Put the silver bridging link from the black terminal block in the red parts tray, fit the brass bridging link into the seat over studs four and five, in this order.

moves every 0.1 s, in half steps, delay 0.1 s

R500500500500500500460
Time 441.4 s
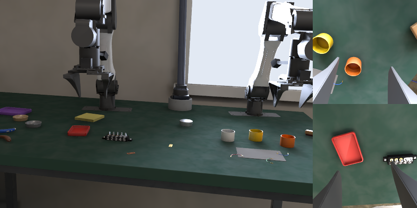C511 R455547501500600503600500499075 L603549500500600502600500499075

R503502497500490500460
R508506494501474499460
R516510487501464499472
R524514482500460497500
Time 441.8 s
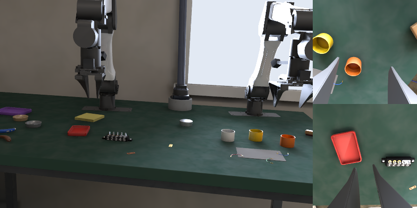C511 R456548500501600503599499513015 L603549500500600502600500499075

R530518479500458497500
R531518477501458499500
R531518477501458499500
R530518476500458497500
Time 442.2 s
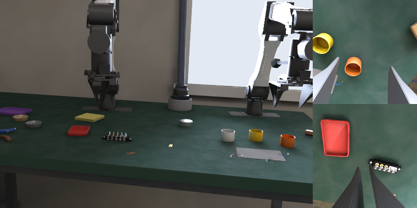C511 R462551496501600504591497540015 L603549500500600502600500499075

R528520477500458497500
R528520477500458497500
R530522479501458499500
R531522477501458499500
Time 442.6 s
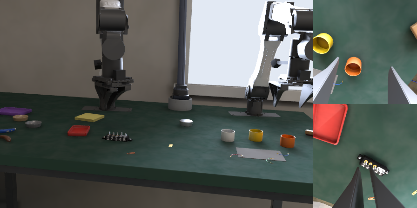C511 R467554492501600505576496565015 L603549500500600502600500499075

R531524477500458497500
R530524476500460497500
R528526477500458497500
R530528479500458497500
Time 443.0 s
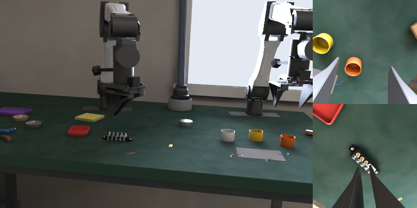C511 R472559488501600506555495583015 L603549500500600502600500499075

R528528480501458499500
R527530482501458499500
R521528484501458499500
R513524490500458497500
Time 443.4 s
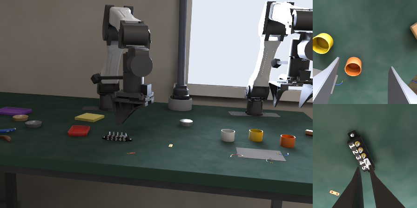C511 R477563485500600507532494594015 L603549500500600502600500499075

R507518496501468499500
hold
hold
hold
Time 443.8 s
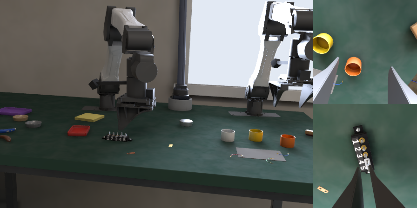C511 R478566484500600507516493599015 L603549500500600502600500499075

R501506501499498499500
R504510504
R507512504497496500500
R506508503
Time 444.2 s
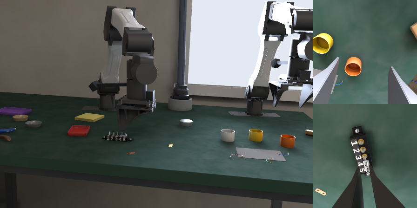C511 R478568485500600507515493599015 L603549500500600502600500499075

R504504501
hold
R501496501
hold
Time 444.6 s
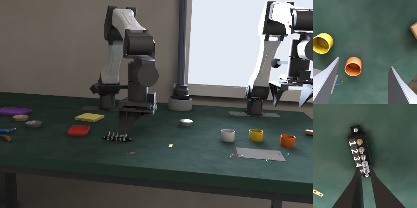C511 R479569485500600506514494599015 L603549500500600502600500499075

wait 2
R503500497
R503504497499500501500
R504506499
R504510499497500500500
hold
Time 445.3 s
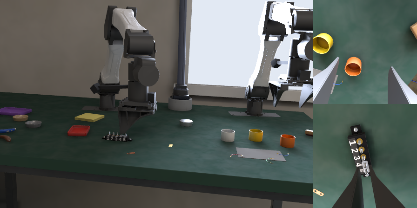C511 R479569485500600505514495599015 L603549500500600502600500499075

hold
hold
R500502500500502503500
R500506500
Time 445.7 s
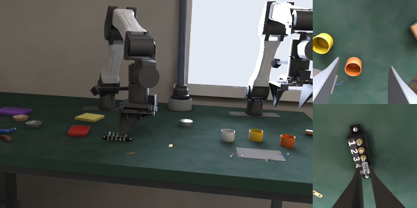C511 R479570485500600505514495599015 L603549500500600502600500499075

R500508500
R500510503
R501514504503500500500
R503518506
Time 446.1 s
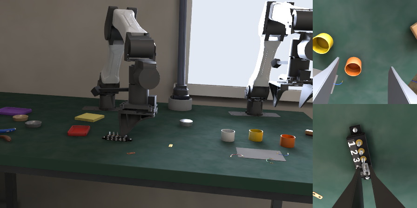C511 R479571485499600504515496599015 L603549500500600502600500499075

R504524507506500500500
R504528507507500499500
R504530507
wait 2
R506530508507500499497
hold
R504530504507500499497
hold
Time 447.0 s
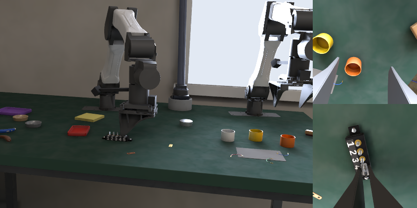C511 R479571485499600505515495599009 L603549500500600502600500499075

hold
R503532506504500499497
hold
R504532504506500497504
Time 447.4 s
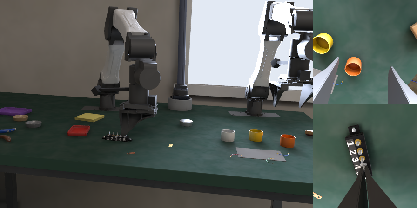C511 R479571485499600505515495599004 L603549500500600502600500499075

hold
hold
R506532506
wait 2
R503538506508502497508
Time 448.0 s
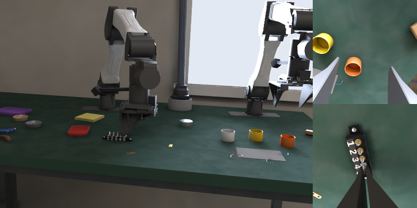C511 R479571485499600505515495599005 L603549500500600502600500499075

R504544507510502496500
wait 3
R503544506
hold
hold
R504544507508500497497
hold
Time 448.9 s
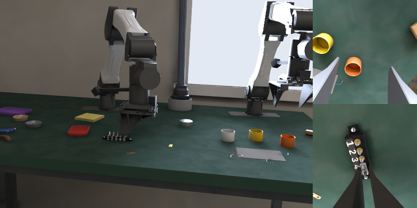C511 R479571485499600505515495599010 L603549500500600502600500499075

R504544507510502496497
hold
R504544507
R504544507508500497500
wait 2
R504546507508500497508
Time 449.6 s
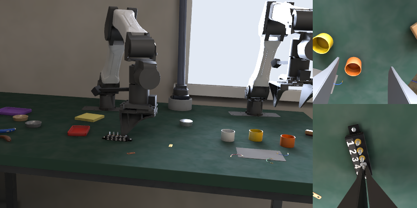C511 R479571485500600506515494599004 L603549500500600502600500499075

hold
hold
R503546503
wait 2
R503546503507500496497
hold
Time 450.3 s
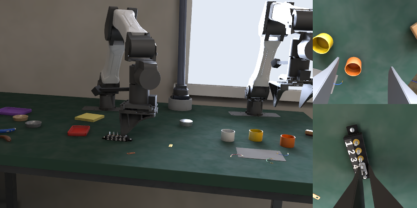C511 R479571486500600507515493599012 L603549500500600502600500499075

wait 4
R503534503506500497500
R503524503504500499500
R500514500501500499500
R497506497500500500505
R499502499
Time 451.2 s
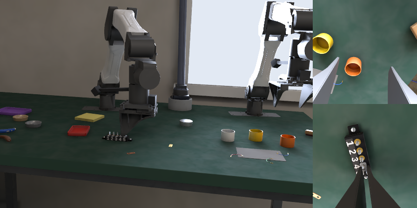C511 R479571485500600506515494599012 L603549500500600502600500499075

R497500497
R500500497499500499500
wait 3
R500502500
R500506500
R499512501501502499500
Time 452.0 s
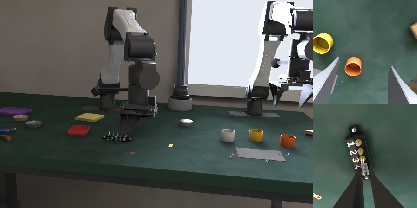C511 R479571485500600506515494599013 L603549500500600502600500499075

R500518506
R503524506504500499500
R501532507507500499500
R503532508
R503532508
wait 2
R503532508508500497497
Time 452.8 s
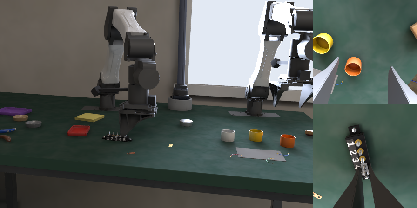C511 R479571485500600505515495599013 L603549500500600502600500499075

R503532508
R504532510507500499497
hold
hold
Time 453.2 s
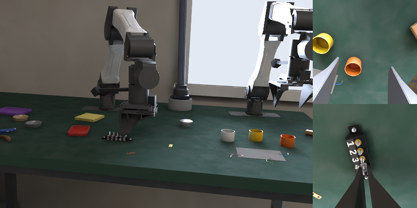C511 R479571485500600505515495599009 L603549500500600502600500499075

hold
R500532508506502489500
R499532510506502480500
R497530511506502475500
R494530514506502472500
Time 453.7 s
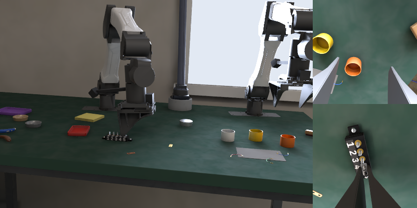C511 R479571485510599504515495599009 L603549500500600502600500499075

R491530514506502472500
R490530516504502473500
R489530517506502475500
R487530518506502477500
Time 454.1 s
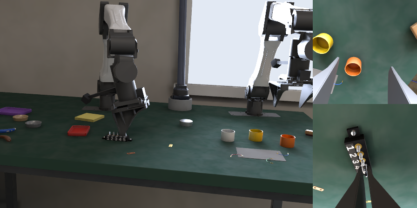C511 R479571485528596501515495599008 L603549500500600502600500499075

R486528520507502487500
R486530520508502497500
hold
hold
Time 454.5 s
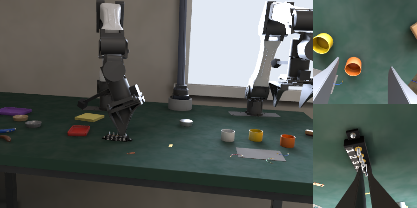C511 R479571485539592499515495599008 L603549500500600502600500499075

R490510510507500504500
R496494501501500501500
R494492500
R494494500501502501504
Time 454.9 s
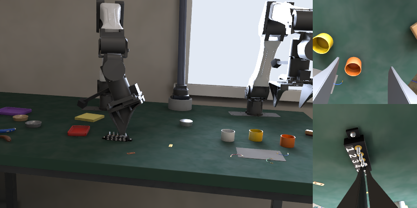C511 R479570485539592499514495599005 L603549500500600502600500499075

hold
hold
hold
R500500500501500516506
R501502499504498530500
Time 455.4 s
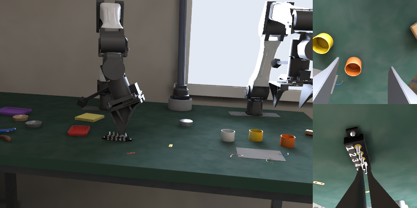C511 R479570485539592499515494599007 L603549500500600502600500499075

R500504497504498538500
R501506499506498540500
R501504501507500541500
R501504501506500537500
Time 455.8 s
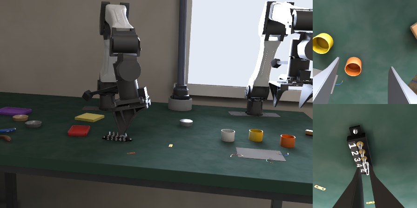C511 R479570485514599503515495599013 L603549500500600502600500499075

R501502501504498524500
hold
R503502500500500503500 L500500500
R501502499
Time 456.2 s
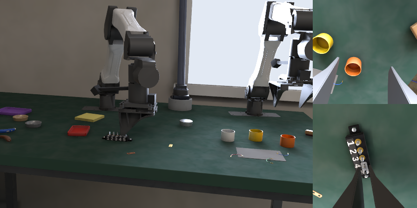C511 R479570485500600505515495599013 L603549500500600502600500499075

hold
hold
R500506500501500501500
R499512501503500503500
R501522504504498501500
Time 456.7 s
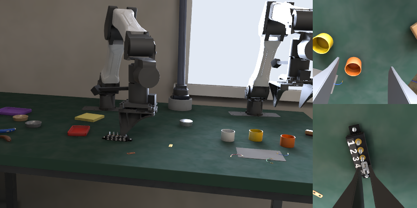C511 R479571485500600505515495599013 L603549500500600502600500499075

R504528507506500500500
R506540511508500497500
R506550514511500497500
R507552516
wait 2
R506554514511500497497
hold
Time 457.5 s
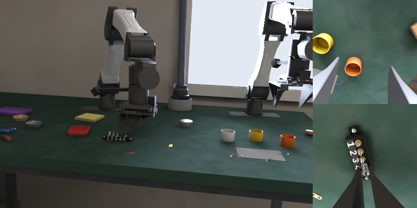C511 R479571485500600506515494599013 L603549500500600502600500499075

R508552517511498497497
hold
hold
hold
R507554516513500496497
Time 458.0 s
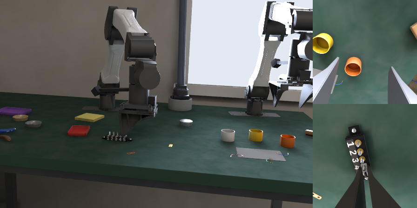C511 R479571485499600505515495599009 L603549500500600502600500499075

R507552516513500496504
R508552514
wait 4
R504552518511500486500
R500550520511502475500
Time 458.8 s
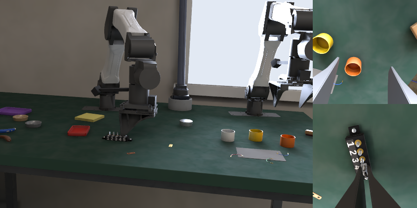C511 R479571485501600505515495599008 L603549500500600502600500499075

R497550523510502467500
R493550527513502468500
R489550528511504469500
R484550530513504473500
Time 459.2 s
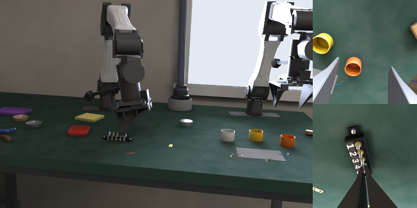C511 R479571485521598502514495599004 L603549500500600502600500499075

R483550528516502484500
hold
hold
R491526517508502503500
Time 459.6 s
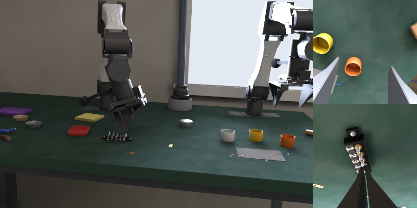C511 R479571485533594500514494599004 L603549500500600502600500499075

R500506506501502501510
R500500503501502501509
R497498503500500503500
R499498501503500514500
R499498501503500525500
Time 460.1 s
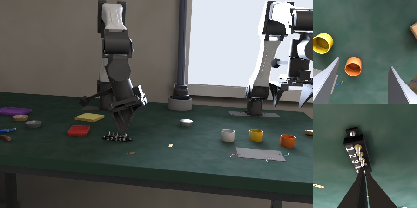C511 R480571485533594500515495599004 L603549500500600502600500499075

R500500500504500533500
R501502501506498534500
R503504500506498534500
R503502500506498531500
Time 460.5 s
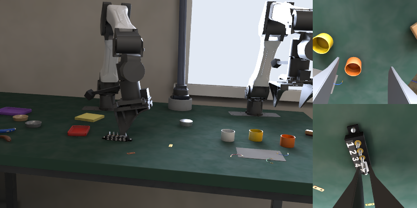C511 R480570485515599502515495599013 L603549500500600502600500499075

R503502500504500521500
hold
hold
hold
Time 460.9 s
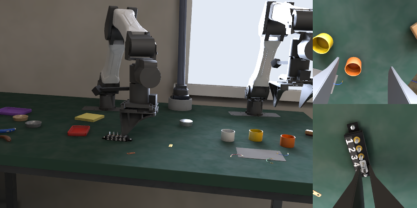C511 R480571485500600505515495599013 L603549500500600502600500499075

R499504499500500503500
R496510499
R499516501503500503500
R504518504506498500500
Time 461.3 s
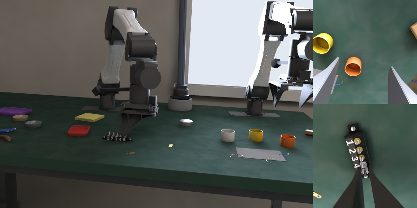C511 R480571485499600505515495599013 L603549500500600502600500499075

R501518504
hold
hold
R501518504504500499497
hold
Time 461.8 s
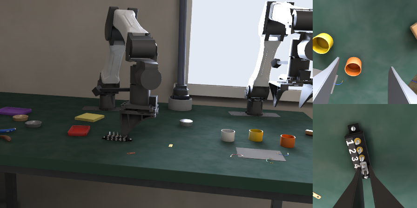C511 R480571485499600505515495599013 L603549500500600502600500499075

hold
R503518506504500499497
hold
hold
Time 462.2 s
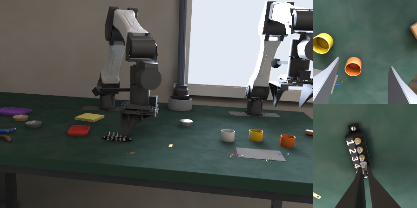C511 R479571485499600505515495599009 L603549500500600502600500499075

R503512503
R500506503503500500500
R501500501
R499496499500500500505
hold
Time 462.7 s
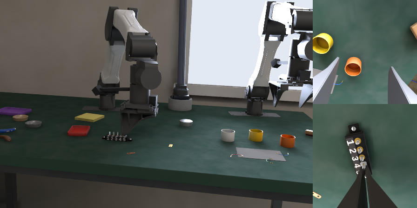C511 R479570485498600506515495599008 L603549500500600502600500499075

hold
hold
R497498500500500500505
R493496501497500500500
hold
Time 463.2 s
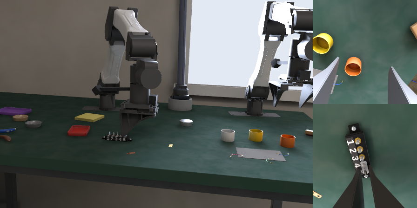C511 R479570485498600506515495599013 L603549500500600502600500499075

hold
R499496499500500500500
hold
R497496497
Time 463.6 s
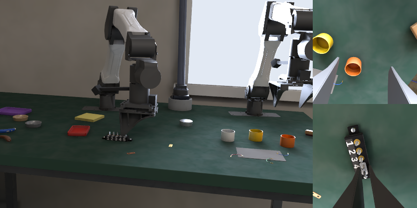C511 R479570486498600505515495599013 L603549500500600502600500499075

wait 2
R497500497
R496504499
R496508499
R496510499501500499500
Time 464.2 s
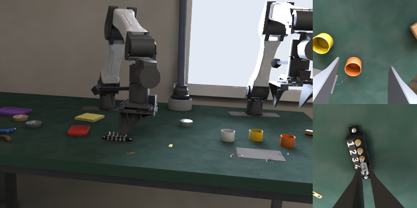C511 R478571485498600505515496599013 L603549500500600502600500499075

R497512500
R499518501504500499500
R500524503
R501530504507500499500
R500532506
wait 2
R500532506507500499497
hold
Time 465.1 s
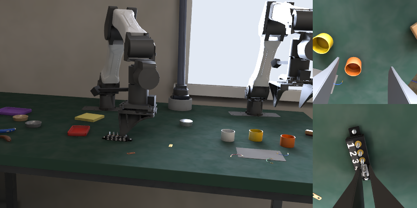C511 R478571485499600505515495599013 L603549500500600502600500499075

hold
R501532507507500499497
hold
hold
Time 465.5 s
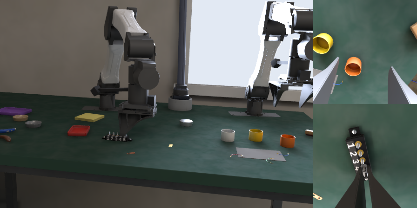C511 R478571485499600505515495599008 L603549500500600502600500499075

hold
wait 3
R500500500500500500500
hold
hold
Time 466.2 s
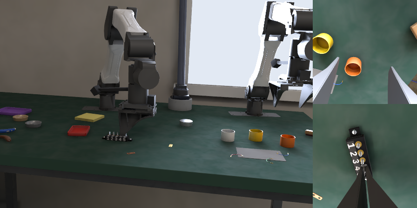C511 R478571485499600505515495599004 L603549500500600502600500499075

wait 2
R504500499500500500509
R507498499
R504498499499500499500
hold
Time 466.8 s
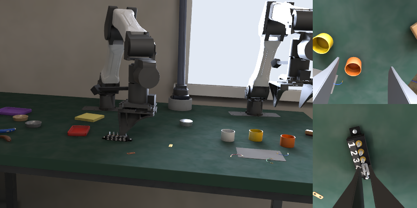C511 R479570485498600505515495599013 L603549500500600502600500499075

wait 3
R504502499
R504506499
R503508500500498500500
R504512501
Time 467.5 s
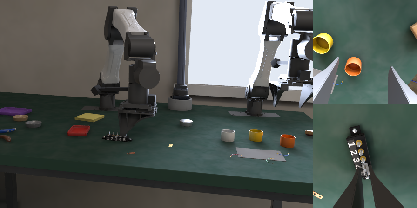C511 R479571485499600504515496599013 L603549500500600502600500499075

R507516504504498499500
R506522506
R506522506504500499500
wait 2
R506522506504500499497
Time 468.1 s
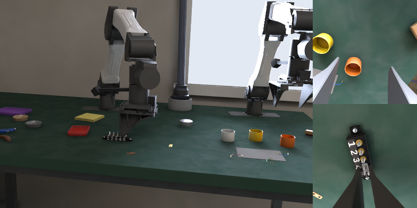C511 R479571485499600504514496599013 L603549500500600502600500499075

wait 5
R506524503504500499503
R506524503504500499503
R507522504504498499503
R506522503504500499503
R506524503504500499503
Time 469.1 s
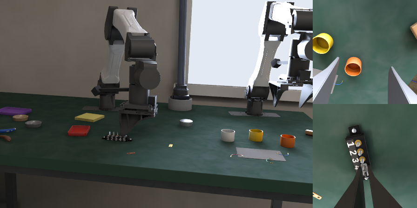C511 R479571485499600505514495599010 L603549500500600502600500499075

R507524504504500499497
hold
hold
hold
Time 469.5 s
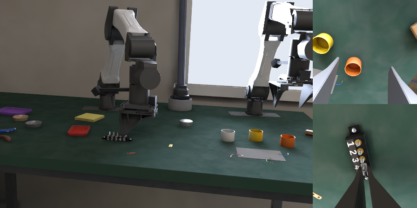C511 R479571485499600505515495599009 L603549500500600502600500499075

hold
R504522504503500489500
R503522506501500476500
R504520507501500467500
R500520508501502465500
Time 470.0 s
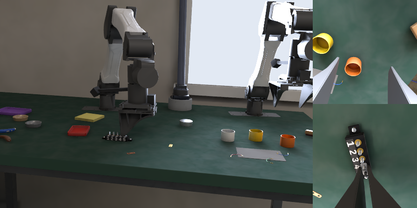C511 R479571485508600503514496599009 L603549500500600502600500499075

R499520510501502465500
R497518511501502467500
R499518510501500479500
hold
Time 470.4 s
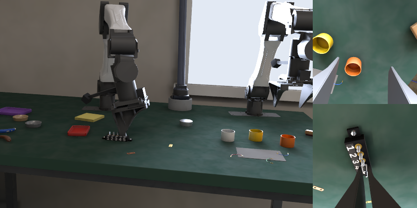C511 R479571485528596500515495599009 L603549500500600502600500499075

hold
R494520511506500492500
R494520511503502480500
R493520513503502475500
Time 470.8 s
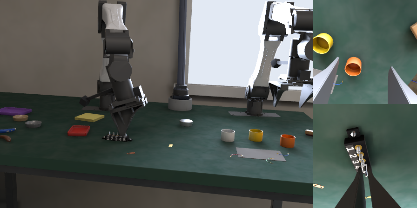C511 R479571485536593499514496599009 L603549500500600502600500499075

R493520513503502475500
R493520513504500476500
R491522511504500479500
R490522513506502489500
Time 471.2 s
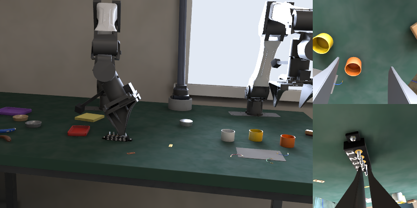C511 R479571485551586496514496599009 L603549500500600502600500499075

hold
R490522513
R490522513506500506500
hold
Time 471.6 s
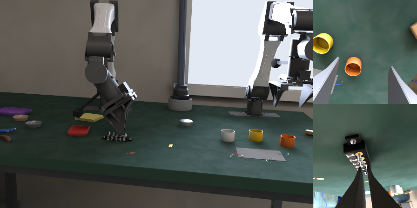C511 R479571485558582496514495599009 L603549500500600502600500499075

hold
R491518511
R494514508504500504500
R493510507503500503500
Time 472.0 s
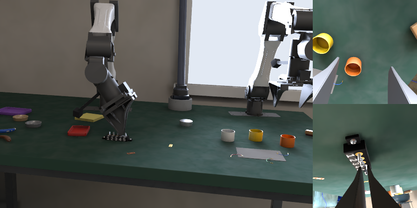C511 R479571485558582495514496599009 L603549500500600502600500499075

R496506504
R501502504501500501500
R499498501
R499496501500500500500
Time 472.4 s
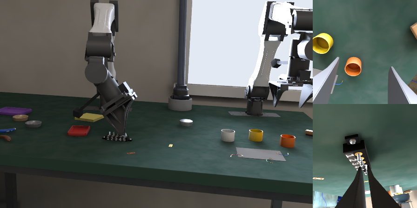C511 R480571485558581495514495599009 L603549500500600502600500499075

hold
R501498501
hold
hold
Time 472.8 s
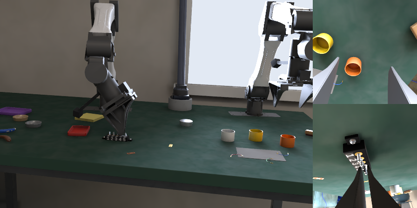C511 R479571485558581495514496599009 L603549500500600502600500499075

R501492501
R501490501
hold
R500492500
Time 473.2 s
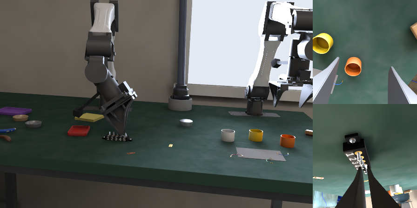C511 R480570485558581496514495599009 L603549500500600502600500499075

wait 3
R501494501
hold
hold
R504492499501500516500
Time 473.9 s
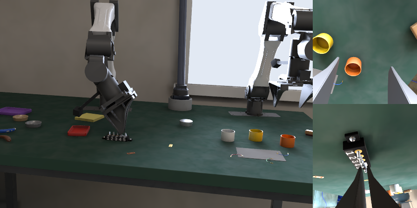C511 R480570485558581496514495599008 L603549500500600502600500499075

R510484499504500530500
R516484496504500538500
R514494497506500537500
R513502499506500537500
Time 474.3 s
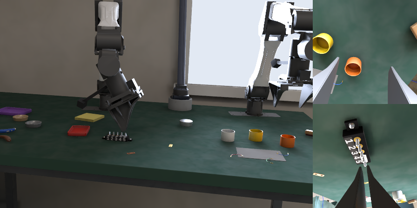C511 R482567485541591497515496599008 L603549500500600502600500499075

R514504500507498535492
R517504497506498537500
R517506497507498538500
R513512499506500534500
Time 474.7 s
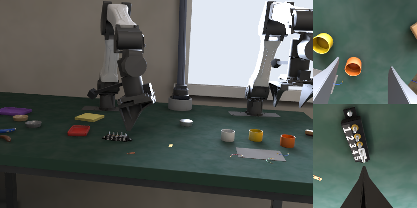C511 R484568484518598502515496599000 L603549500500600502600500499075

R507514499506500528500
R503512500503500517500
hold
hold
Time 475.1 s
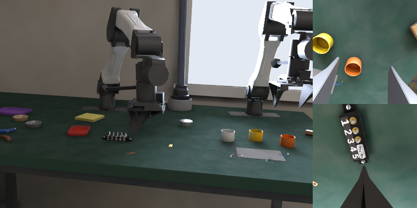C511 R486570484502600505515495599000 L603549500500600502600500499075

hold
R496502501500498506500
R489502503501498510500
hold
hold
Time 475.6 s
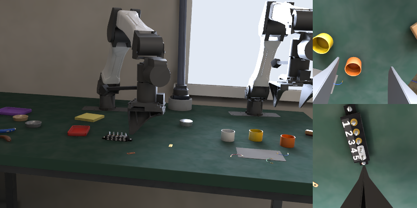C511 R484570484498600505515496599000 L603549500500600502600500499075

R500502500
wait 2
R501508501
R500514500503500500500
R499518501
R503516503503498500500
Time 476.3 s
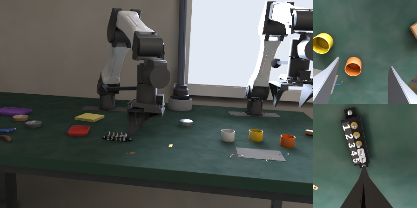C511 R484571484498600506515495599000 L603549500500600502600500499075

R501510501
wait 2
R493510504504500501500
R484508507504500504500
R482506510506500508500
R477506511
R479506510507500507500
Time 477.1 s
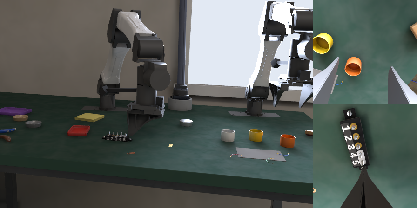C511 R483571485496600506515494599000 L603549500500600502600500499075

hold
hold
R475506511
R467506513
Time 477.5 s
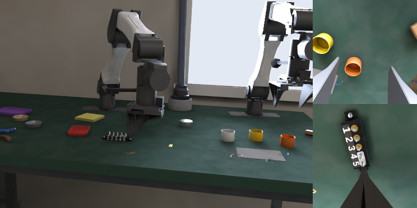C511 R483571485496600506514494599000 L603549500500600502600500499075

R466502514
R467498515
R469494514
R467490513507504510500
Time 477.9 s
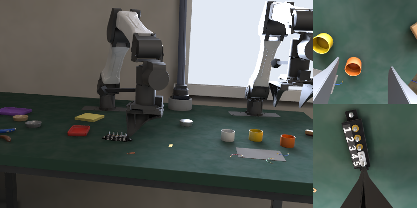C511 R483571485498600506513494599000 L603549500500600502600500499075

R467488513
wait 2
R482494507503504506500
R490496504500502503500
R500496500499502501500
R507496499499502499514
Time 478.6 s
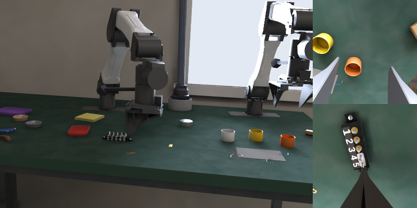C511 R483570485498600506514495599000 L603549500500600502600500499075

R503492497499502499500
R497490500
R494490503
R489492503
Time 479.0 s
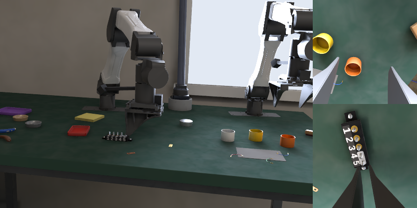C511 R483570485498600506515495599014 L603549500500600502600500499075

R483496503
R480502503
R486502503
hold
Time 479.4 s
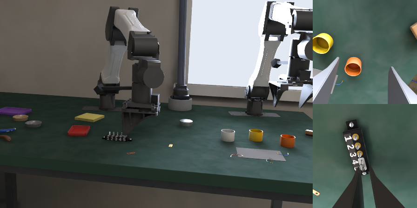C511 R480570485498600505515495599014 L603549500500600502600500499075

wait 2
R499500499
R499504499
R497506497499500499500
R499506496
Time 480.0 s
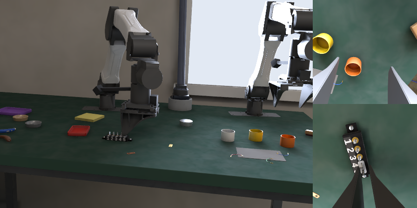C511 R480571486498600506515495599014 L603549500500600502600500499075

R499508496
R499512496
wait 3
R497504494
R496496493
R496496493
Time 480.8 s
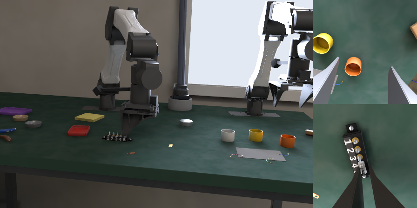C511 R479571486498600506515495599014 L603549500500600502600500499075

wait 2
R501500496
hold
R500500494499500499500
R500502497
R501506499
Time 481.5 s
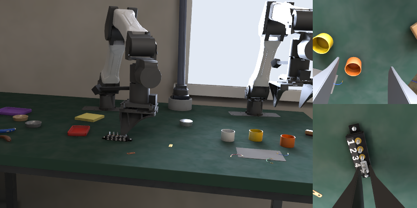C511 R479570485499600505515495599014 L603549500500600502600500499075

R501510499
R499514499501500499500
R499516501
hold
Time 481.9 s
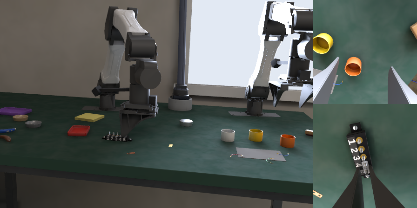C511 R480571485499600504515496599014 L603549500500600502600500499075

hold
hold
R501514504504500501497
R500512506504500501496
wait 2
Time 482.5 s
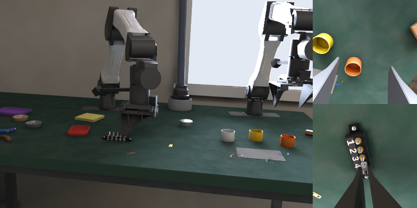C511 R479571485499600505515495599010 L603549500500600502600500499075

R503514503
hold
hold
hold
hold
hold
R500512503504500501500
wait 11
R500514503503500500503
hold
R501514504503500500503
R501514504503500500503
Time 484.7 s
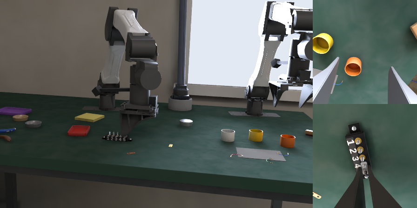C511 R479571485499600506515495599010 L603549500500600502600500499075

R501514504503500500503
R499514501503500500496
hold
hold
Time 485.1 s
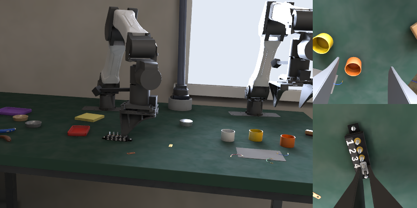C511 R480571485499600506515494599009 L603549500500600502600500499075

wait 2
R501508501
R501504501
R500500500500500500500
R503498500
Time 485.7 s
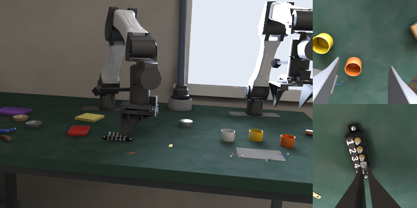C511 R480571485499600506515494599008 L603549500500600502600500499075

R500496500
hold
hold
R494500500497500500505
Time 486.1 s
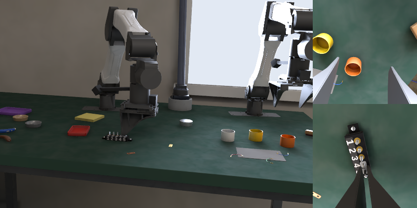C511 R480570485499600506515494599008 L603549500500600502600500499075

R489500500
hold
R496496499499500499500
hold
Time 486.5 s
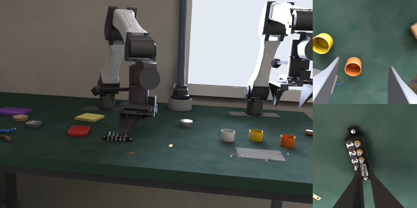C511 R478571485499600505515495599013 L603549500500600502600500499075

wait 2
R500500497
R501504496
R500510497500500500500
R500514500503500500500
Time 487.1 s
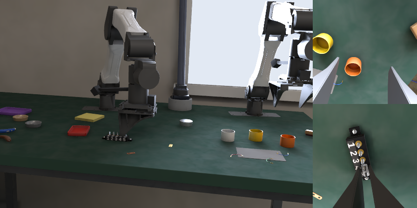C511 R479571485499600505515495599013 L603549500500600502600500499075

hold
hold
hold
R500514503503500500496
R500514506
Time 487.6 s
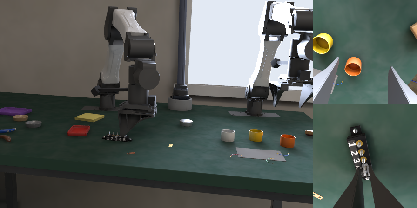C511 R479571485499600505515495599013 L603549500500600502600500499075

R500514503503500500500
hold
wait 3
R501516504503500494497
R501520504504502487500
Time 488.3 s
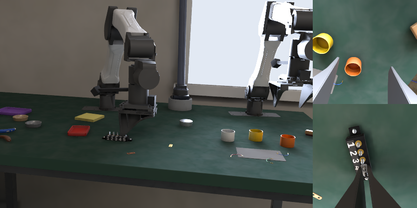C511 R479571485499600505515495599009 L603549500500600502600500499075

R500520506503502477500
R499518507500502469500
R497518508500502463500
R494518508500502463500
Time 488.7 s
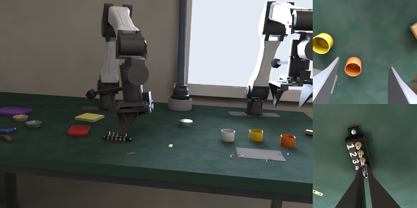C511 R479571485515599503515495599008 L603549500500600502600500499075

R491518508500502466500
R490516510501502470500
R487516510503502483500
R487516510504502496500
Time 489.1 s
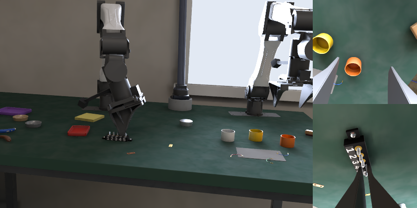C511 R479571485540592500514494599008 L603549500500600502600500499075

hold
hold
R486516511506502506505
hold
hold
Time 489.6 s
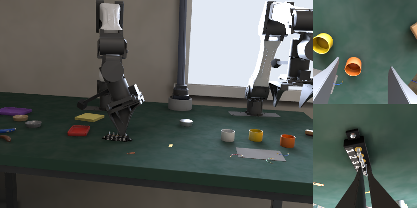C511 R479571485540591499515494599013 L603549500500600502600500499075

hold
R492510506503500503500
R499500501501500501500
R504496499500502503500
R511496497500502508500
R514502497501502510500
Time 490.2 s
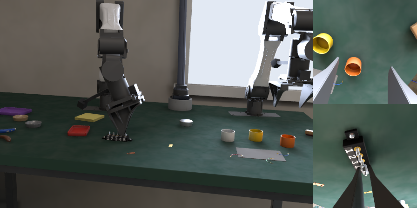C511 R480571486539592499516494599013 L603549500500600502600500499075

R510506499501500507500
R501510501
R499508501501500501500
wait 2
R500506500501500501495
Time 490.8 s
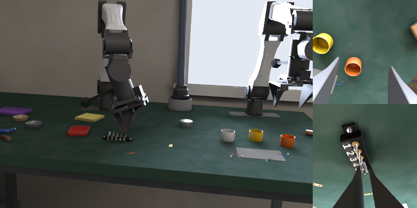C511 R481571485536593500516494599013 L603549500500600502600500499075

hold
hold
R499506501501500501497
hold
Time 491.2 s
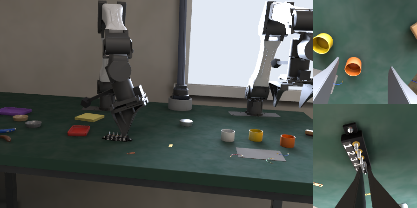C511 R481571485536593499516495599008 L603549500500600502600500499075

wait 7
R500502500503500514500
R500498500504498527500
R500496500504498535500
R500494500504498533500
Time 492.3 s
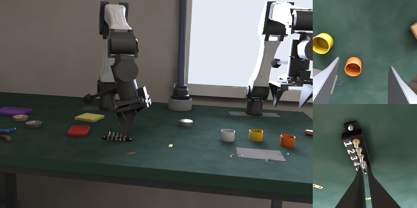C511 R481571485522597502516495599008 L603549500500600502600500499075

R500492500503500523500
R503492500
R503490500
R503490500
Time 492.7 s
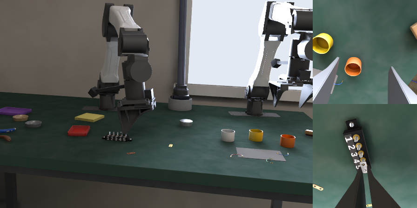C511 R481569485512599503516495599008 L603549500500600502600500499075

R506490500
R504490501
R501484501
R501482501
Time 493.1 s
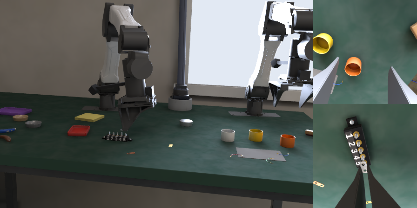C511 R481567485512599503516495599008 L603549500500600502600500499075

R503484500
hold
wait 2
R484492507499512499500
R463490514497526500500
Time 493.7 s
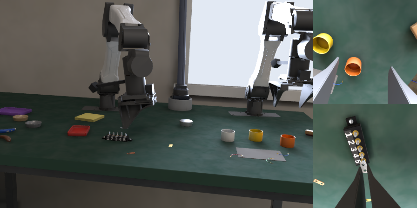C511 R481566485512599504516494599008 L603549500500600502600500499075

R439494527499534501500
R421500534499534501500
R408502538500534500500
R408502538500534500500
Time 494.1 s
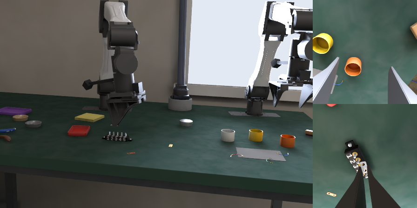C511 R468565491512599500538495592008 L603549500500600502600500499075

R409504539499536501500
R414506541499534501500
R429508534499534501500
R449512523500532500500
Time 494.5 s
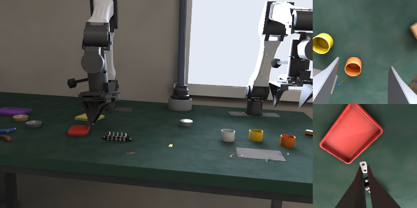C511 R453567497511599497556496583008 L603549500500600502600500499075

R470508513500522500500
hold
R497498503
hold
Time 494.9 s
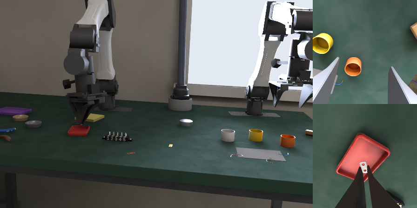C511 R446568500510599495568496573008 L603549500500600502600500499075

hold
hold
R500510500
R500522500
R499524501
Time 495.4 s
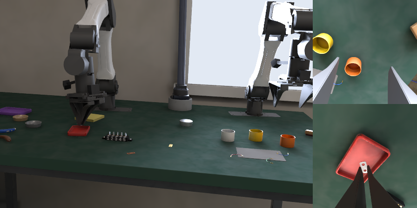C511 R446569501510599495568497573008 L603549500500600502600500499075

R500518500
R501516499
R499514501
R500514503
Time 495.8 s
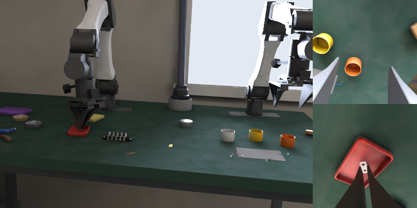C511 R446573500510599495568497573008 L603549500500600502600500499075

R501514501
hold
R497508500
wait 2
R500508500500500500509
R500508500
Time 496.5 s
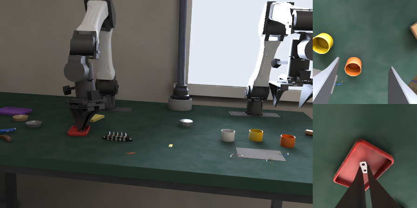C511 R446573500510599495568497573008 L603549500500600502600500499075

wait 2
R500506503
R500500503
R499490501
R501478501
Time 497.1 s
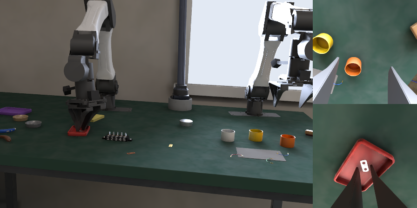C511 R446573500510599495568497573017 L603549500500600502600500499075

R499474499
hold
R500490497
hold
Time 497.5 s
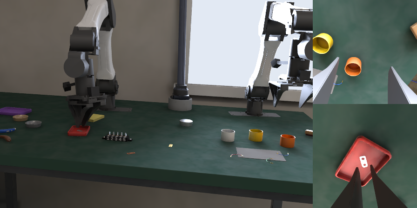C511 R446570501510599496568496573017 L603549500500600502600500499075

hold
R511480494497508497500
R525466489494514494500
R550460479493518493500
R575464470493516493500
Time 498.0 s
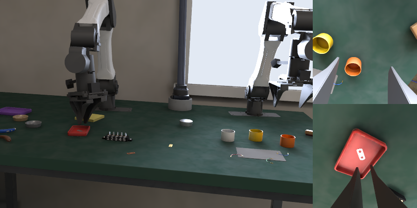C511 R450566499512599492574496568017 L603549500500600502600500499075

R591470466493516493500
R592478465494518494500
R593488466496518493500
R596494466496518493500
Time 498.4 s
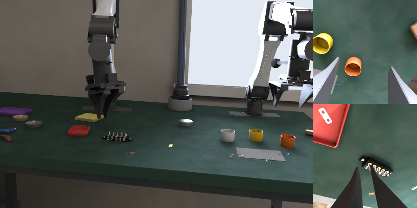C511 R466561492515598486580496560017 L603549500500600502600500499075

R598498465496518493500
R596500463494516494500
R596502461494516494500
R598504462494518494500
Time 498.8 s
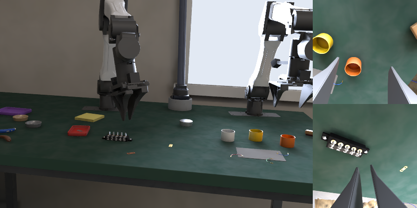C511 R486560484518596481587494549017 L603549500500600502600500499075

R600508459493518493500
R599512461493518493500
R598518462494516494500
R591522466494516494500
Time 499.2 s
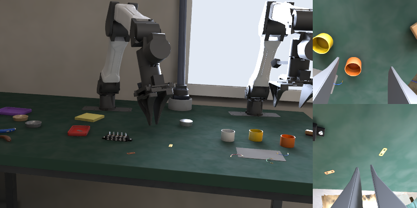C511 R505562477520595474592492539017 L603549500500600502600500499075

R569530473494516494500
R545530483494516494500
R525522492496512496500
R508512494
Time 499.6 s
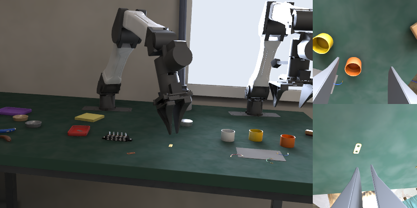C511 R515566473520593469595489531017 L603549500500600502600500499075

R503508497
hold
hold
R497516500
R497526503500500503500
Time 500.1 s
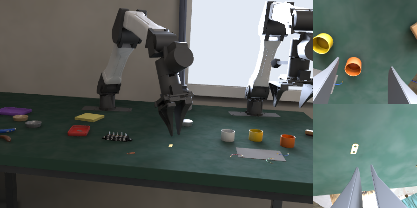C511 R516567472521593468595489529017 L603549500500600502600500499075

R500534506
R496532501
R496524501
R500514503
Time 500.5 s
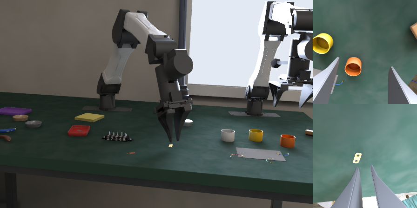C511 R515572473520593468595490529017 L603549500500600502600500499075

hold
hold
R499508501500500503500
R500512503
R500514503
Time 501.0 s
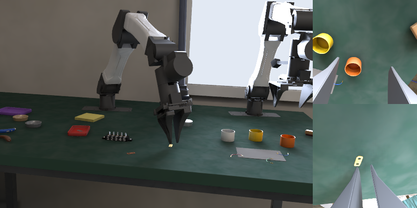C511 R515573473519593468595491529017 L603549500500600502600500499075

R500514503501498501500
R497520508504498504500
R496524513507500504500
R494526514507500504500
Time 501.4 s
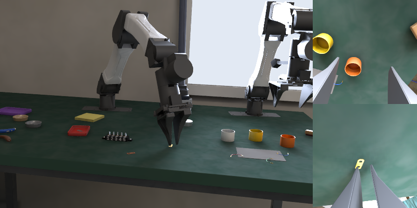C511 R515574473518593468595491530017 L603549500500600502600500499075

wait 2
R501508510506500503500
R507494507503500500500
R507494504
hold
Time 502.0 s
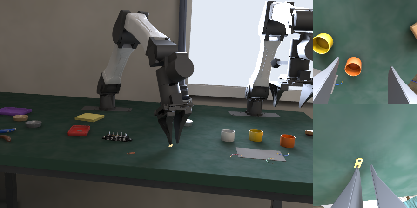C511 R516573474519593468595491530017 L603549500500600502600500499075

R501504499
R503508497497500500500
R504510499
R499514501
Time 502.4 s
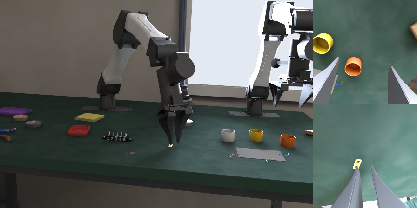C511 R516574474518593468595491530017 L603549500500600502600500499075

R497518508504500501500
R494526514508500506500
R496526516
hold
R491526514508500503500
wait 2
R486528511507500507500
R476528507507502510500
R475526506
R470526504
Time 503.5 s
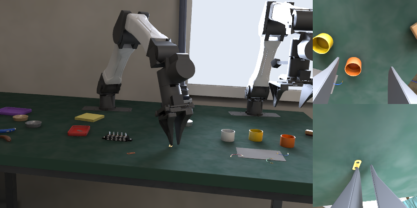C511 R515574473517593468595492529017 L603549500500600502600500499075

R463526503
R462526501
R459526501
R453528501
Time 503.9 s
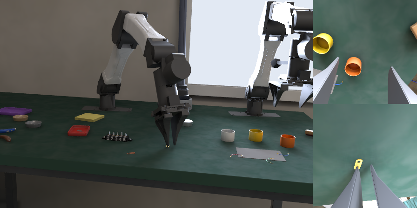C511 R513574472518593468595492529017 L603549500500600502600500499075

R452528500
hold
hold
hold
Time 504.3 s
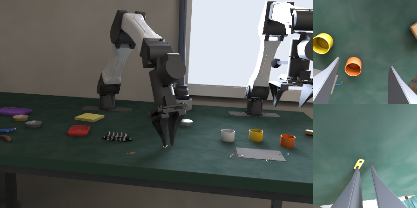C511 R510574471519593469595490530017 L603549500500600502600500499075

R463528508506504511500
R452528508508506511500
R436530504508508511500
R421530503508510514500
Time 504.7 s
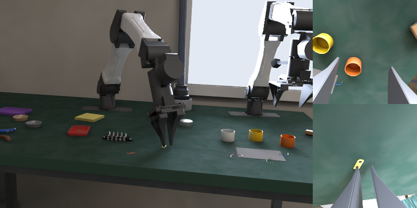C511 R510574471520593468595489530017 L603549500500600502600500499075

R421530505508512511500
R432532511510510510500
R438534514511508509500
R438534517511508509500
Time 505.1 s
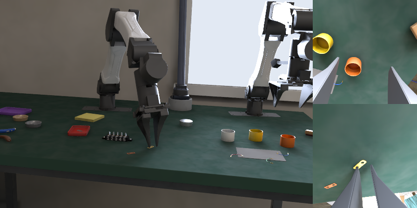C511 R498574468517592466597491523017 L603549500500600502600500499075

R435534517513508510500
R432536520513510510500
R428536518511512511500
R433536521511510509500
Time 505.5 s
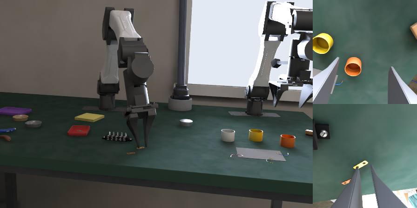C511 R490574466516592464598491519017 L603549500500600502600500499075

R442538521511508509500
R435538520511510509500
R432538517510514510500
R419538510508518511500
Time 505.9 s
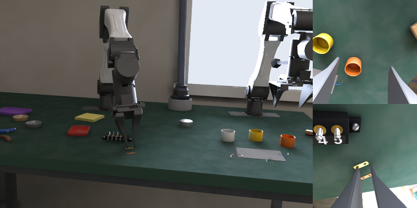C511 R485574465516591462598489516017 L603549500500600502600500499075

R421538508508518511500
R432538511510516510500
R442538513510512510500
R436538510508512511500
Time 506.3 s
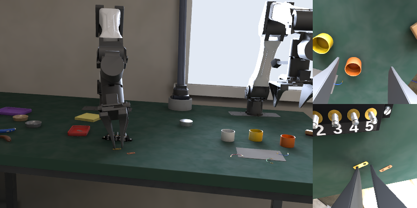C511 R477575463513590458599489508017 L603549500500600502600500499075

R435538508508512514500
hold
hold
hold
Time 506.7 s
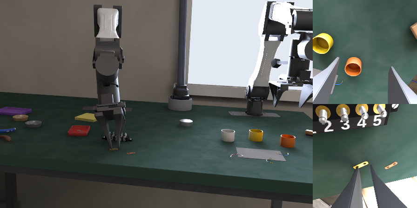C511 R474575462512590458599489505017 L603549500500600502600500499075

hold
hold
R477540514508504506500
R470544507506506503500
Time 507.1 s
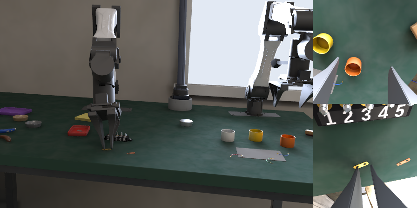C511 R471575461509590457600492503017 L603549500500600502600500499075

R462546499504508504500
R452546489503510506500
R445546476499514507500
R441546463497516508500
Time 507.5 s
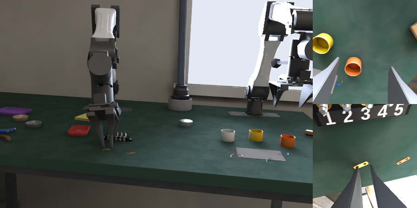C511 R471575461511589457599488501017 L603549500500600502600500499075

R444546457496518510500
R455546463499516510500
R462548462500514511500
R470550465501512507500
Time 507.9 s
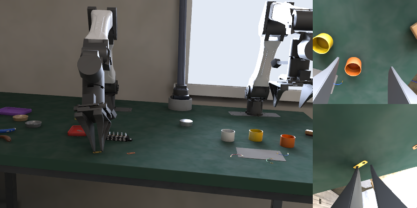C511 R464575453506587451599489493017 L603549500500600502600500499075

R479550476503510506500
R486550489507508504500
R490550499
hold
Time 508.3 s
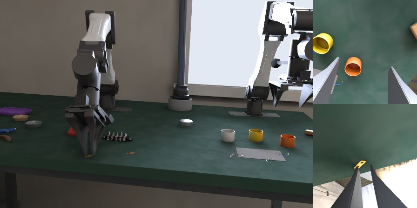C511 R462575446502585447599490488017 L603549500500600502600500499075

hold
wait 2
R504550513
R517550511513502501500
R518550510513502501500
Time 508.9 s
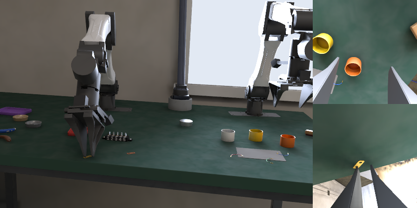C511 R463575445501585447599491487017 L603549500500600502600500499075

R520550509
R520550509
hold
hold
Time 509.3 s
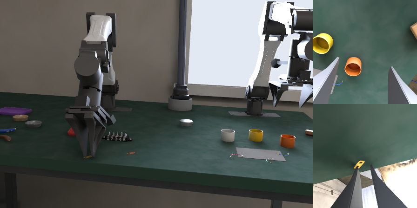C511 R463575445498586449599493485018 L603549500500600502600500499075

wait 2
R508548511507484496500
R500544514508472494500
R501544513508462494500
R503546511510460496500
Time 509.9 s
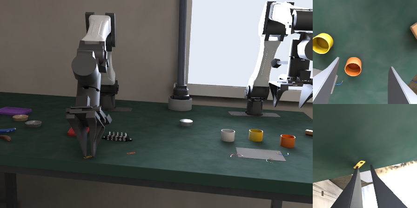C511 R462575445505586449600492497017 L603549500500600502600500499075

R501544510510460496500
R500544508508460497500
R499544510508458497500
R497544514511460497500
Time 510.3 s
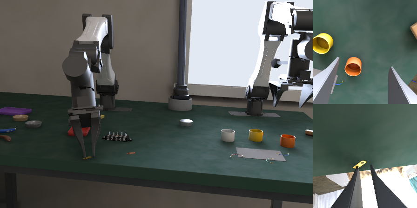C511 R463575444520585452597491524017 L603549500500600502600500499075

R497544511511474500500
R497546511510490501500
hold
R497546514
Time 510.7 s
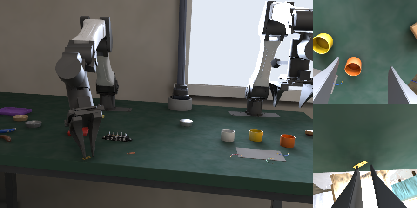C511 R463574444528585456592490538017 L603549500500600502600500499075

hold
hold
R499536513506500500500
R501526510501500501500
R500520511503500500500
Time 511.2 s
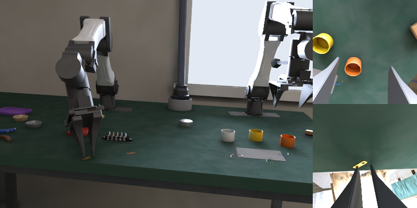C511 R463574444528584454592490539017 L603549500500600502600500499075

R497514511506502500500
R506512511507514501500
R504512513508530503500
R508512514508540503500
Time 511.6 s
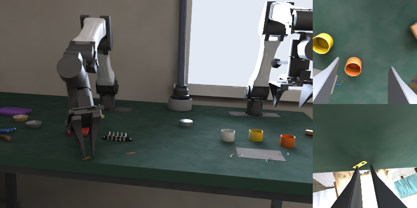C511 R463574444525584452594490533017 L603549500500600502600500499075

R511510517510540501500
R511510517510540501500
R510510516510540501500
R508510514510540501500
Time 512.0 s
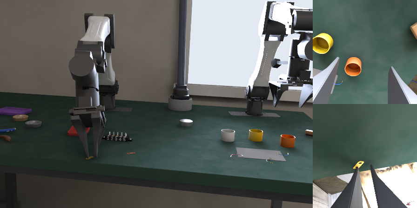C511 R465574445511586450599491506017 L603549500500600502600500499075

R508510514510538501500
R506508514507526501500
hold
hold
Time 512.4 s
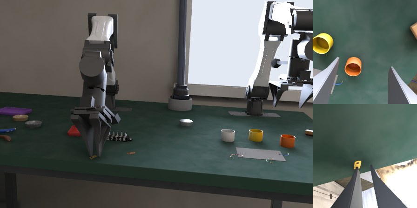C511 R466574445500587450598491484017 L603549500500600502600500499075

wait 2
R501530510503496500500
R501546510503490500500
R504550507503484500500
R503550511506480500500
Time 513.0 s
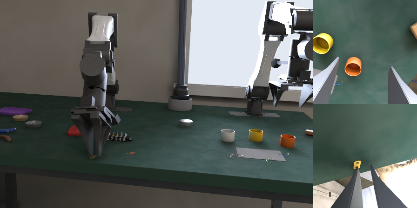C511 R466575444502585448599491489017 L603549500500600502600500499075

R503548508506478500500
R504550504504476499500
R503548503504480499500
R503548500504486499500
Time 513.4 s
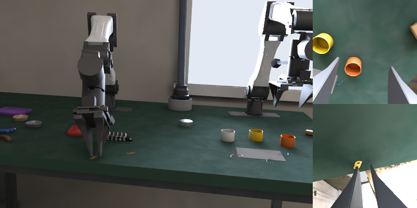C511 R466575444508585447600491501017 L603549500500600502600500499075

R503548500503492500500
hold
hold
hold
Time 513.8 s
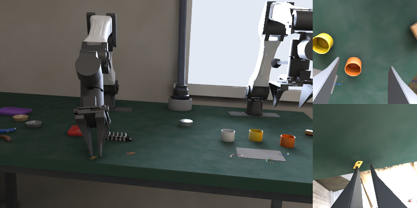C511 R467575444511584447599491507017 L603549500500600502600500499075

hold
R504534499
R508522494501498499500
R509522489
R510526484501498499500
R510522487
R508520494501500499500
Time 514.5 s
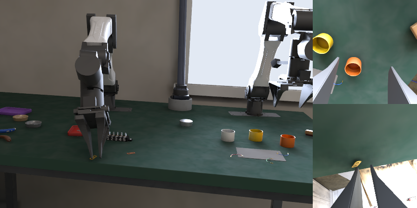C511 R468575442512584447599491508017 L603549500500600502600500499075

R510520496
hold
hold
hold
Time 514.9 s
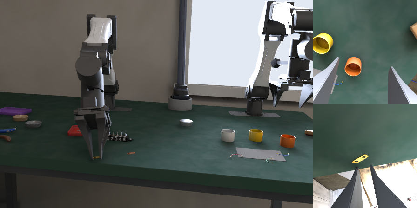C511 R468575441512584446599491508017 L603549500500600502600500499075

hold
R503508500501500499500
R500496500501502499500
R504490504503506500500
R507486510501512501500
R510486518499520504500
R515488527497526506500
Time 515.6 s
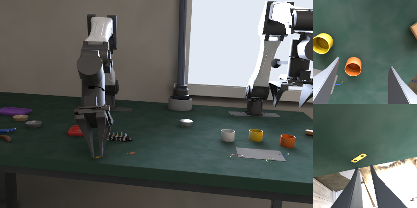C511 R468574442509584447600491503017 L603549500500600502600500499075

R516492524497526503500
R511500514497520500500
R504502507497512500500
R501500504
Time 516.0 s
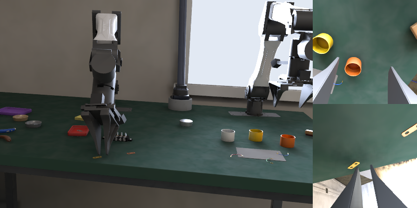C511 R471574447499584446599493486017 L603549500500600502600500499075

hold
hold
R501496501
R503498503
R501500501
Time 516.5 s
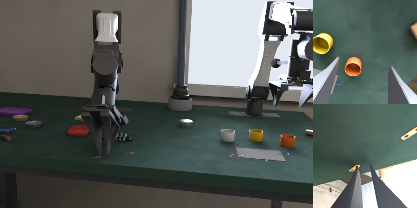C511 R471574447498584446599493485017 L603549500500600502600500499075

R500506503501500501500
R500518514507500501500
R496528524513502501500
R489530525514502503500
R487530527514502506500
R482530527
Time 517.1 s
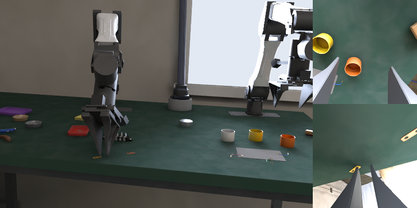C511 R470575448497584446599494484017 L603549500500600502600500499075

R477532528
R473534530514502506500
R470534530
hold
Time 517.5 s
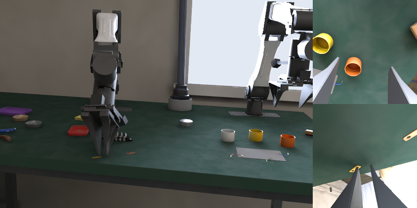C511 R469574448497584446599494485017 L603549500500600502600500499075

hold
R476534530
hold
hold
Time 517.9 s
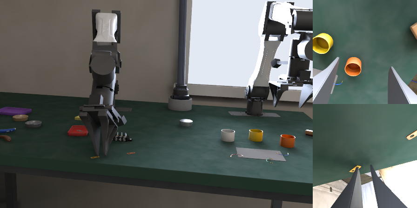C511 R468575448497584446599494485017 L603549500500600502600500499075

hold
R486524520510502504500
R493512510504502501500
R497502506501500501500
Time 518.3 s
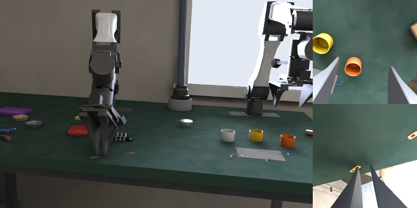C511 R469574448497584446599494485017 L603549500500600502600500499075

R497492503501500501500
R496486501
R497482497
R501484487497502500500
R506492483
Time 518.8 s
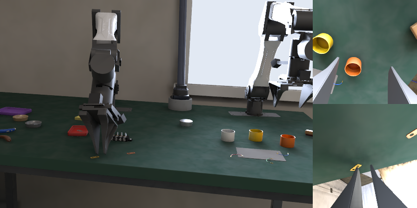C511 R469573448497585447599494485017 L603549500500600502600500499075

R506506486
R506518494
R504526501
R501526504504500501500
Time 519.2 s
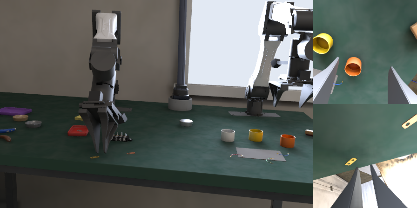C511 R470573446497584445599493484017 L603549500500600502600500499075

R500520506
hold
hold
hold
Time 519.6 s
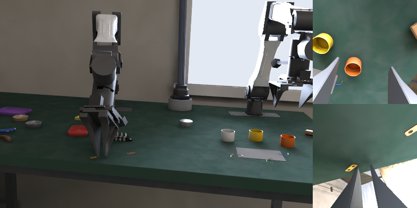C511 R470574446497584446599494484017 L603549500500600502600500499075

hold
R500518511504500501500
R497524517506500503500
R489528525510502504500
R482532535514502506500
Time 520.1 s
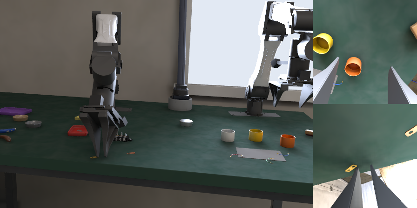C511 R470575446497583445599494484017 L603549500500600502600500499075

R482532538
R483532537
R483532531513502504500
R482530530
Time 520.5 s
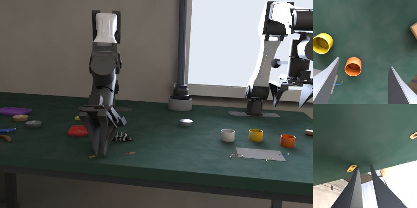C511 R468575447496583445599495484017 L603549500500600502600500499075

hold
hold
hold
hold
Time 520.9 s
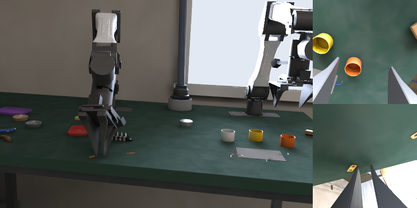C511 R468575447495583445599495484017 L603549500500600502600500499075

hold
R483530534
R482532538517502503500
R479532541
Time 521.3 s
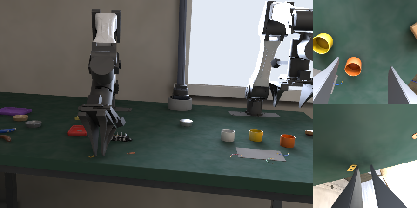C511 R467575448495583445599495484017 L603549500500600502600500499075

R479532541
R477530542
R477530540
R480530537514502503500
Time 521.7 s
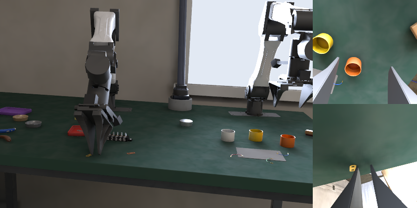C511 R464575450495584445598495483017 L603549500500600502600500499075

R484530535
R490528533513500501500
hold
hold
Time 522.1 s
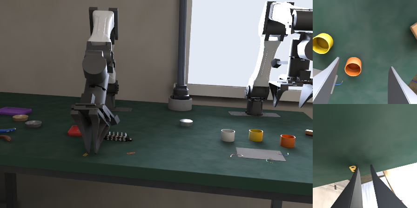C511 R462575451494584445598496483017 L603549500500600502600500499075

hold
hold
R497522520510498499500
R497514514506498497500
R500504508503498497500
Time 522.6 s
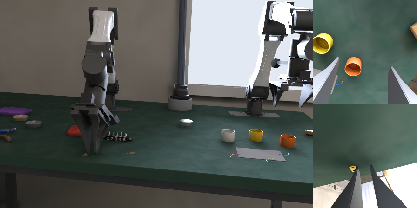C511 R462575451495583445598494483017 L603549500500600502600500499075

R500492503501498499500
R497486500500500500500
R496482499
R494482500
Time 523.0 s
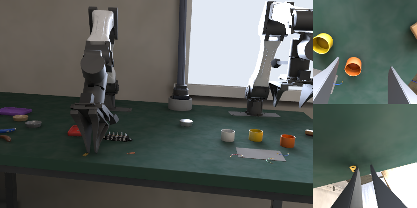C511 R462574452496584446598494484017 L603549500500600502600500499075

R490486501
R490494501
R493500504
R497502503
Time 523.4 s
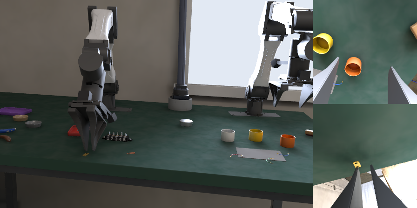C511 R461573452496584445598494484017 L603549500500600502600500499075

hold
hold
R499506499
R499514499
R499516499
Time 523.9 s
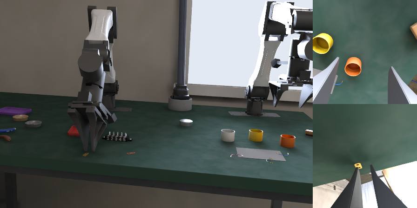C511 R461574452496583445598494483017 L603549500500600502600500499075

R499514499
R499520504504500499500
R499524510508500500500
R496528510
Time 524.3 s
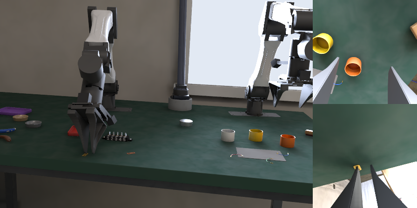C511 R461575452496583444598494484017 L603549500500600502600500499075

R491532508
R493532501
R492530491504500501500
R490532484
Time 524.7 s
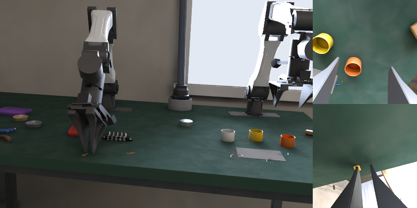C511 R461575451496584445598494484017 L603549500500600502600500499075

R490532484
R492532489
R492532491
R492532489
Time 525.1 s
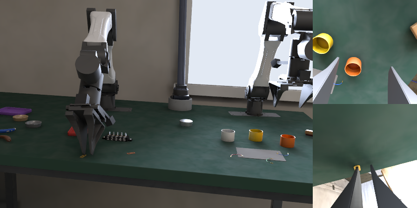C511 R460575449496584445599494484017 L603549500500600502600500499075

R492532486501502501500
hold
hold
hold
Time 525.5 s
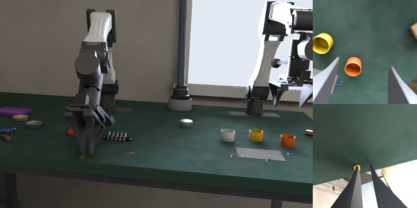C511 R460575447496584445599494484017 L603549500500600502600500499075

hold
hold
hold
hold
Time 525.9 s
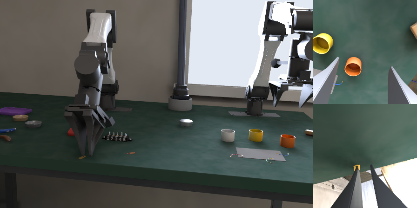C511 R460575446496583444599494484017 L603549500500600502600500499075

R483538514510502504500
R473540521514504506500
R469540523
R469540520
R467540518
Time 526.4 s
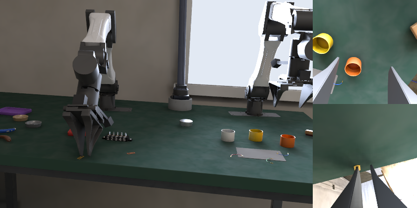C511 R459575446496583445599494484017 L603549500500600502600500499075

R465540518
R463540517513506507500
hold
hold
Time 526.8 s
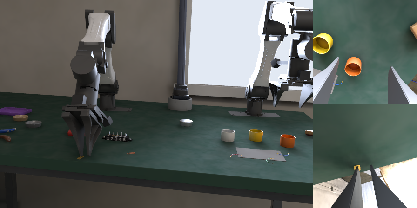C511 R459575446497584446599493485017 L603549500500600502600500499075

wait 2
R463538514510506510500
R460536511507508510500
R456536510506508511500
R459536510
R466536511
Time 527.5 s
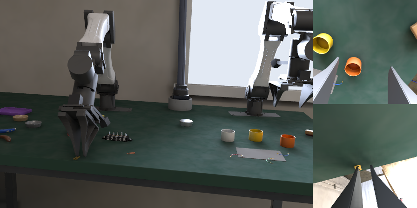C511 R456575446495583444598495483017 L603549500500600502600500499075

R463534508
R462534507
R460534506
hold
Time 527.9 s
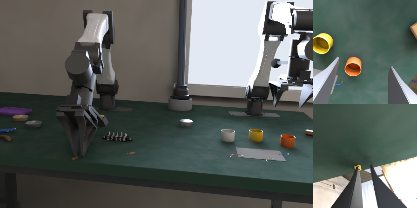C511 R455575445495583445598494484017 L603549500500600502600500499075

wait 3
R477534511
hold
hold
R487532507507502501500
R494530503507500499500
R496530501
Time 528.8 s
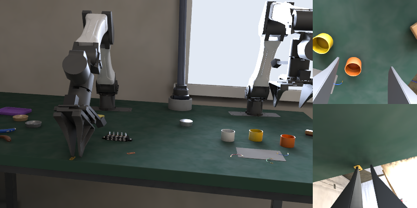C511 R454575445496584445598494484017 L603549500500600502600500499075

R493530499
R492530497503500500500
R493530496
R493530496
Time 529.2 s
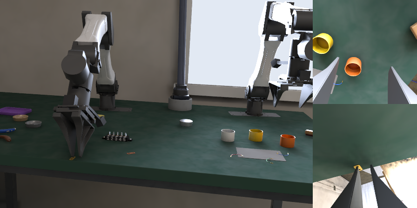C511 R454575445496584446599494484017 L603549500500600502600500499075

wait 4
R494528494
R494526494
R493522493
R494522492
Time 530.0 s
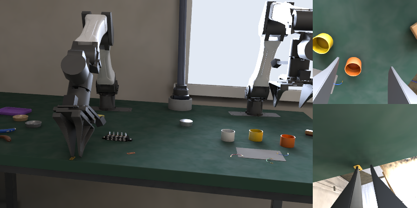C511 R454575444496584446599494484017 L603549500500600502600500499075

R493520493
R494518494
hold
R494518497
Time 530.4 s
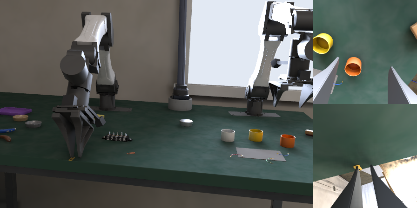C511 R454575444496584446599494484017 L603549500500600502600500499075

hold
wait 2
R494522497
R494522494
hold
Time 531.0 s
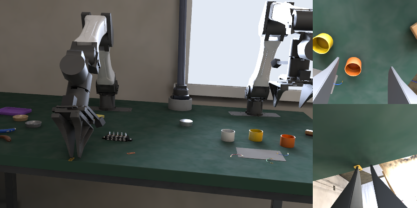C511 R454575443496584446598494484017 L603549500500600502600500499075

R494522494
hold
hold
hold
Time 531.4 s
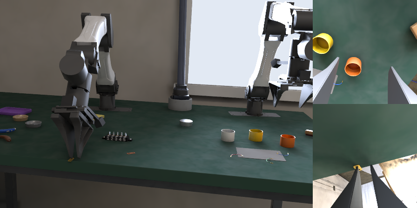C511 R454575442496584446598494484017 L603549500500600502600500499075

R494522500
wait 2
R494516500
R496508501
R496500501
R496492501
R499484499
R494482497
R489486494501496504500
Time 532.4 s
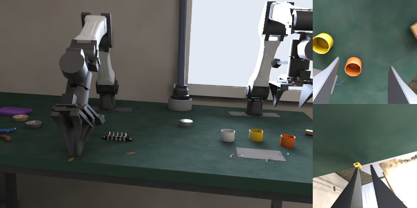C511 R455573443496585447599494484017 L603549500500600502600500499075

R490490490503490508500
R486500489504490510500
R484510490506496508500
R487514493507500507500
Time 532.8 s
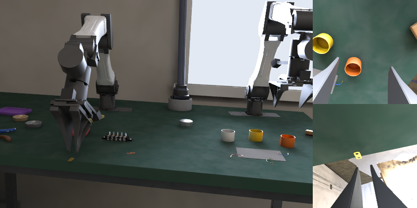C511 R452570441495585448599499489017 L603549500500600502600500499075

R493514496
hold
hold
R497506500
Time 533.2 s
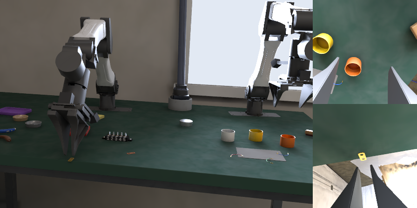C511 R451572440493586450599501489017 L603549500500600502600500499075

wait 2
R499514499500498503500
R499524496
R496530496
R499528499
R499520501
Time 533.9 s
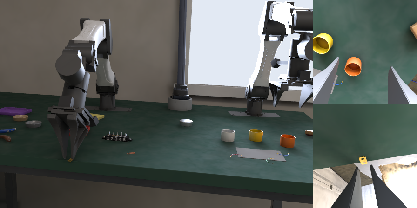C511 R452575439493586450599502490017 L603549500500600502600500499075

hold
hold
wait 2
R501506507
R503504511503502500500
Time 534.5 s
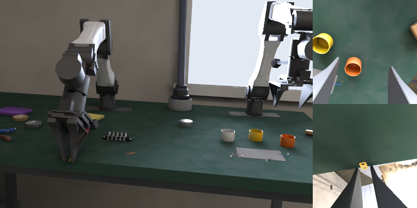C511 R452576439493586449599502490017 L603549500500600502600500499075

R501504513
hold
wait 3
R503502511504500501491
hold
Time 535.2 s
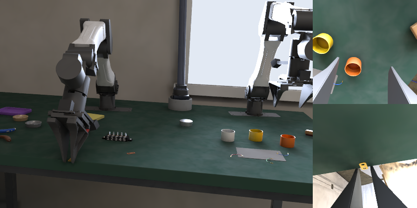C511 R452576439493585448599502489017 L603549500500600502600500499075

hold
R500504511506500500497
hold
hold
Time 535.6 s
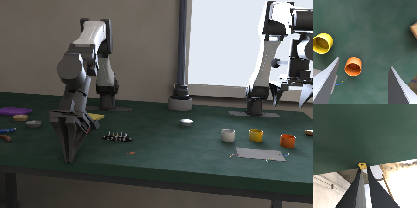C511 R451576439492585449599502488008 L603549500500600502600500499075

hold
R503496511
R501488513
R501480518
R504472521503496500500
R504468521503484500500
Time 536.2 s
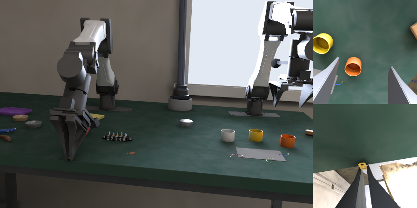C511 R452574440492586449599502488008 L603549500500600502600500499075

R511468520501470499500
R523470526503462497500
R527472535503460497500
R524476541501460499500
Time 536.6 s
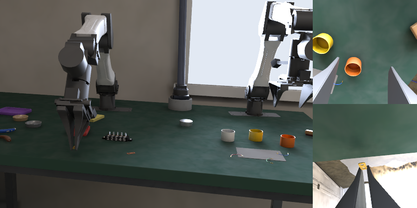C511 R455569444501586449600502505008 L603549500500600502600500499075

R525482545500460497500
R531486545500458497500
R532486544500458497500
R534486543499458499500
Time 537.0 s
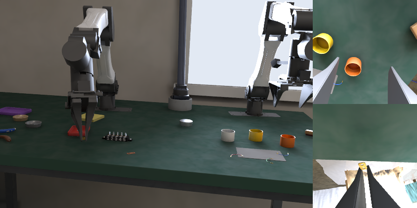C511 R459566452516587453595500532008 L603549500500600502600500499075

R532488544500458497500
R532490547501458499500
R532490550501458499500
R532492550500460497500
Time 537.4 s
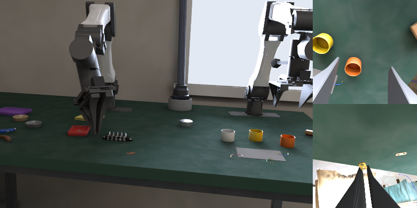C511 R466564460530586459582499558008 L603549500500600502600500499075

R532496550500460497500
R532496550500458497500
R530496550500458497500
R530498547500460497500
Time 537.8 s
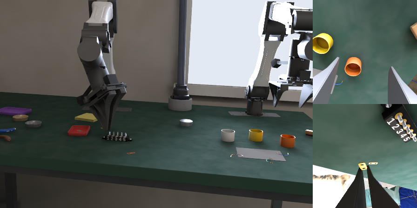C511 R473564471543586471560497580008 L603549500500600502600500499075

R531500548501460499500
R532502550501458499500
R530504550500458497500
R524506541500458497500
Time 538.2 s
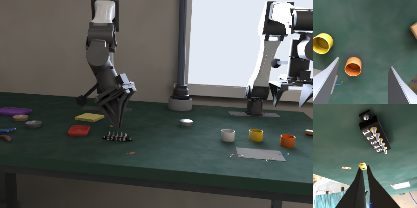C511 R479564480550585485535496593008 L603549500500600502600500499075

R518506530500462497500
R511502517500474497500
hold
hold
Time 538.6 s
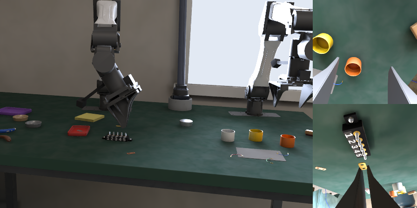C511 R481565485553585495515496599008 L603549500500600502600500499075

hold
hold
R510512501503500500500
R517518503504502499500
R516524501
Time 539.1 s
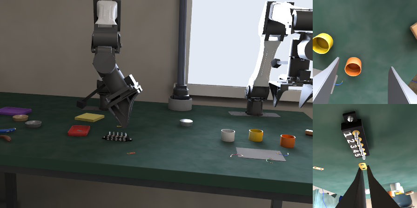C511 R482566485553584496514495599008 L603549500500600502600500499075

R508522503
R503518503
hold
hold
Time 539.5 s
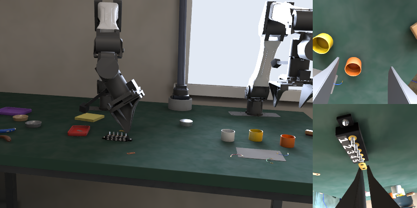C511 R484569485554584496515495599008 L603549500500600502600500499075

hold
hold
R504506499
R504508496500500500500
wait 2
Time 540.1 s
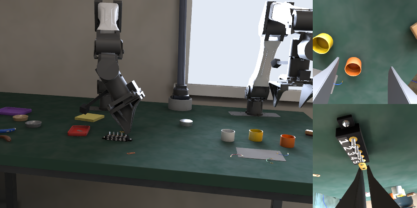C511 R484570485554584496515495599008 L603549500500600502600500499075

hold
hold
hold
R499502501
R499502504
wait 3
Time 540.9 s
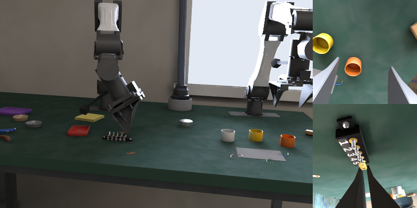C511 R484570485554584496515495599008 L603549500500600502600500499075

R499502501
R497504500
R499506501
R500508503
R500510503501500501500
R497510503
R496510501
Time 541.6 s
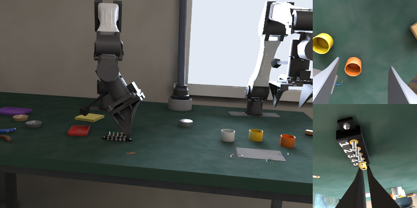C511 R484571485554584496515495599008 L603549500500600502600500499075

hold
hold
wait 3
R497508500501500501505
hold
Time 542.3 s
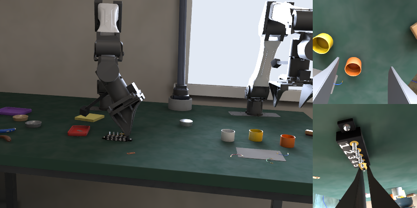C511 R484571484554584496515495599008 L603549500500600502600500499075

hold
hold
hold
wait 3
R497498500501500501508
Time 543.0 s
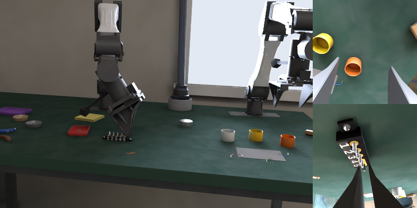C511 R484571484554584496515495599013 L603549500500600502600500499075

R497482500501500501530
R497458500501500507500
R490436499501500513533
R476414499501500521500
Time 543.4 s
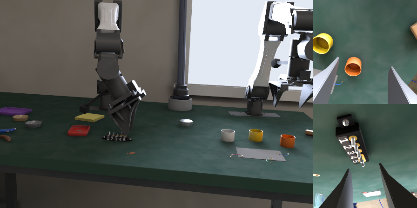C511 R484568485553585497515494599043 L603549500500600502600500499075

R465402499501498527500
R453408498501498527500
R451428498503498525500
R469462503
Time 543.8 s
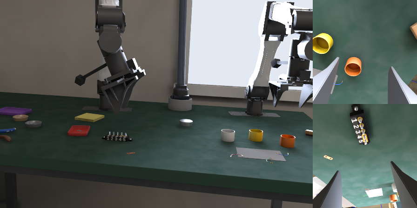C511 R475549484537593498516496599075 L603549500500600502600500499075

hold
R496502501503500503500
hold
hold
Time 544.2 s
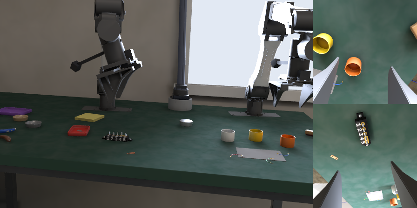C511 R473546485532595500515495599075 L603549500500600502600500499075

hold
R499502499500500500500
hold
hold
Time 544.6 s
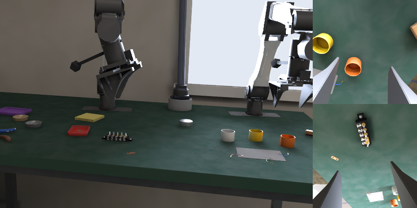C511 R473546484532595500515495599075 L603549500500600502600500499075

hold
hold
hold
hold
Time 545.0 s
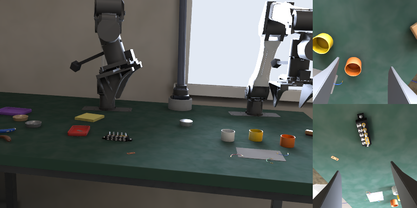C511 R473546484532595500515495599075 L603549500500600502600500499075

done
